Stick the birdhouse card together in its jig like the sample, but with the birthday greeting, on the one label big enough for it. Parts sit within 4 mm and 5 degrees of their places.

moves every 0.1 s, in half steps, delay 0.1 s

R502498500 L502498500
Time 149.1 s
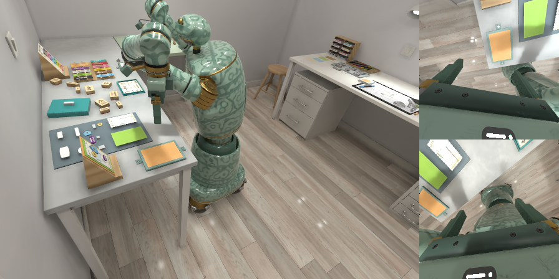C540 R452604510500600500492500600110e438566579 L471602404500600500492500600110e439579461

R504492501 L504492501
R506478501500500502500e520470505 L506478501500500502500e512476504
R506460501e529450508 L506462501e519460509
R506452501e529446506 L506452501e521454509
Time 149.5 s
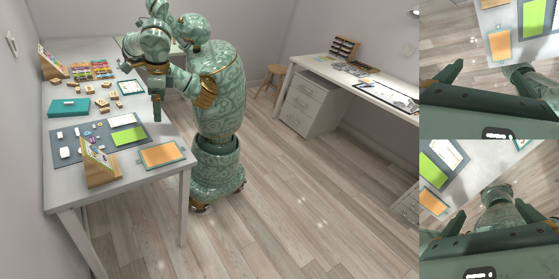C540 R452601510500600500492500600110e440563579 L471599404500600500492500600110e440577462

R502458500e523452505 L500456502e517460508
R496470499e516460504 L494470499e511472508
R494484499500500498500e505478505 L494486499500500498500
R496498499
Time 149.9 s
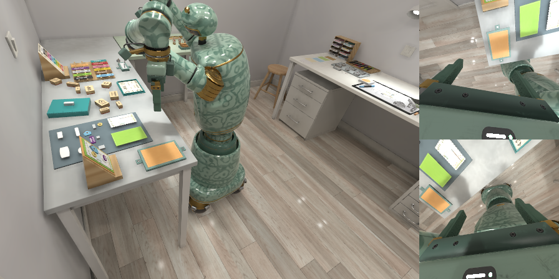C540 R452592510500600500492500600110e446552581 L471591404500600499492501600110e444568464

hold
hold
hold
hold
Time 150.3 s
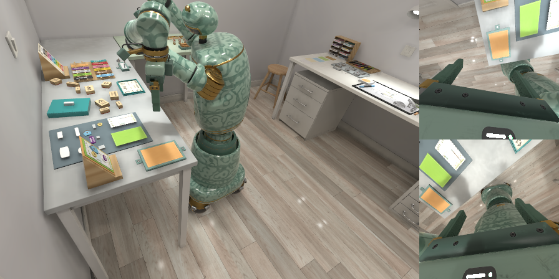C540 R452593510500600500492500600110e446552581 L470591404500600500492500600110e444568464

B500501504
B501502512
B501504523
B501506533
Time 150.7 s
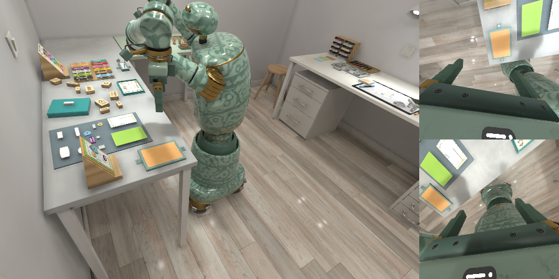C540 R452593508500600500489500599110e445552579 L473591402500600499489501599110e445568462

B502507542
B503508551
B503510559
B503511565
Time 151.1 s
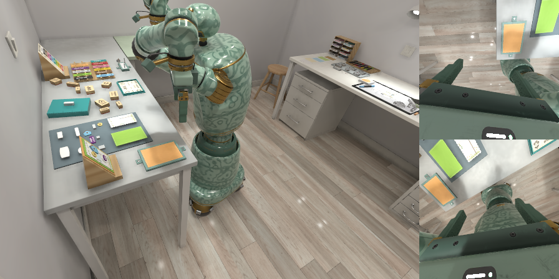C540 R455593493500600500476500597110e439552564 L491591391500600500476501597110e453568448

B503512570
B503513574
B503514578
B503514580
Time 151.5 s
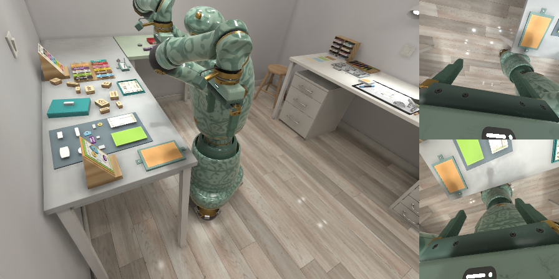C540 R465593470500600500455500589110e433552537 L522591379500600500455500589110e472568426

B504514579
B504513577
B503512574
B503512571
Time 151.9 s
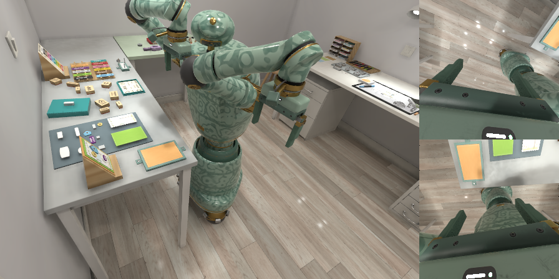C540 R480593448500600500435500576110e434552505 L557591373500600500435500576110e497567407

B503511565
B502510558
B502509550
B502508542
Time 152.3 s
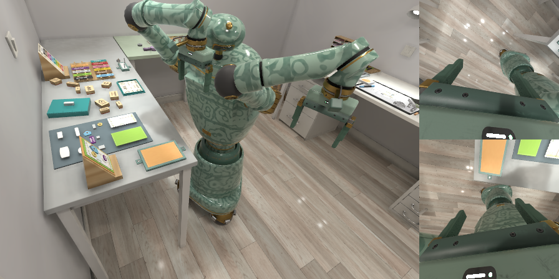C540 R497593434500600500422500562110e440552480 L587591375500600500422500562110e522567397

B502506533
B501504523
B501502512
hold
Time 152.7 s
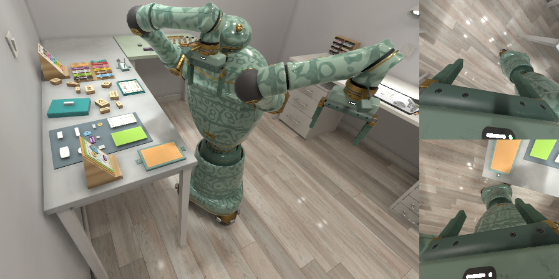C540 R505593428500600500416500555110e446552467 L600591377500600500416500555110e536567393

hold
hold
hold
R481512505500504500500
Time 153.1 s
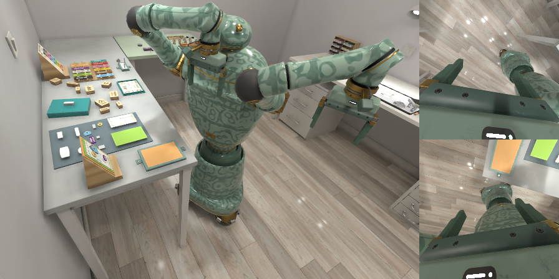C540 R505593428500600500416500555110e446552466 L600591377501600500416500555110e537568393

R458528508500506500500
R438542511500510500500
R425550516500512500500
R419554517500514500500
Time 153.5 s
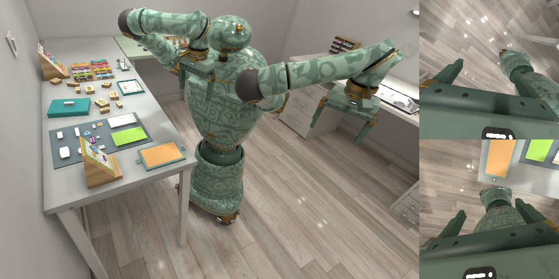C540 R495600430500600500420500560110e437555468 L600591377500600500416500555110e537568393

R417556516500514500500
R417556516500514502500
R415556516500514502497
R417556516500514500500
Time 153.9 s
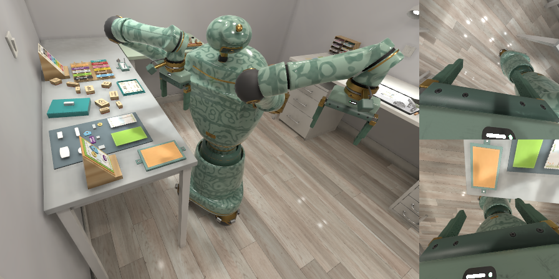C540 R476613433500600500426501568110e421564476 L600591377500600500416500555110e537567393

R417556516500514500500
R415558516500514502500
R415556516502516502500
R417556516500516500500
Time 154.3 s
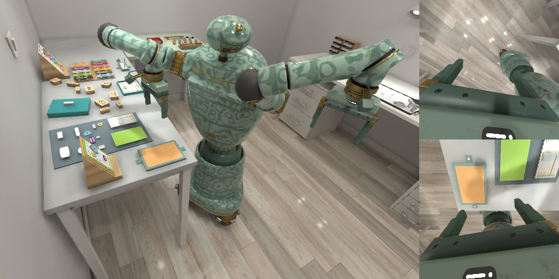C540 R458626437500600500434500575107e409573488 L600591377500600500416500555110e537567393

R417558516500514500500
R417556516500514502500
R419556515500514502500
R430560512500512502500
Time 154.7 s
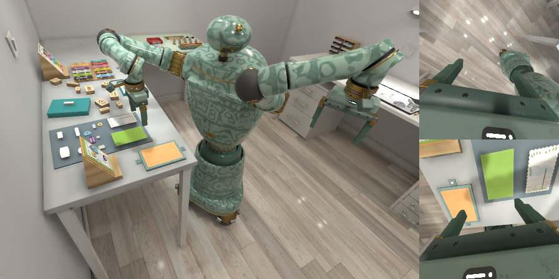C540 R439639441501600500443500582107e402583501 L600591377500600500416500555110e537567393

R442564510500510502500
R467554505
R490540501
R502522500
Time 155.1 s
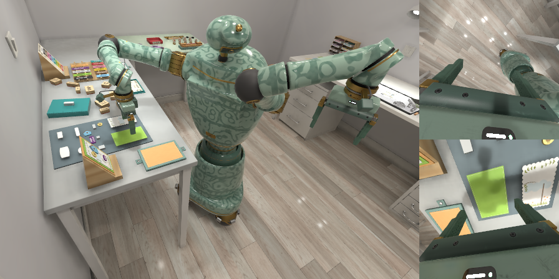C540 R429652443500600500448500585107e399590508 L600591377501600500416500555110e537567393

hold
hold
R500498500
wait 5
R502498502
hold
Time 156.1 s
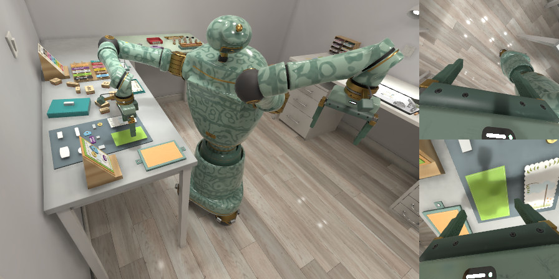C540 R429654443500600500448500585107e399592508 L600591377501600500416500555110e537568393

hold
hold
R496518501500500500495
R493536503500500498493
R493540503
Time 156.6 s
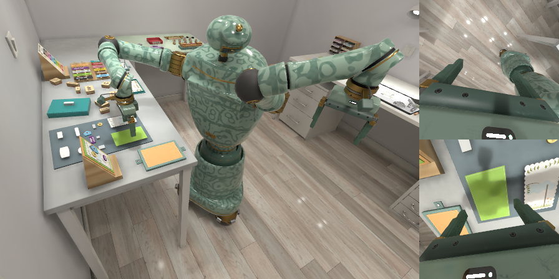C540 R429655443500600500448500585102e398593508 L600591377501600500416500555110e537568393

R493536503
R497530504
R500524502
hold
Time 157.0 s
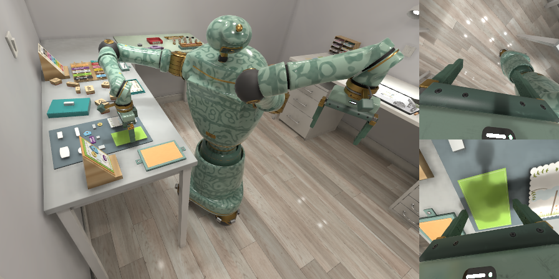C540 R428663443501600500448500585100e398596508 L600591377501600500416500555110e537568393

R500502500
hold
hold
R502500500500500500488
hold
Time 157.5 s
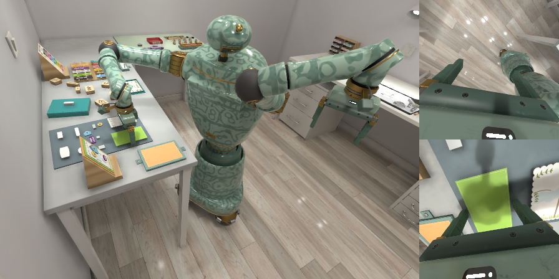C540 R428665443501600500448500585100e398597508 L600591377501600500416500555110e537568393

hold
hold
R500498502500500500497
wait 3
R502478500
R504456499
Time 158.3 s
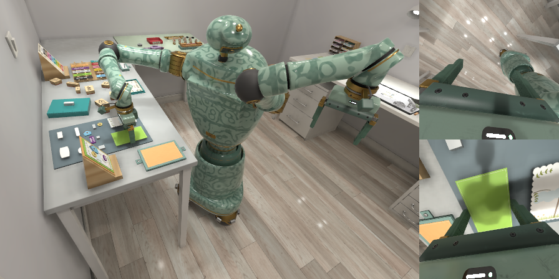C540 R428665443501600500448500585091e398597508 L600591377501600500416500555110e537568393

R522448489
R544452476500502500500
R564468465
R579484457502502500500
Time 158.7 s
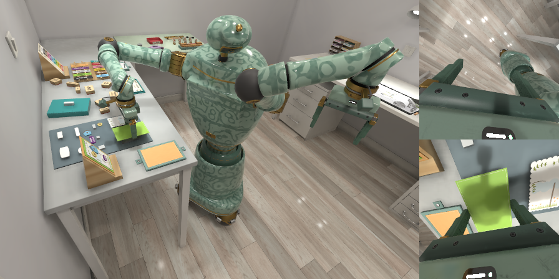C540 R432655441500600500448500586091e399593504 L600591378501600500416501555110e537568393

R585490454500502500500
R585492454500502500500e533486414
R585492454500502500500
R583494453498502500500
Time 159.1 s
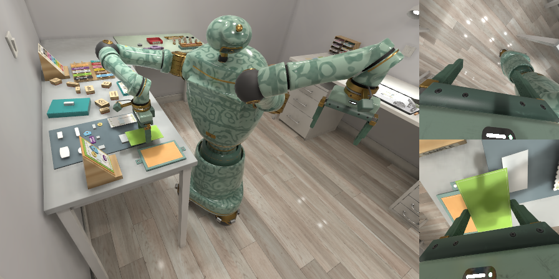C540 R450652430500600501450499586091e404590485 L600591377501600500416501555110e537568393

R572508460498502498500
R557522468
R533532482
R511532495
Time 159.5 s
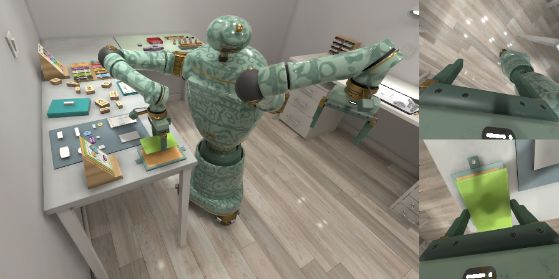C540 R466654421500600501451500587091e413590470 L600591377501600500416501555110e537568393

R500520502500502500500
hold
R500500500
hold
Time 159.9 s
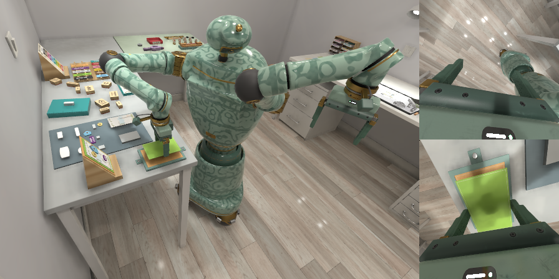C540 R467659421500600501452500588091e414593468 L600591377501600500416500555110e537568393

hold
R500512498498500500500
R501526496
R501528496
R500524498
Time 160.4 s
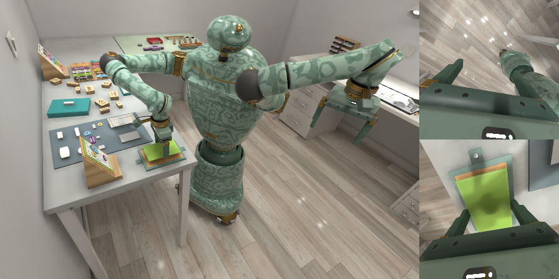C540 R467662420500600500452500588091e414595467 L600591377501600500416500555110e537568393

R500520498
R500514500
R500506502
R500504502
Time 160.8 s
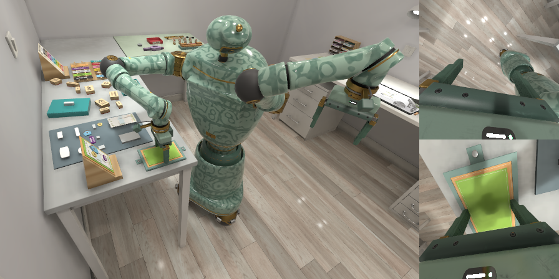C540 R467666419500600500452500588091e414597467 L600591377501600500416500555110e537567393

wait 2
R500502500
R500500500
hold
R500500502498498500507
hold
R500500502500500500500
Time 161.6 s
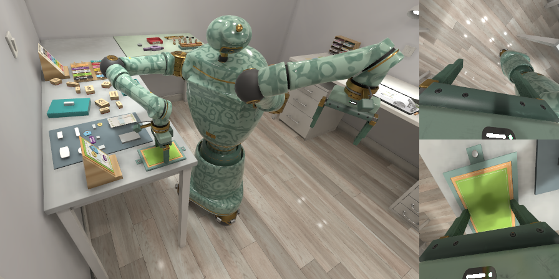C540 R467666419500600500451500587092e414597467 L600591377501600500416500555110e537568393

hold
R500498500
R500494500
R500488502
R500490502
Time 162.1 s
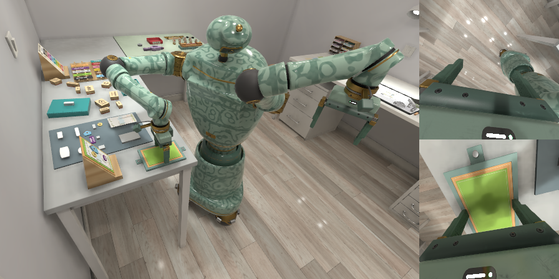C540 R467666419500600500451500587098e414597467 L600591377501600500416500555110e537568393

R500494500
hold
hold
R500500500500500500462
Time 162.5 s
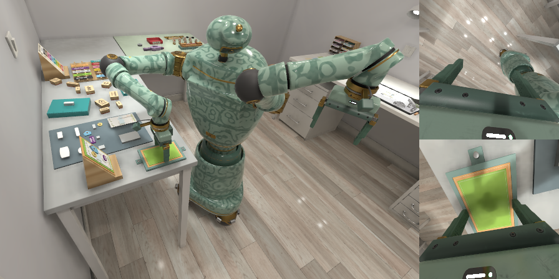C540 R467664419500600500451500587098e414596467 L600591377501600500416500555110e537568393

hold
hold
hold
R502500502
R502504502
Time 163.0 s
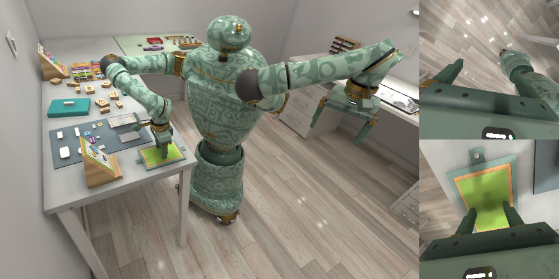C540 R467664419500600500451500587060e414596467 L600591377501600500416500555110e537568393

R500510502
R500512500
R500510500
hold
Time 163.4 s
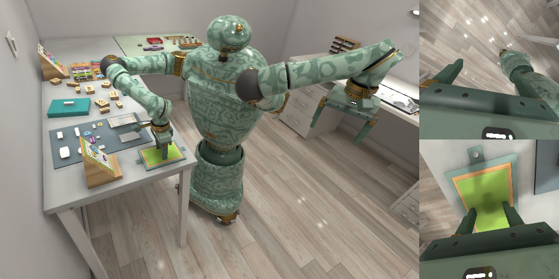C540 R467665419500600500451500587060e414597467 L600591378501600500416500555110e537567393

hold
R500486502
R497462506
R479448521
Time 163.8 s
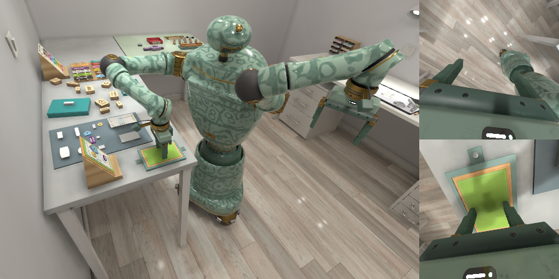C540 R467663420500600500451500587060e414596467 L600591377501600500416500555110e537568393

R456452542498500500509
R437468560500498500500
R426482568500498500512
R423488572500498500500
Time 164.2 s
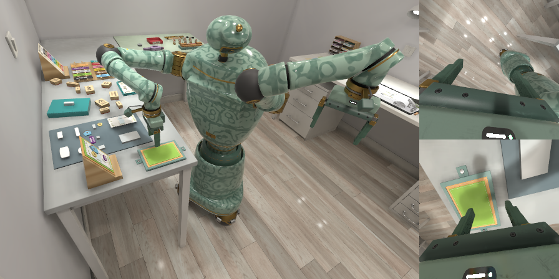C540 R456655429500600499450501587073e407591478 L600591377500600500416500555110e537567393

R423490574502498500505
R423490574
R423490572502498502505
R423490572
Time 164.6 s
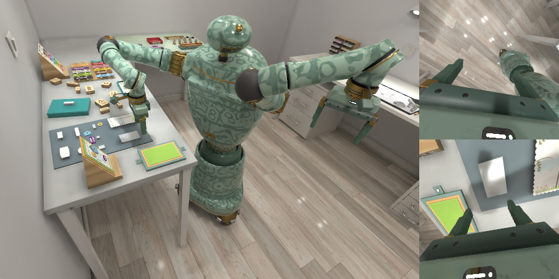C540 R439653445500600499449501586083e399591502 L600591377500600500416500555110e537567393

R423488574502498500505
R421488574
R423492572500498500504
R430504565
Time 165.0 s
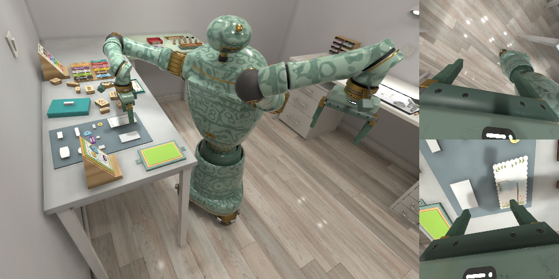C540 R422650461501600499448501586092e399594527 L600591377500600500416500555110e537567393

R439516556502498502500
R463530533
R486536510
R498524502
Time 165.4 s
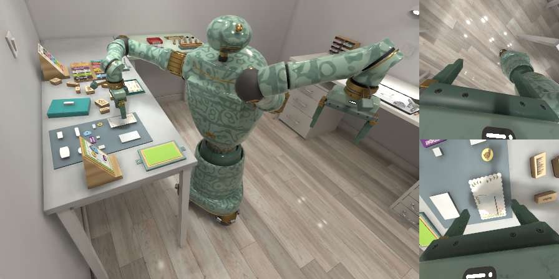C540 R412655471501600499447501585092e402601543 L600591378501600500416500555110e537567393

hold
hold
R500500500
hold
hold
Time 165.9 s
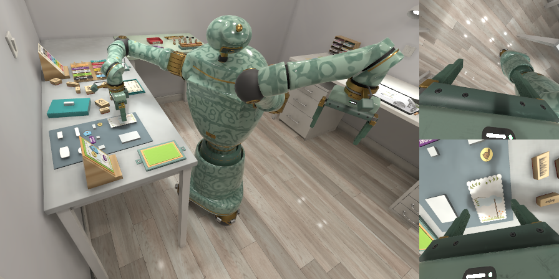C540 R412657471500600500447500585092e402601543 L600591377501600500416500555110e537568393

hold
R502512500500502500495
R502524500
R500526500
R500522500
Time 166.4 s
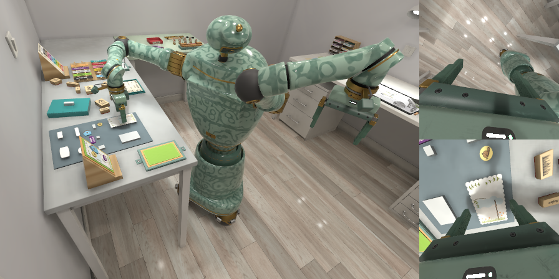C540 R412660471500600500448500585087e402602542 L600591377501600500416500555110e537568393

R500520500
R502518502
R502510502
hold
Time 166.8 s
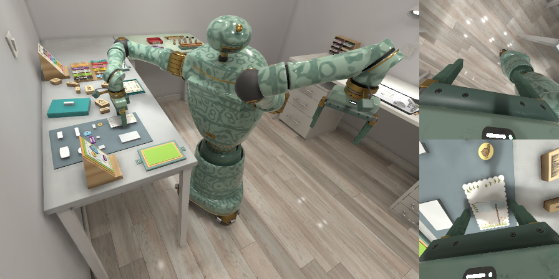C540 R412665471500600500448500585087e402603542 L600591377501600500416500555110e537568393

R500500500
hold
hold
hold
R502500500500500500488
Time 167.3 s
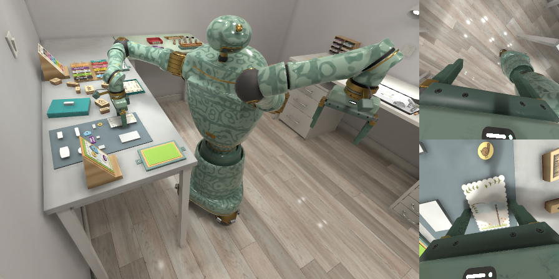C540 R412665471500600500448500585087e402603542 L600591377501600500416500555110e537568393

hold
hold
hold
R502476502500500500497
R504454499
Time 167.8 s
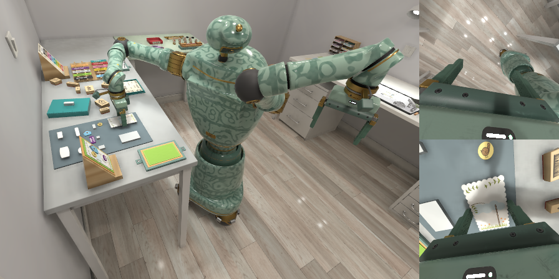C540 R412665471500600500448500585078e402603542 L600591377501600500416500555110e537568393

R523448479
R546458458e484464443
R563474440502502500500
R572488434
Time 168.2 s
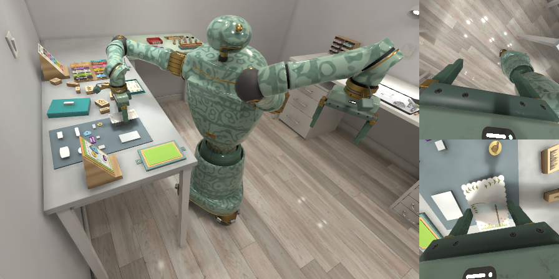C540 R417656466500600500448500585078e400598536 L600591378501600500416501555110e537568393

R579496430500502500500
R579498430
R579498428498502498500
R579496428
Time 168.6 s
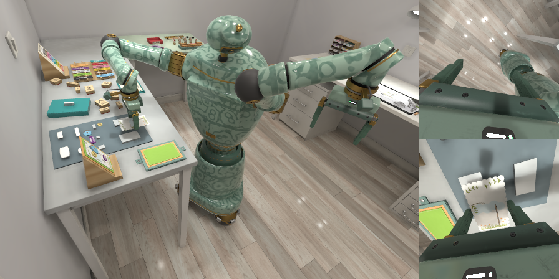C540 R433654451499600501449499586078e398592513 L600591377501600500416501555110e537568393

R579496426
R579496426498502500500
R577498428
R577500430
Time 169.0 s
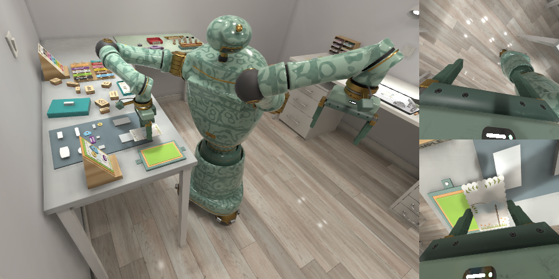C540 R450653435499600500450499587078e403590488 L600591377501600500416501555110e537568393

R572510435498502498500
R558522446
R535532467
R512536488
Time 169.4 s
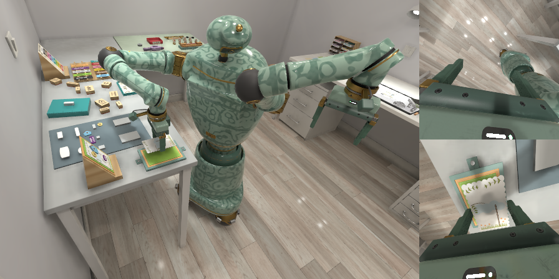C540 R465656421500600501451499587078e413591469 L600591377501600500416501555110e537568393

R500524498
R498508500
hold
R500500502
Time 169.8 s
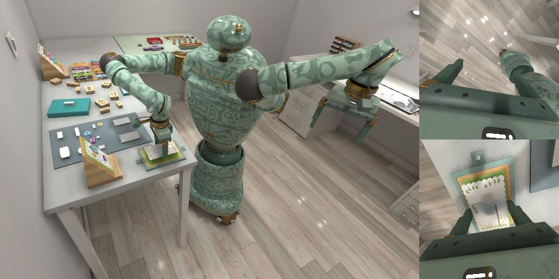C540 R467661419500600500451500587078e414594467 L600591377501600500416500555110e537568393

hold
hold
hold
R502510502
R502522502502500500500
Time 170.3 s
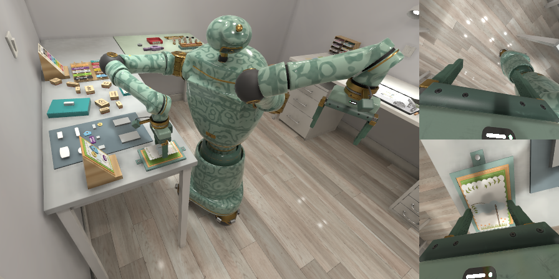C540 R467661419500600500451500587078e414595467 L600591377501600500416500555110e537568393

R502524502
R500518500
R500510500
hold
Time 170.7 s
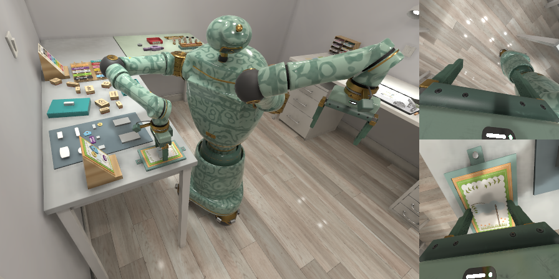C540 R467665419500600501451499587078e414597467 L600591377501600500416500555110e537568393

hold
R500502502
R500500502
hold
R500498502500500500507
hold
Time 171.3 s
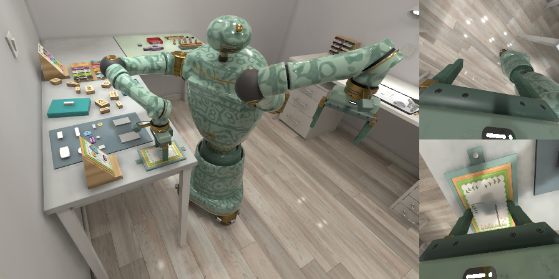C540 R467665419500600500451500587078e414597467 L600591377501600500416500555110e537568393

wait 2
R502498500
R502492500
R500488500
R500490502
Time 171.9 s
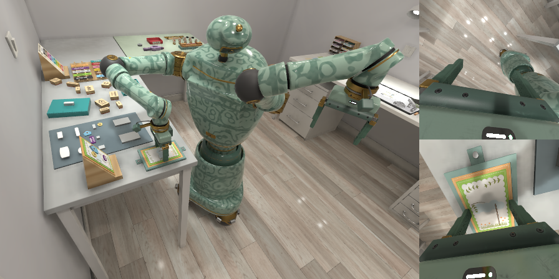C540 R467665419500600500451500587085e414597467 L600591377501600500416500555110e537568393

R502496502
hold
hold
R500498502500500502463
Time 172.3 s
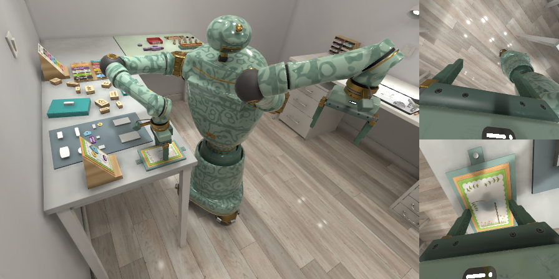C540 R467664420500600500451500587085e414596467 L600591377501600500416500555110e537568393

hold
R502500500500500500500
R502500500
hold
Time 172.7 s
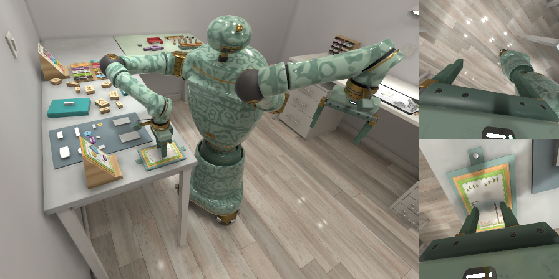C540 R467664420500600500451499587048e414596467 L600591377501600500416500555110e537568393

R500504502
R500510502
R500512500
R500510500
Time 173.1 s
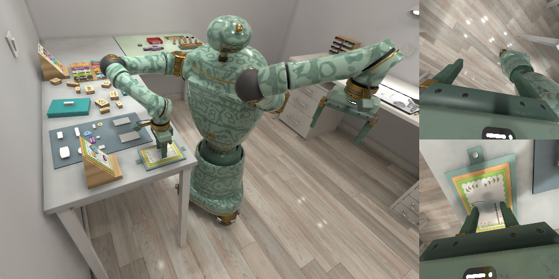C540 R467665420500600500451500587048e414597467 L600591377501600500416500555110e537568393

hold
hold
R500486502
R495462503
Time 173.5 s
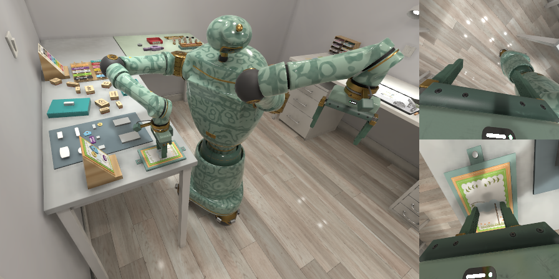C540 R467665420500600500451500587047e414597467 L600591378501600500416500555110e537568393

R473448516500504500500
R445454533500510500497
R423472544500512500500
R412486550500514500500
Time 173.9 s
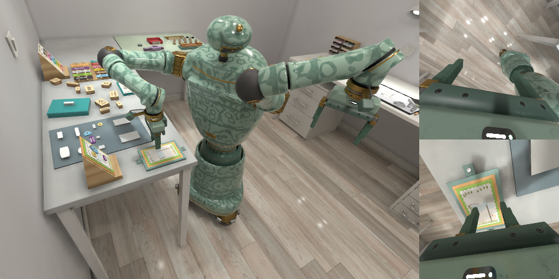C540 R458656424500600500455500590045e410591474 L600591377500600500416500555110e537567393

R408492551500514500500
R408492551502514500500
R408492551502514502500
R408494551502514502496
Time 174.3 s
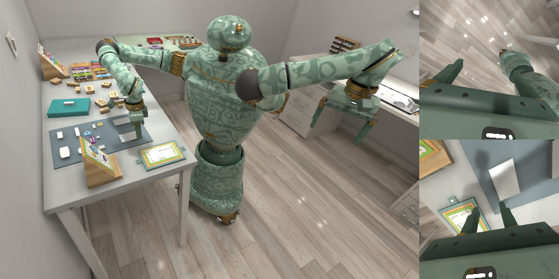C540 R438654435500600500465500594045e401591494 L600591377500600500416500555110e537567393

R406492551500514500500
R406492551500514500500
R406492551502514502500
R408494551502514502500
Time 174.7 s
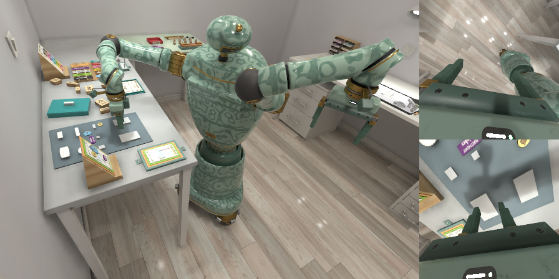C540 R418652447501600500475500597041e398593514 L600591377500600500416500555110e537567393

R406494551500514502500
R406494551500514502497
R415504546502512500500
R428518538502510500500
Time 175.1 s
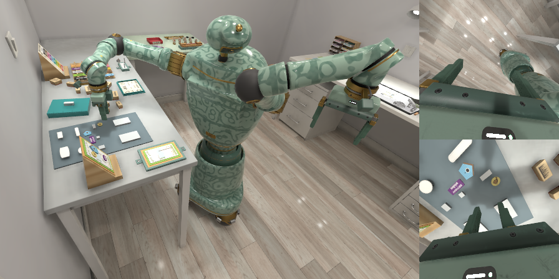C540 R398651458500600500486500599038e399596529 L600591378500600500416500555110e537567393

R456532522500508502500
R485536508
R498524502502500502500
hold
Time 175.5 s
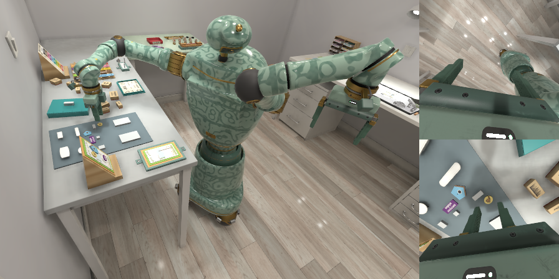C540 R390658462500600500490500599038e400599534 L600591377501600500416500555110e537568393

hold
hold
hold
R500514498498504500495
R500528498498506500500
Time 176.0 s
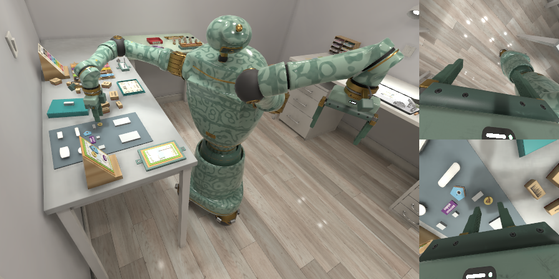C540 R390659462500600500490500599037e400599533 L600591377501600500416500555110e537568393

R500530500e499500496
R500524500
R502522500
R502520502
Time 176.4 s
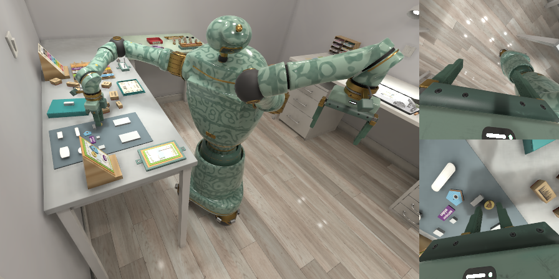C540 R390665462500600500492500600033e399600533 L600591377501600500416500555110e537568393

R500512500
hold
hold
R502500500498502500487
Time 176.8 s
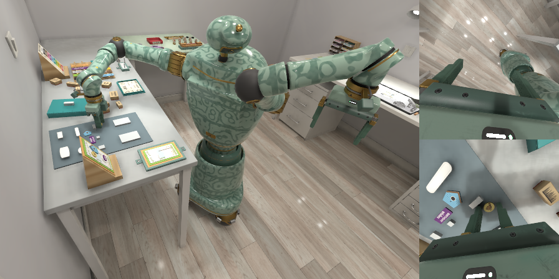C540 R390667462500600500492500600033e399600533 L600591377501600500416500555110e537568393

hold
R500500500500500500500
hold
R500500500500500500496
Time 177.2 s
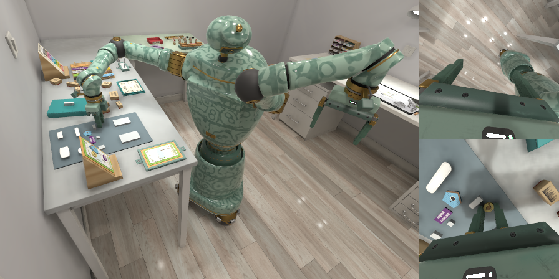C540 R390667462500600500493500600022e399600533 L600591377501600500416500555110e537568393

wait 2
R502474502
R506450499
R534448491
R566458479500502500500
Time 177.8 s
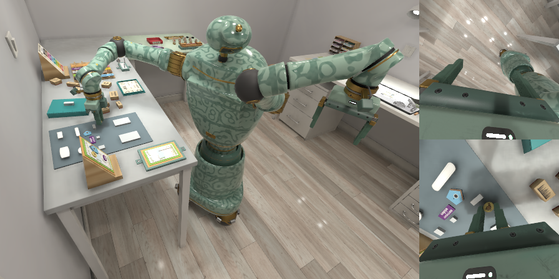C540 R390662462500600500493500600022e399599533 L600591377501600500416500555110e537568393

R587474470
R598486463500502498500
R601494460500504498500
R599494456
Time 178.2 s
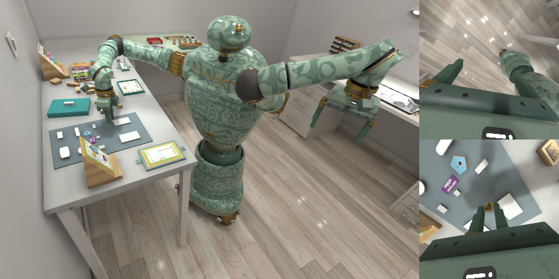C540 R408656455499600500494500600022e398596527 L600591377501600500416501555110e537568393

R598494449500502498500e500480415
R597494445500504498500e505478406
R593494441
R590494436498502500500
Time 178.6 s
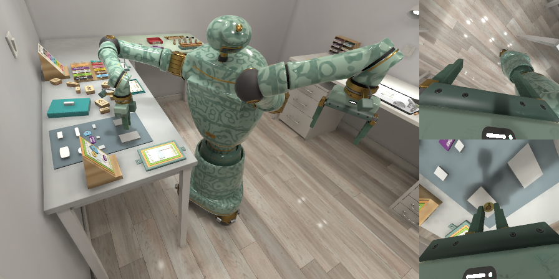C540 R429654444499600500497500600022e398592509 L600591377501600500416501555110e537568393

R587492432498504500500
R585494429
R581494425498502498500
R578496422498504498500
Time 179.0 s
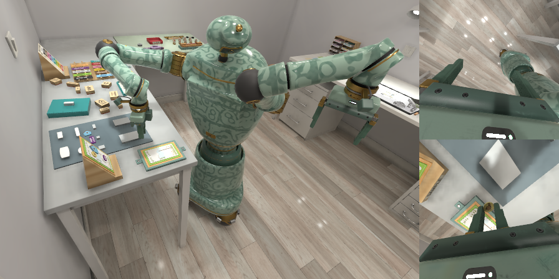C540 R448653430499600500499500600022e404590486 L600591377501600500416501555110e537568393

R569504425
R558518436498502500500
R534532460
R512538484
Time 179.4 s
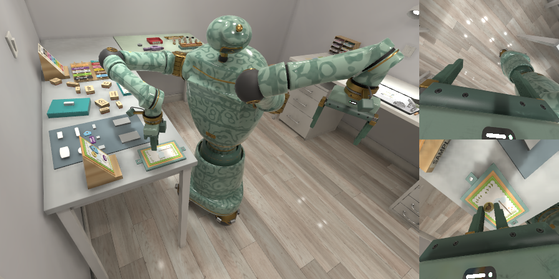C540 R463654414500600500501500600022e415591467 L600591377501600500416501555110e537568393

R500526498
hold
R500500500500500500500
hold
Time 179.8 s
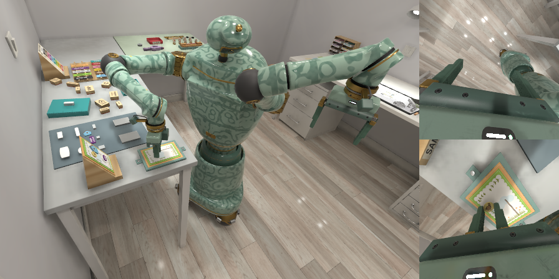C540 R464660412500600499501501600022e416594465 L600591377501600500416500555110e537568393

hold
hold
R500512500
R500524502502502500500
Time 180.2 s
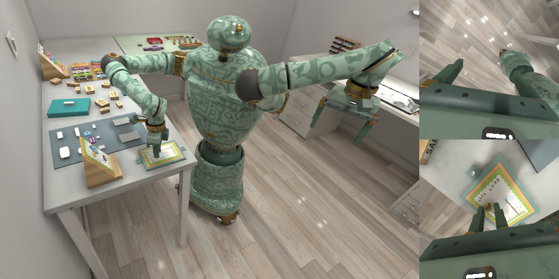C540 R464660412500600499501501600022e416594465 L600591377501600500416500555110e537568393

R500524502
R500518502
R500510502
hold
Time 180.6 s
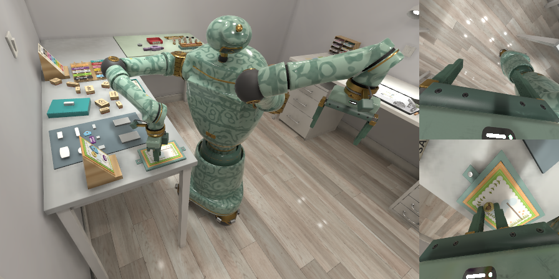C540 R464665412500600500502500600022e416597464 L600591377501600500416500555110e537568393

hold
R500500500
hold
R500498500
R500498500500500500510
R500498500500500500507
hold
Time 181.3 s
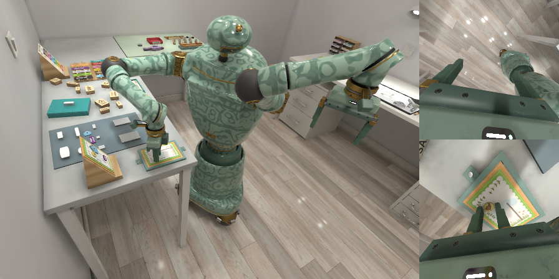C540 R464665412500600500502500600032e416597464 L600591377501600500416500555110e537568393

R502492502
R500486502
R496490501
R492496503
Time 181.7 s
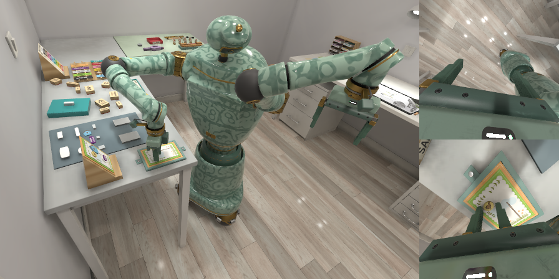C540 R464663412500600500502500600029e416596464 L600591377501600500416500555110e537568393

hold
hold
R500498500500500500479
hold
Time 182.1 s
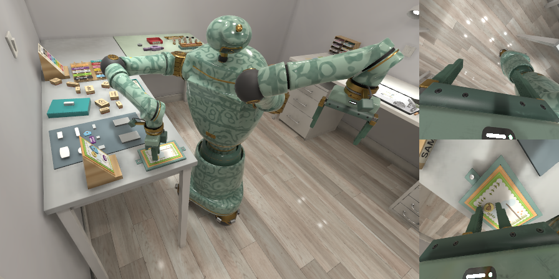C540 R463663412500600500502500600029e415596465 L600591377501600500416500555110e537568393

hold
hold
R502500502
R502506502
R500512502
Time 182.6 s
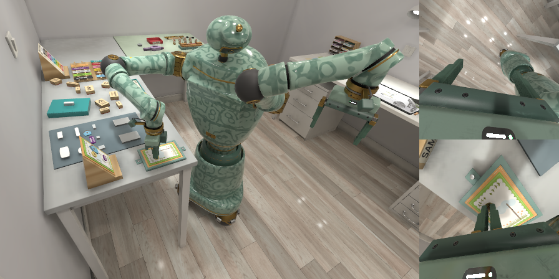C540 R463663412500600500502500600006e415596465 L600591377501600500416500555110e537568393

R500512500
R500512500
hold
hold
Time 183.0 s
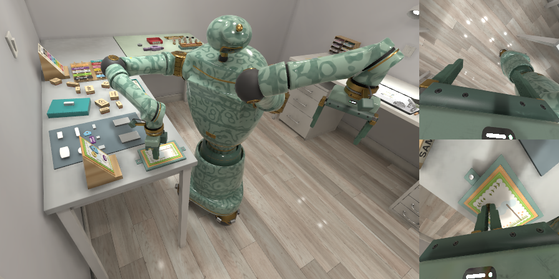C540 R463664412500600500502500600006e415597465 L600591378500600500416500555110e537568393

R500490500
R497468504500502500500
R483452522498514500500
R466452544500528500508
R449470561500540500500
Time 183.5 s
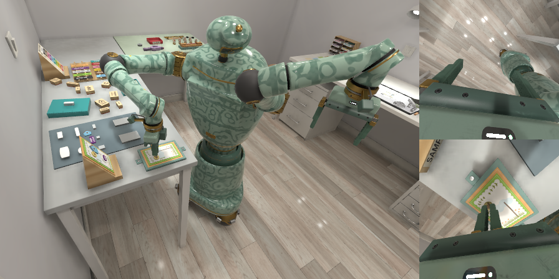C540 R461658414500600500507500600006e414593468 L600591377500600500416500555110e537568393

R438486570500548500509
R430494569500554500500
R424494566502558500505
R421496561502558500500
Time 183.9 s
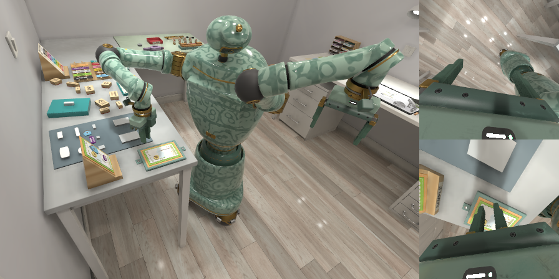C540 R448654428500600499541501591020e404593485 L600591377500600500416500555110e537568393

R417496555502558500506
R412494548502558500500
R407494541500558500506
R404496533500560500500
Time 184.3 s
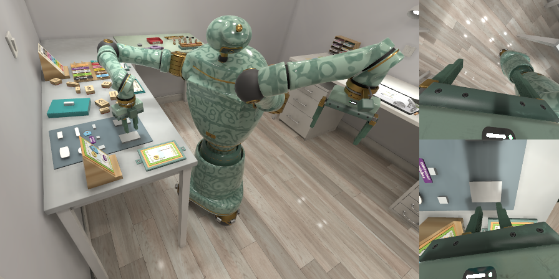C540 R430653440501600500576500565031e398595505 L600591377500600500416500555110e537567393

R403494527502560500505
R402494518502558502500
R400494510500556502505
R398494504500556502500
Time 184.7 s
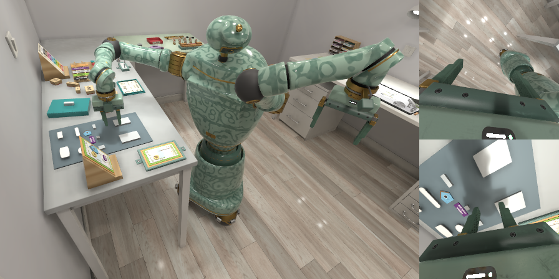C540 R409652446501600500597499526042e397597518 L600591377500600500416500555110e537567393

R401498498502552500504
R414510494502546500500
R428524494500538502500
R458532496500522502500
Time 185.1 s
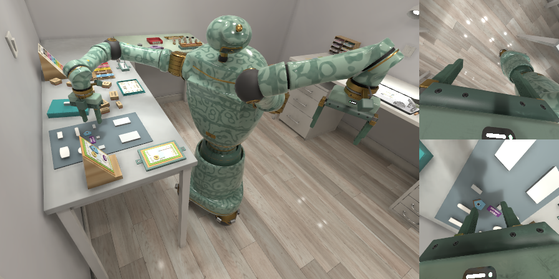C540 R388653447501600501599499487051e397598518 L600591377500600500416500555110e537567393

R486532498500506502500
R498522498
hold
hold
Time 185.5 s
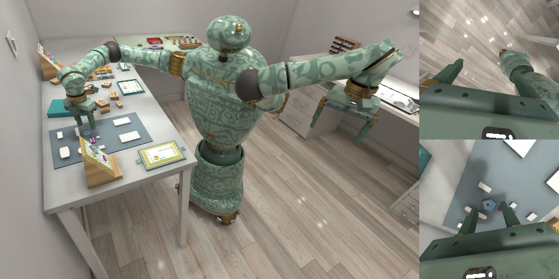C540 R383659446501600501597500478051e397601517 L600591377501600500416500555110e537568393

R502498500
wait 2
R500510500498500500495
R500522498
R502526498500502502500
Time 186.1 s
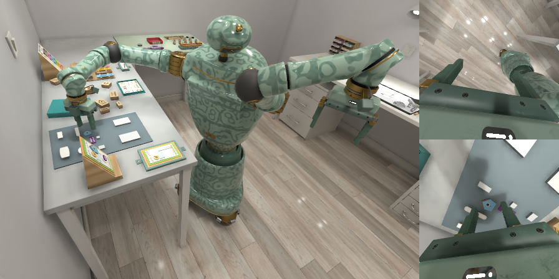C540 R383660446500600500598500478048e397601517 L600591377501600500416500555110e537568393

R502524500
R500522500500500500500
R500518502
R500510500
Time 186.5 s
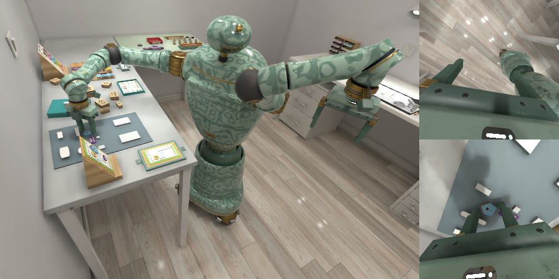C540 R383666446500600500597500477046e397603516 L600591377501600500416500555110e537568393

hold
hold
hold
R502498502500500500488
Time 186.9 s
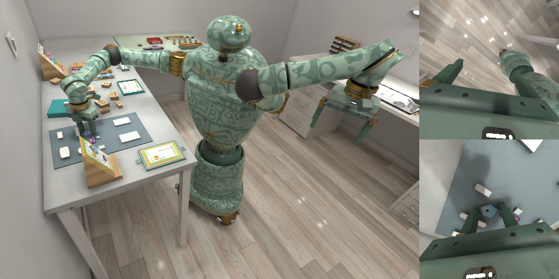C540 R383667446500600500597500477046e397604516 L600591377501600500416500555110e537568393

hold
hold
R500500500500500500496
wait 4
R502476500
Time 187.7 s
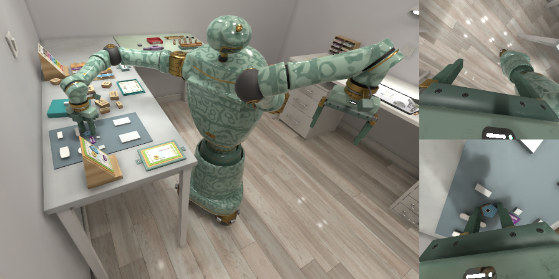C540 R383667446500600500597500477036e397604516 L600591377501600500416500555110e537568393

R506454501500498500500
R528448502500486500500
R556454502500472500500
R581470499500460500500
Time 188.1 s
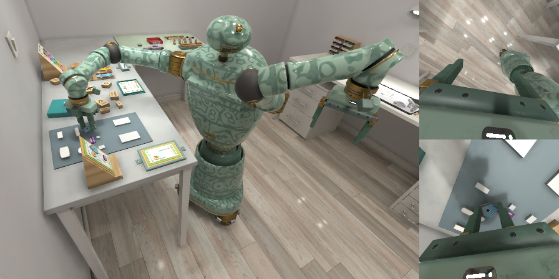C540 R385660446500600500598500482036e397601517 L600591377501600500416500555110e537568393

R596486495500452500500
R600494492500448500500e501488482
R601496488500446500500e502484472
R602496482500446498500
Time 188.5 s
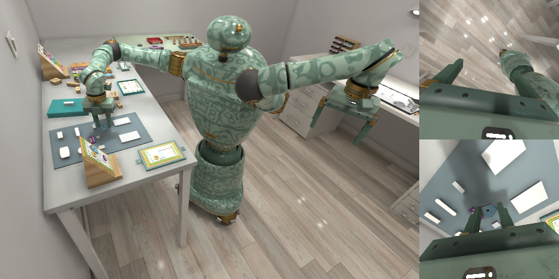C540 R405655444499600499599501516036e397598516 L600591377501600500416500555110e537568393

R600494478500446498500
R599496472500446500500
R596494465500446500500
R594494461500446500500
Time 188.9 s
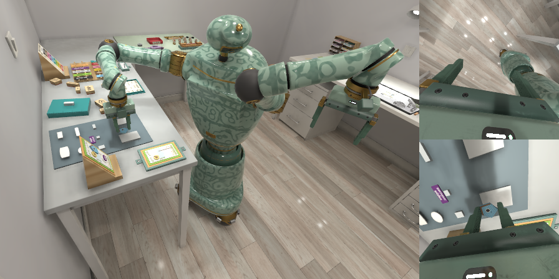C540 R426654439499600500584501554036e398596506 L600591377501600500416501555110e537568393

R593494457500448500500
R590494452500448498500
R586496450500450498500
R576508452500454500500
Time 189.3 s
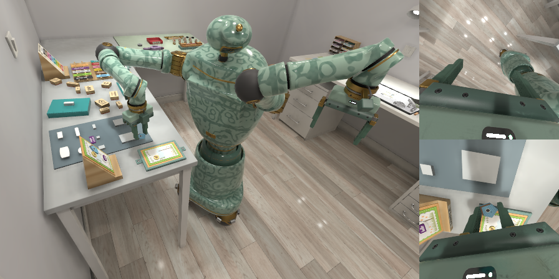C540 R446653429499600500556500583036e403593487 L600591377501600500416501555110e537568393

R560522460498464500500
R534534477498478498500
R509534493
R500522500
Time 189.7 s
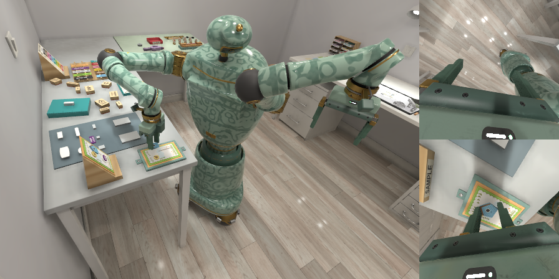C540 R459658421500600500531500595036e410594473 L600591377501600500416500555110e537568393

hold
hold
hold
hold
R500512502
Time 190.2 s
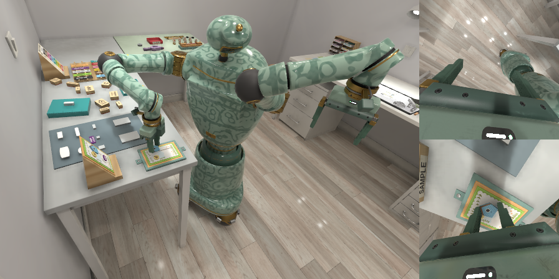C540 R459660421500600500531500595036e410596473 L600591377501600500416500555110e537567393

R500524502500502500500
R500524502
R500516500
R502508500
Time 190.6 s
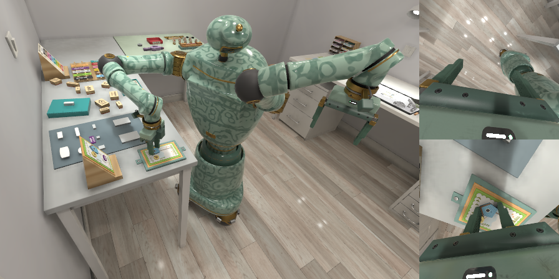C540 R459664421500600500532500595036e410598473 L600591377501600500416500555110e537568393

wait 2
R502502502
R502500502
hold
R502500500502500500510
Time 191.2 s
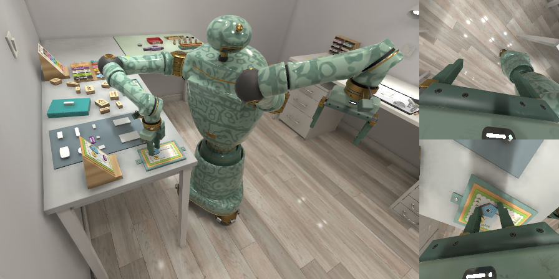C540 R459665421500600500532500595036e410599473 L600591377501600500416500555110e537568393

R502500500502500500507
hold
hold
R500498502
R500492502
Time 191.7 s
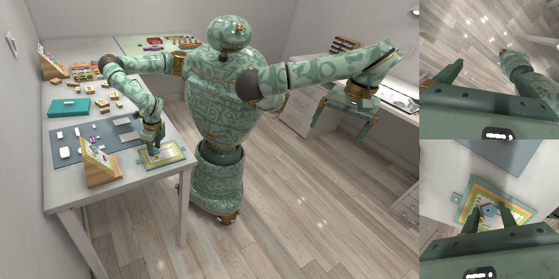C540 R459665421500600500532500595043e410599472 L600591377501600500416500555110e537568393

R500486500
R503488496
R501494494
hold
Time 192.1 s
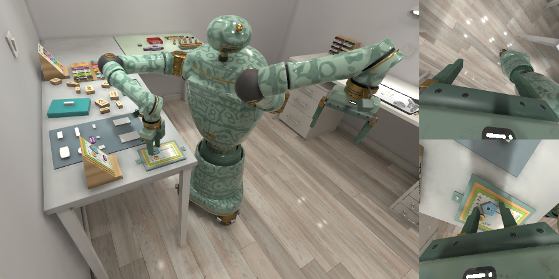C540 R459663421500600500532500595043e410598472 L600591377501600500416500555110e537567393

R500498500
R502498502500500500465
hold
hold
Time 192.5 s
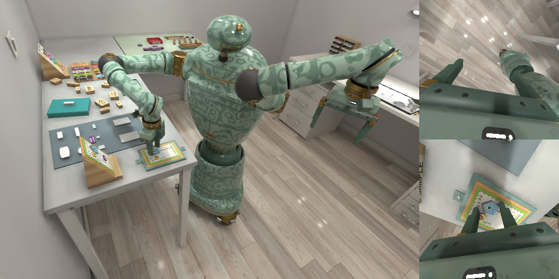C540 R459663420500600501532499595032e410597472 L600591377501600500416500555110e537568393

R500500500
hold
R500506500
R500510502
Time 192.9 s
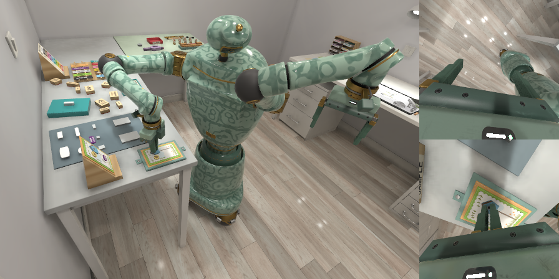C540 R459663420500600501532499595006e410597472 L600591377501600500416500555110e537568393

R500512502
R500510500
hold
R500510502500500500500
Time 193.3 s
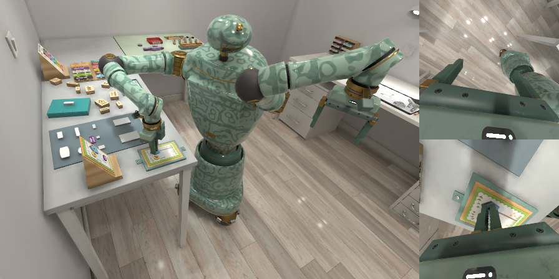C540 R459664420500600500532500595006e410598472 L600591378500600500416500555110e537568393

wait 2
R502486502
R497462506
R475450521500504500500
R450456541500510500507
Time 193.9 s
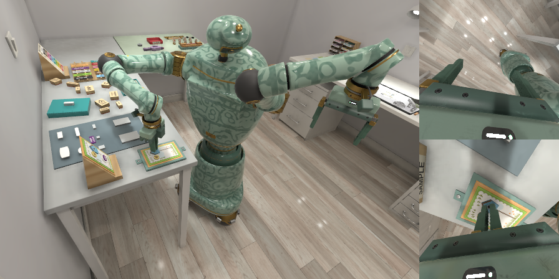C540 R459660420500600500532500595006e410596472 L600591377501600500416500555110e537568393

R430472555500516500500
R419486561500518500505
R411492558500520500500
R406492549500522500505
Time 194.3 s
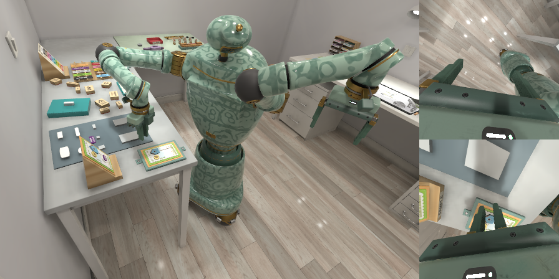C540 R445654431500600500542500591018e402593489 L600591377500600500416500555110e537567393

R402494538502522500500
R397494526502524502505
R394492509500526502500
R394490493500526500506
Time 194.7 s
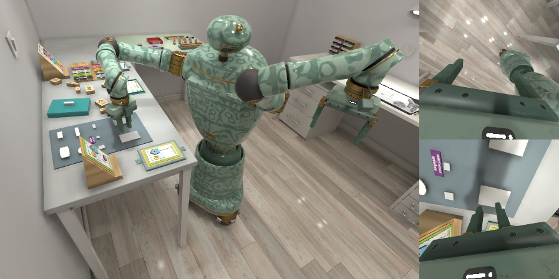C540 R424653440500600500557500582028e398594507 L600591377500600500416500555110e537567393

R399492473500524500500
R403492456500524502505
R409492443500524502500
R415492433500522502504
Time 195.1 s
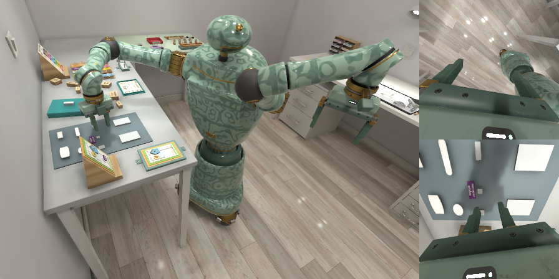C540 R401651435501600500571500570039e398594507 L600591377501600500416500555110e537567393

R424492424500520502500
R431494417500518502503
R439506421499518504500
R449520432499514504500
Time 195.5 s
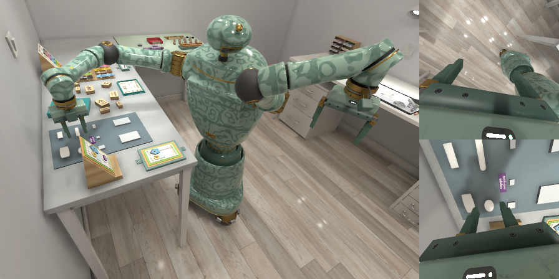C540 R384650420501600501581499558046e402593489 L600591377501600500416501555110e537568393

R471532460498508502500
R492536485
R498524498
hold
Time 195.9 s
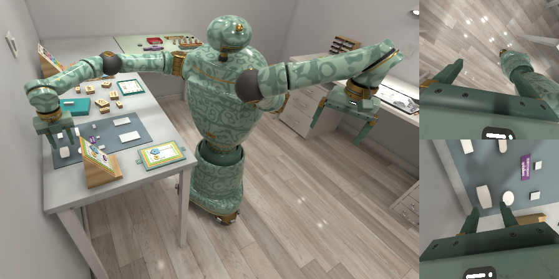C540 R377656411501600500585499552046e408598476 L600591377501600500416500555110e537568393

hold
hold
hold
R495512495500500500496
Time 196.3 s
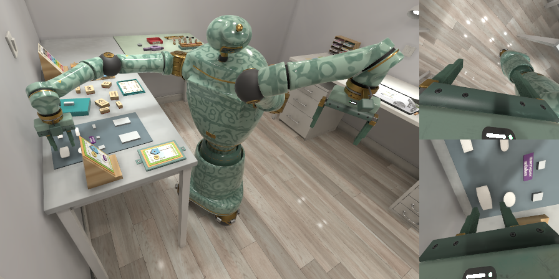C540 R377657410500600500585500552046e408598476 L600591377501600500416500555110e537567393

R491526491500500500495
R493530493
R497524495
R498520498
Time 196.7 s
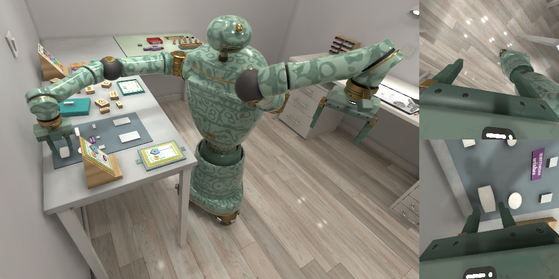C540 R375662409500600500585500552041e409601473 L600591377501600500416500555110e537568393

R500520500
hold
hold
hold
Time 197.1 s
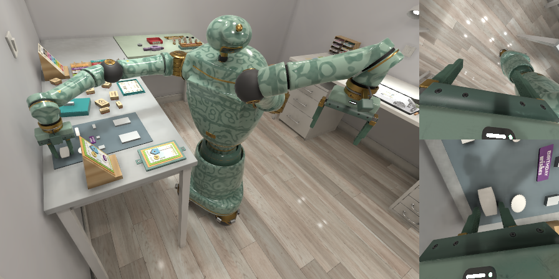C540 R375666409500600500585500552041e410603472 L600591377501600500416500555110e537568393

hold
R502500500500500500488
hold
hold
hold
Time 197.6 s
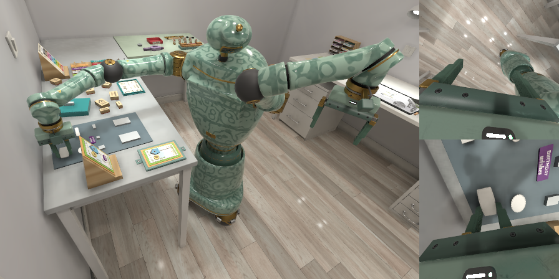C540 R375666409500600500585500552031e410603472 L600591377501600500416500555110e537568393

hold
R500498502500500500497
hold
hold
R502476502
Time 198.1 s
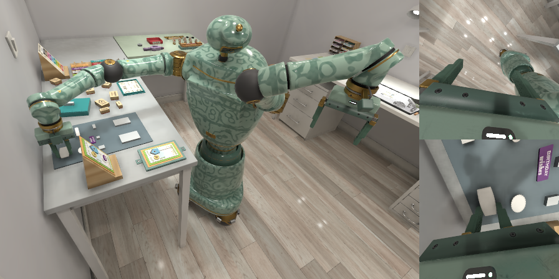C540 R375666409500600500585500552031e410603472 L600591377501600500416500555110e537568393

R505452505
R525446520
R547456539
R565476556
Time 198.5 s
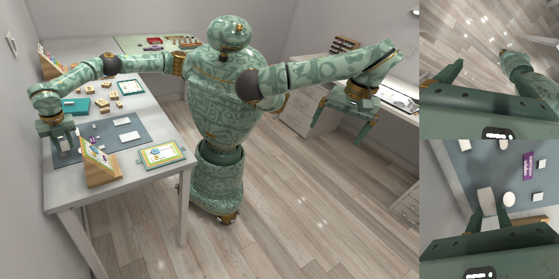C540 R379657411500600500585500552031e407599476 L600591377501600500416500555110e537567393

R580490564
R588496563
R591498557502502498500
R594498552
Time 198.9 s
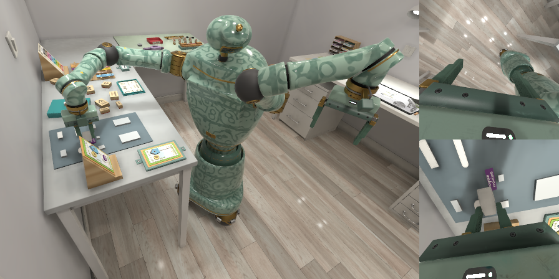C540 R396654424499600499585501552031e400595495 L600591377501600500416500555110e537568393

R599498544
R602498535
R604498525
R603498515502502500500
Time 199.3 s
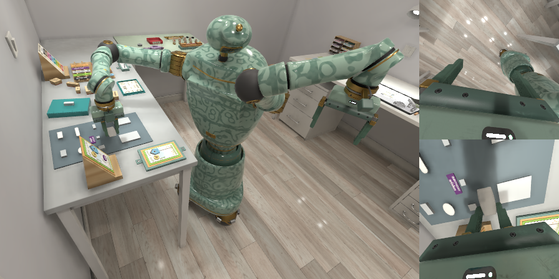C540 R417654432499600500586501551031e399595502 L600591377501600500416500555110e537568393

R606498507
R607498497
R605498487
R604498478e527496423
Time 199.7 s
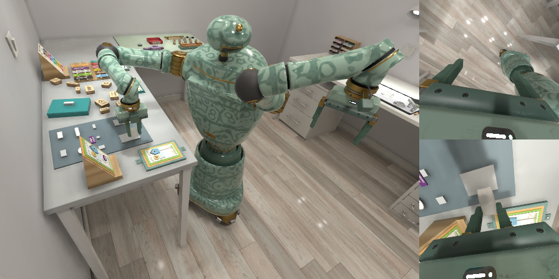C540 R440653432499600500586501551031e400595494 L600591377501600500416501555110e537568393

R601498472500502498500e534496418
R598498465
R594500461
R584510462
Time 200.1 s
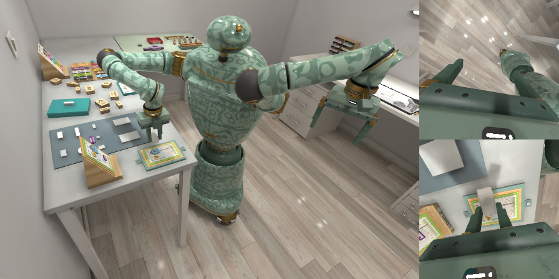C540 R462653425499600500587501550031e408594476 L600591377501600500416501555110e537568393

R572524466
R539532479
R513536494
R500524500
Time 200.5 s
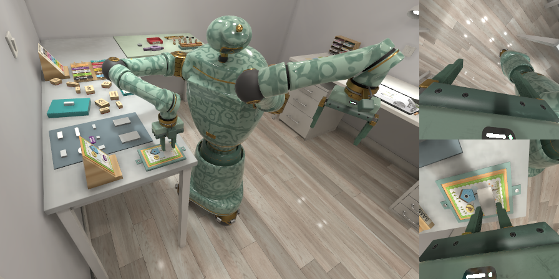C540 R474659419499600501587500550031e417597463 L600591377501600500416500555110e537568393

hold
hold
hold
hold
R500510500
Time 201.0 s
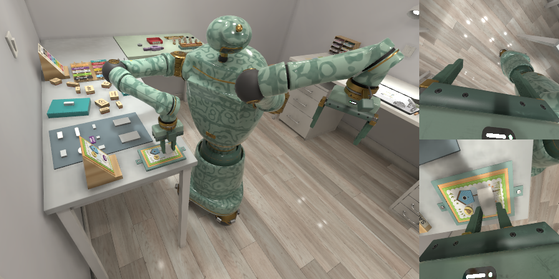C540 R474661419500600500587500550031e417599463 L600591377501600500416500555110e537568393

R500520500500500498500
R502522502
R500518502
hold
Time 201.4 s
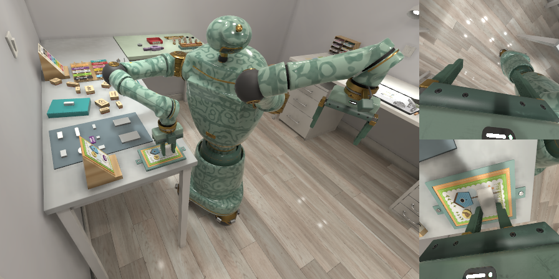C540 R474665419501600500587499550031e417602463 L600591377501600500416500555110e537568393

R500504500
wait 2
R500502500
R500500500
hold
R500498500500500500507
hold
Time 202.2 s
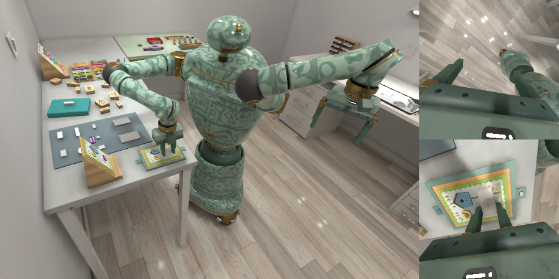C540 R474665419500600500587500550031e417602463 L600591377501600500416500555110e537568393

hold
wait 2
R500494502
R499488504
R494490513
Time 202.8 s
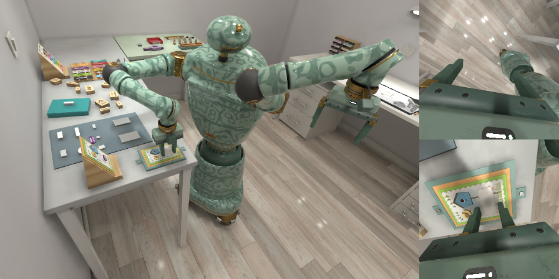C540 R474664419500600500587500550038e417602463 L600591377501600500416500555110e537568393

R489496521
R492498517
hold
hold
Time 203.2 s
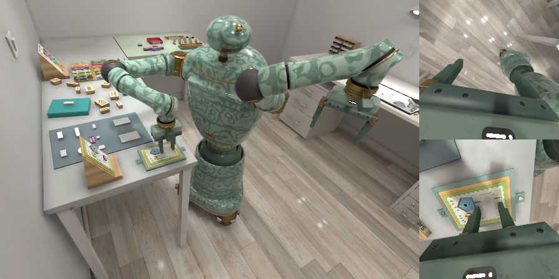C540 R472663422500600500587500550038e415601465 L600591377501600500416500555110e537568393

R500500500500500500470
hold
hold
hold
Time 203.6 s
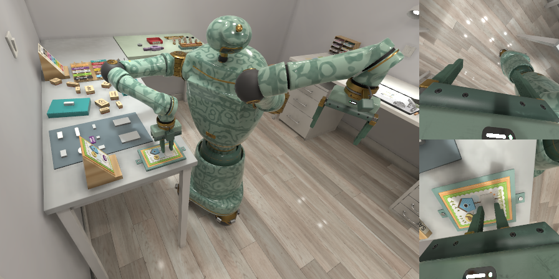C540 R472663422500600500587500550009e415601465 L600591377501600500416500555110e537568393

hold
R500504502
R500510502
R502512500
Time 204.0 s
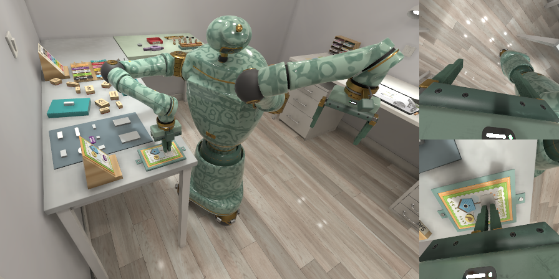C540 R472664422500600500587500550006e414601465 L600591377501600500416500555110e537568393

R502510500
hold
hold
R500486500
R495462503500502500500
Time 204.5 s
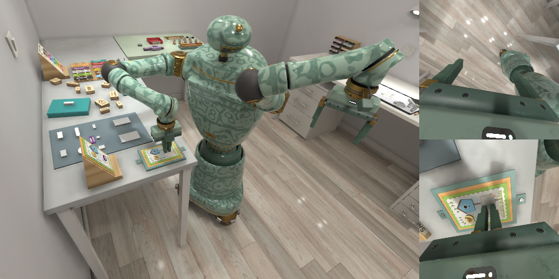C540 R472664422500600500587500550007e415602465 L600591378501600500416500555110e537568393

R475450521498516500500
R452456540500530500512
R428474552500540500500
R415488557500548500508
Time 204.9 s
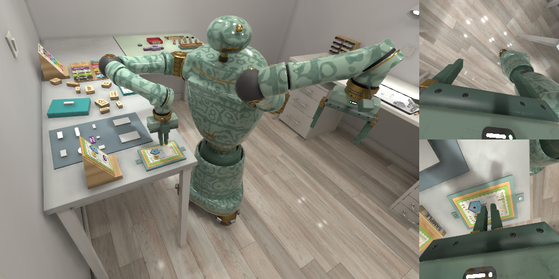C540 R466656426500600500592500539018e410597472 L600591377500600500416500555110e537567393

R410494554500552500500
R405494545502554500509
R402494535502556500500
R399494528502556500508
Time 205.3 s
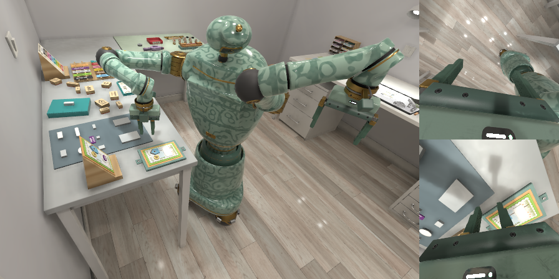C540 R447654438501600499600499502035e400598493 L600591377500600500416500555110e537567393

R396494520500556500500
R394494509500556500508
R395494497502556500500
R393494489502556502507
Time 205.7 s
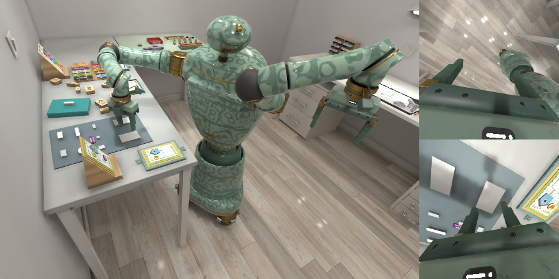C540 R424653442501600500592499461051e397600510 L600591378500600500416500555110e537567393

R396496479500552502500
R399498473500550502506
R407508471500546502500
R423520471500538502500
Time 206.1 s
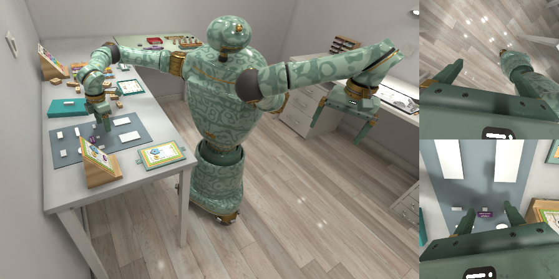C540 R401652439501600500569499427064e397600511 L600591378500600500416500555110e537568393

R456532482500522502500
R485536492
R498524498
hold
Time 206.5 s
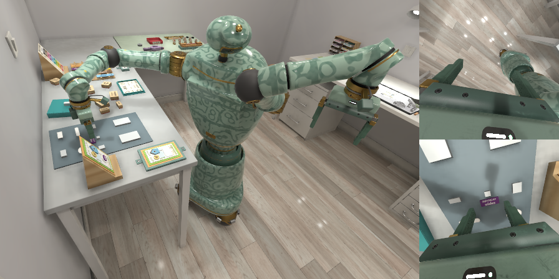C540 R391659435501600500554500416064e397603507 L600591377501600500416500555110e537568393

hold
hold
hold
R500512500500502500495
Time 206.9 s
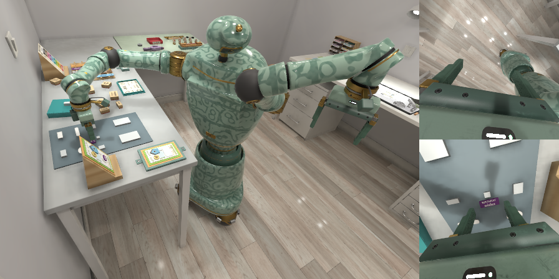C540 R391660435500600500555500416064e397603507 L600591377501600500416500555110e537568393

R500522498
R500526500500502500500
R502524500
R502520500
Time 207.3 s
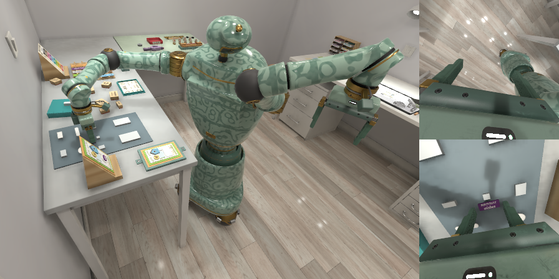C540 R391664435500600500553500415059e397605506 L600591377501600500416500555110e537568393

R502518500
R500510500
hold
hold
hold
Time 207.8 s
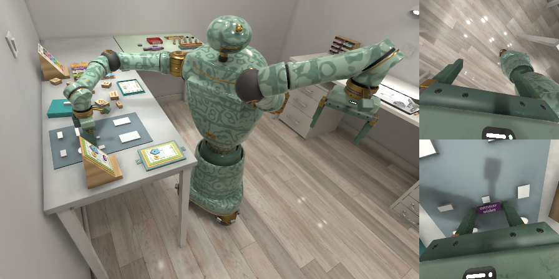C540 R391667435500600500553500415059e397607506 L600591377501600500416500555110e537568393

R500498502
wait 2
R502498500498500500489
hold
R500500500500500500497
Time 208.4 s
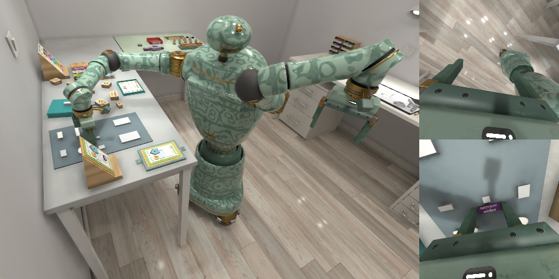C540 R391667435500600500553500415050e397607507 L600591377501600500416500555110e537568393

hold
hold
R502474502
R504452503500496500500
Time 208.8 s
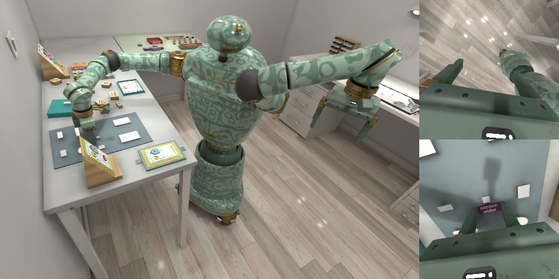C540 R391667435500600500553500415050e397607506 L600591377501600500416500555110e537568393

R521448509500480500500
R542456516500460500500
R559472523500440500500
R571488526500426500500
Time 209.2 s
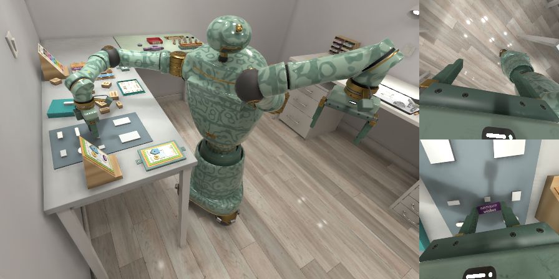C540 R395657436500600500566500425050e397602509 L600591377501600500416500555110e537568393

R577496525500422500500
R578496519500422500500
R575496515500422500500
R575496511500422500500e501486490
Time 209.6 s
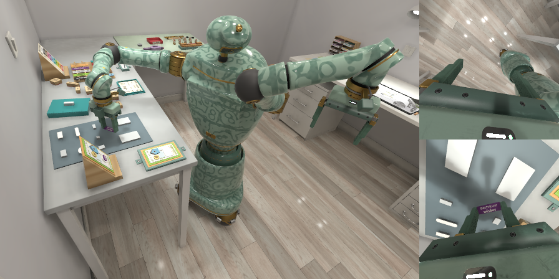C540 R411656441500600499596500473050e397601512 L600591377501600500416500555110e537568393

R576494507502422500500e503482476
R575494501502422500500e502484472
R573496496500422498500
R570496492500422498500
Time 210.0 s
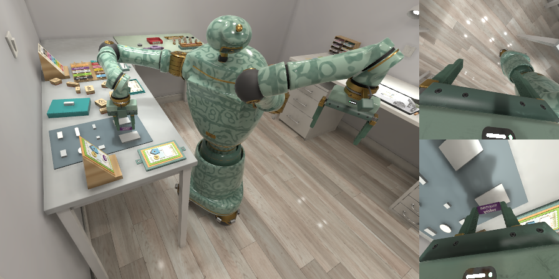C540 R428654442499600500595501532050e398597507 L600591377501600500416500555110e537568393

R570494488500422500500
R571494484500422500500
R572494478500422500500
R568496473500424498500
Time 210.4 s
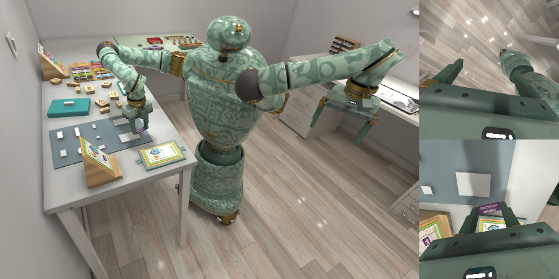C540 R443654439500600500560500580050e400594496 L600591377501600500416501555110e537568393

R567496467500422498500
R568494463500422500500
R568494459498424500500
R565496457498424498500
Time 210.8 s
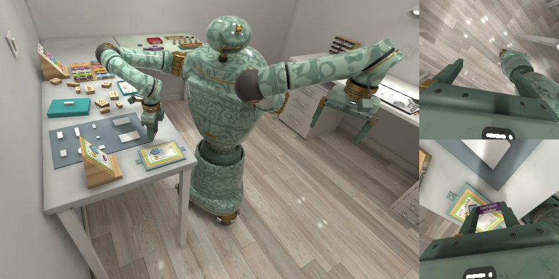C540 R458653432500600500505500600050e406591481 L600591377501600500416501555110e537568393

R556508460500432498500
R547522468500446500500
R527532482498468500500
R507534495
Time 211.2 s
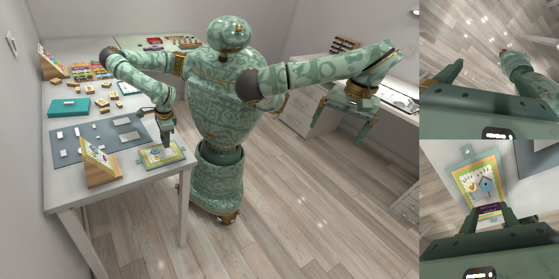C540 R471655423500600501456499590050e415590467 L600591377501600500416501555110e537568393

R500522500
hold
hold
R500500502
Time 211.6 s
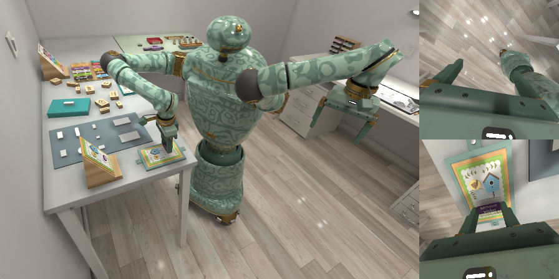C540 R472660422500600500452500588050e416592466 L600591377501600500416500555110e537568393

hold
hold
hold
R502512502
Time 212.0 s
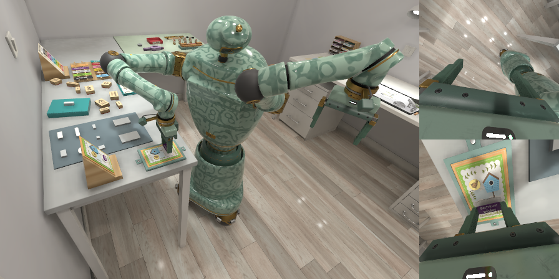C540 R472660422500600500452500588050e415592466 L600591377501600500416500555110e537568393

R502524502500498500500
R500524502
R500518502
R500510502
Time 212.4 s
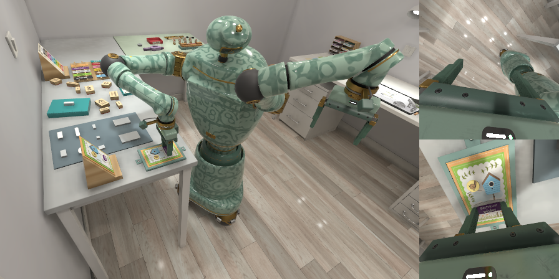C540 R472664423500600500451500587050e415595465 L600591377501600500416500555110e537568393

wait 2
R500502500
R500498500
hold
R502498500500500500507
R502498502
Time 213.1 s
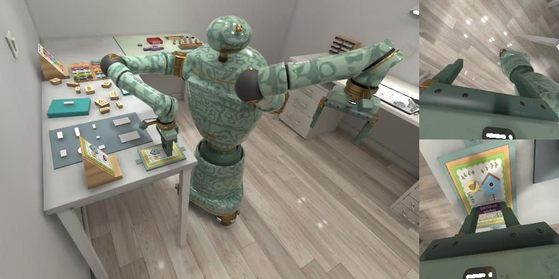C540 R472664422500600500451500587050e415595465 L600591377501600500416500555110e537568393

hold
hold
R500498500
R500492500
R500486500
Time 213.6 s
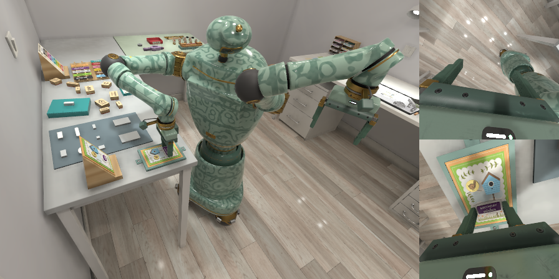C540 R472664423500600500451500587057e415595465 L600591377501600500416500555110e537568393

hold
R500496502
R500498502500500500463
hold
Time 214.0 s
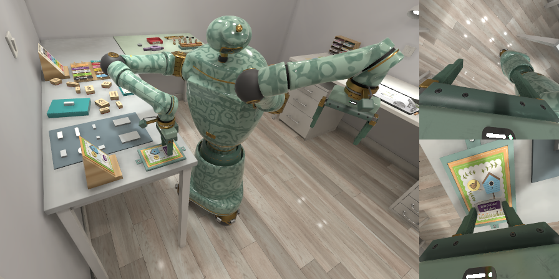C540 R472662422500600500451500587057e415594465 L600591377501600500416500555110e537568393

hold
hold
hold
R500506500
R502512500
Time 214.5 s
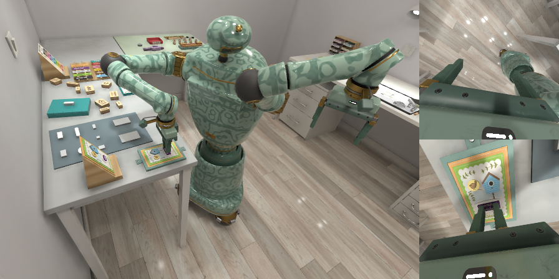C540 R472662422500600500451500587020e415594465 L600591377501600500416500555110e537568393

R502512500
R500508500
hold
hold
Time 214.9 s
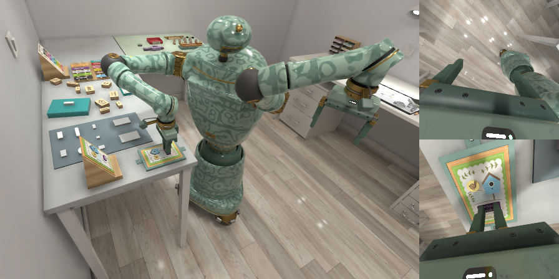C540 R472664422500600500451500587020e415595465 L600591378500600500416500555110e537568393

R500488502
R500464502
R500444502
R498440502500500500540
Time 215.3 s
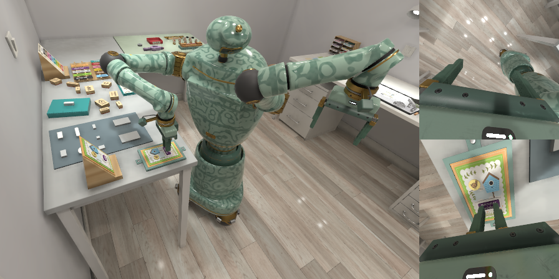C540 R472659422500600500451500587020e415593466 L600591377501600500416500555110e537568393

R494442501500500500540
R492446501500500500540
R492450503500500500539
R492454503500500500539
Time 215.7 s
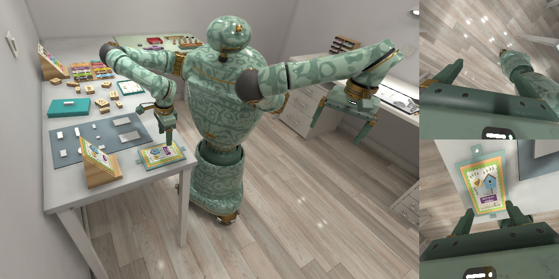C540 R470646422500600500451501587086e415585469 L600591377501600500416500555110e537568393

R494464501
R498476500
R500488500
hold
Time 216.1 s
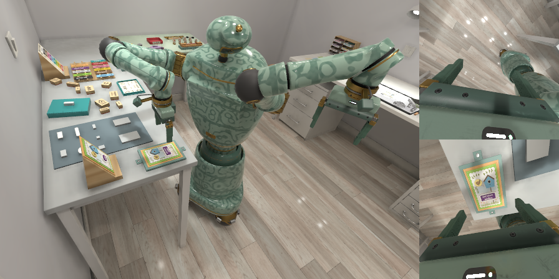C540 R469640423500600500451501587110e415581471 L600591377501600500416500555110e537568393

R500500502
hold
hold
hold
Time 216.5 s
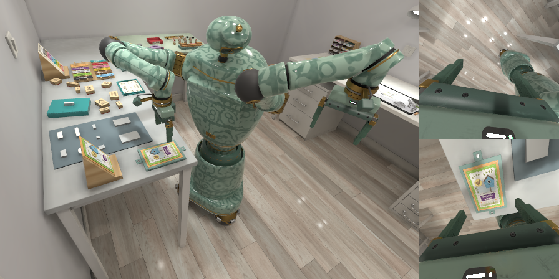C540 R469640423500600500451500587110e415581471 L600591377501600500416500555110e537568393

hold
hold
hold
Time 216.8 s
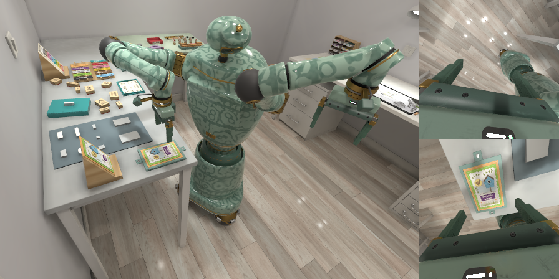C540 R469640423500600500451500587110e415581471 L600591377501600500416500555110e537568393

hold
R500498500
done
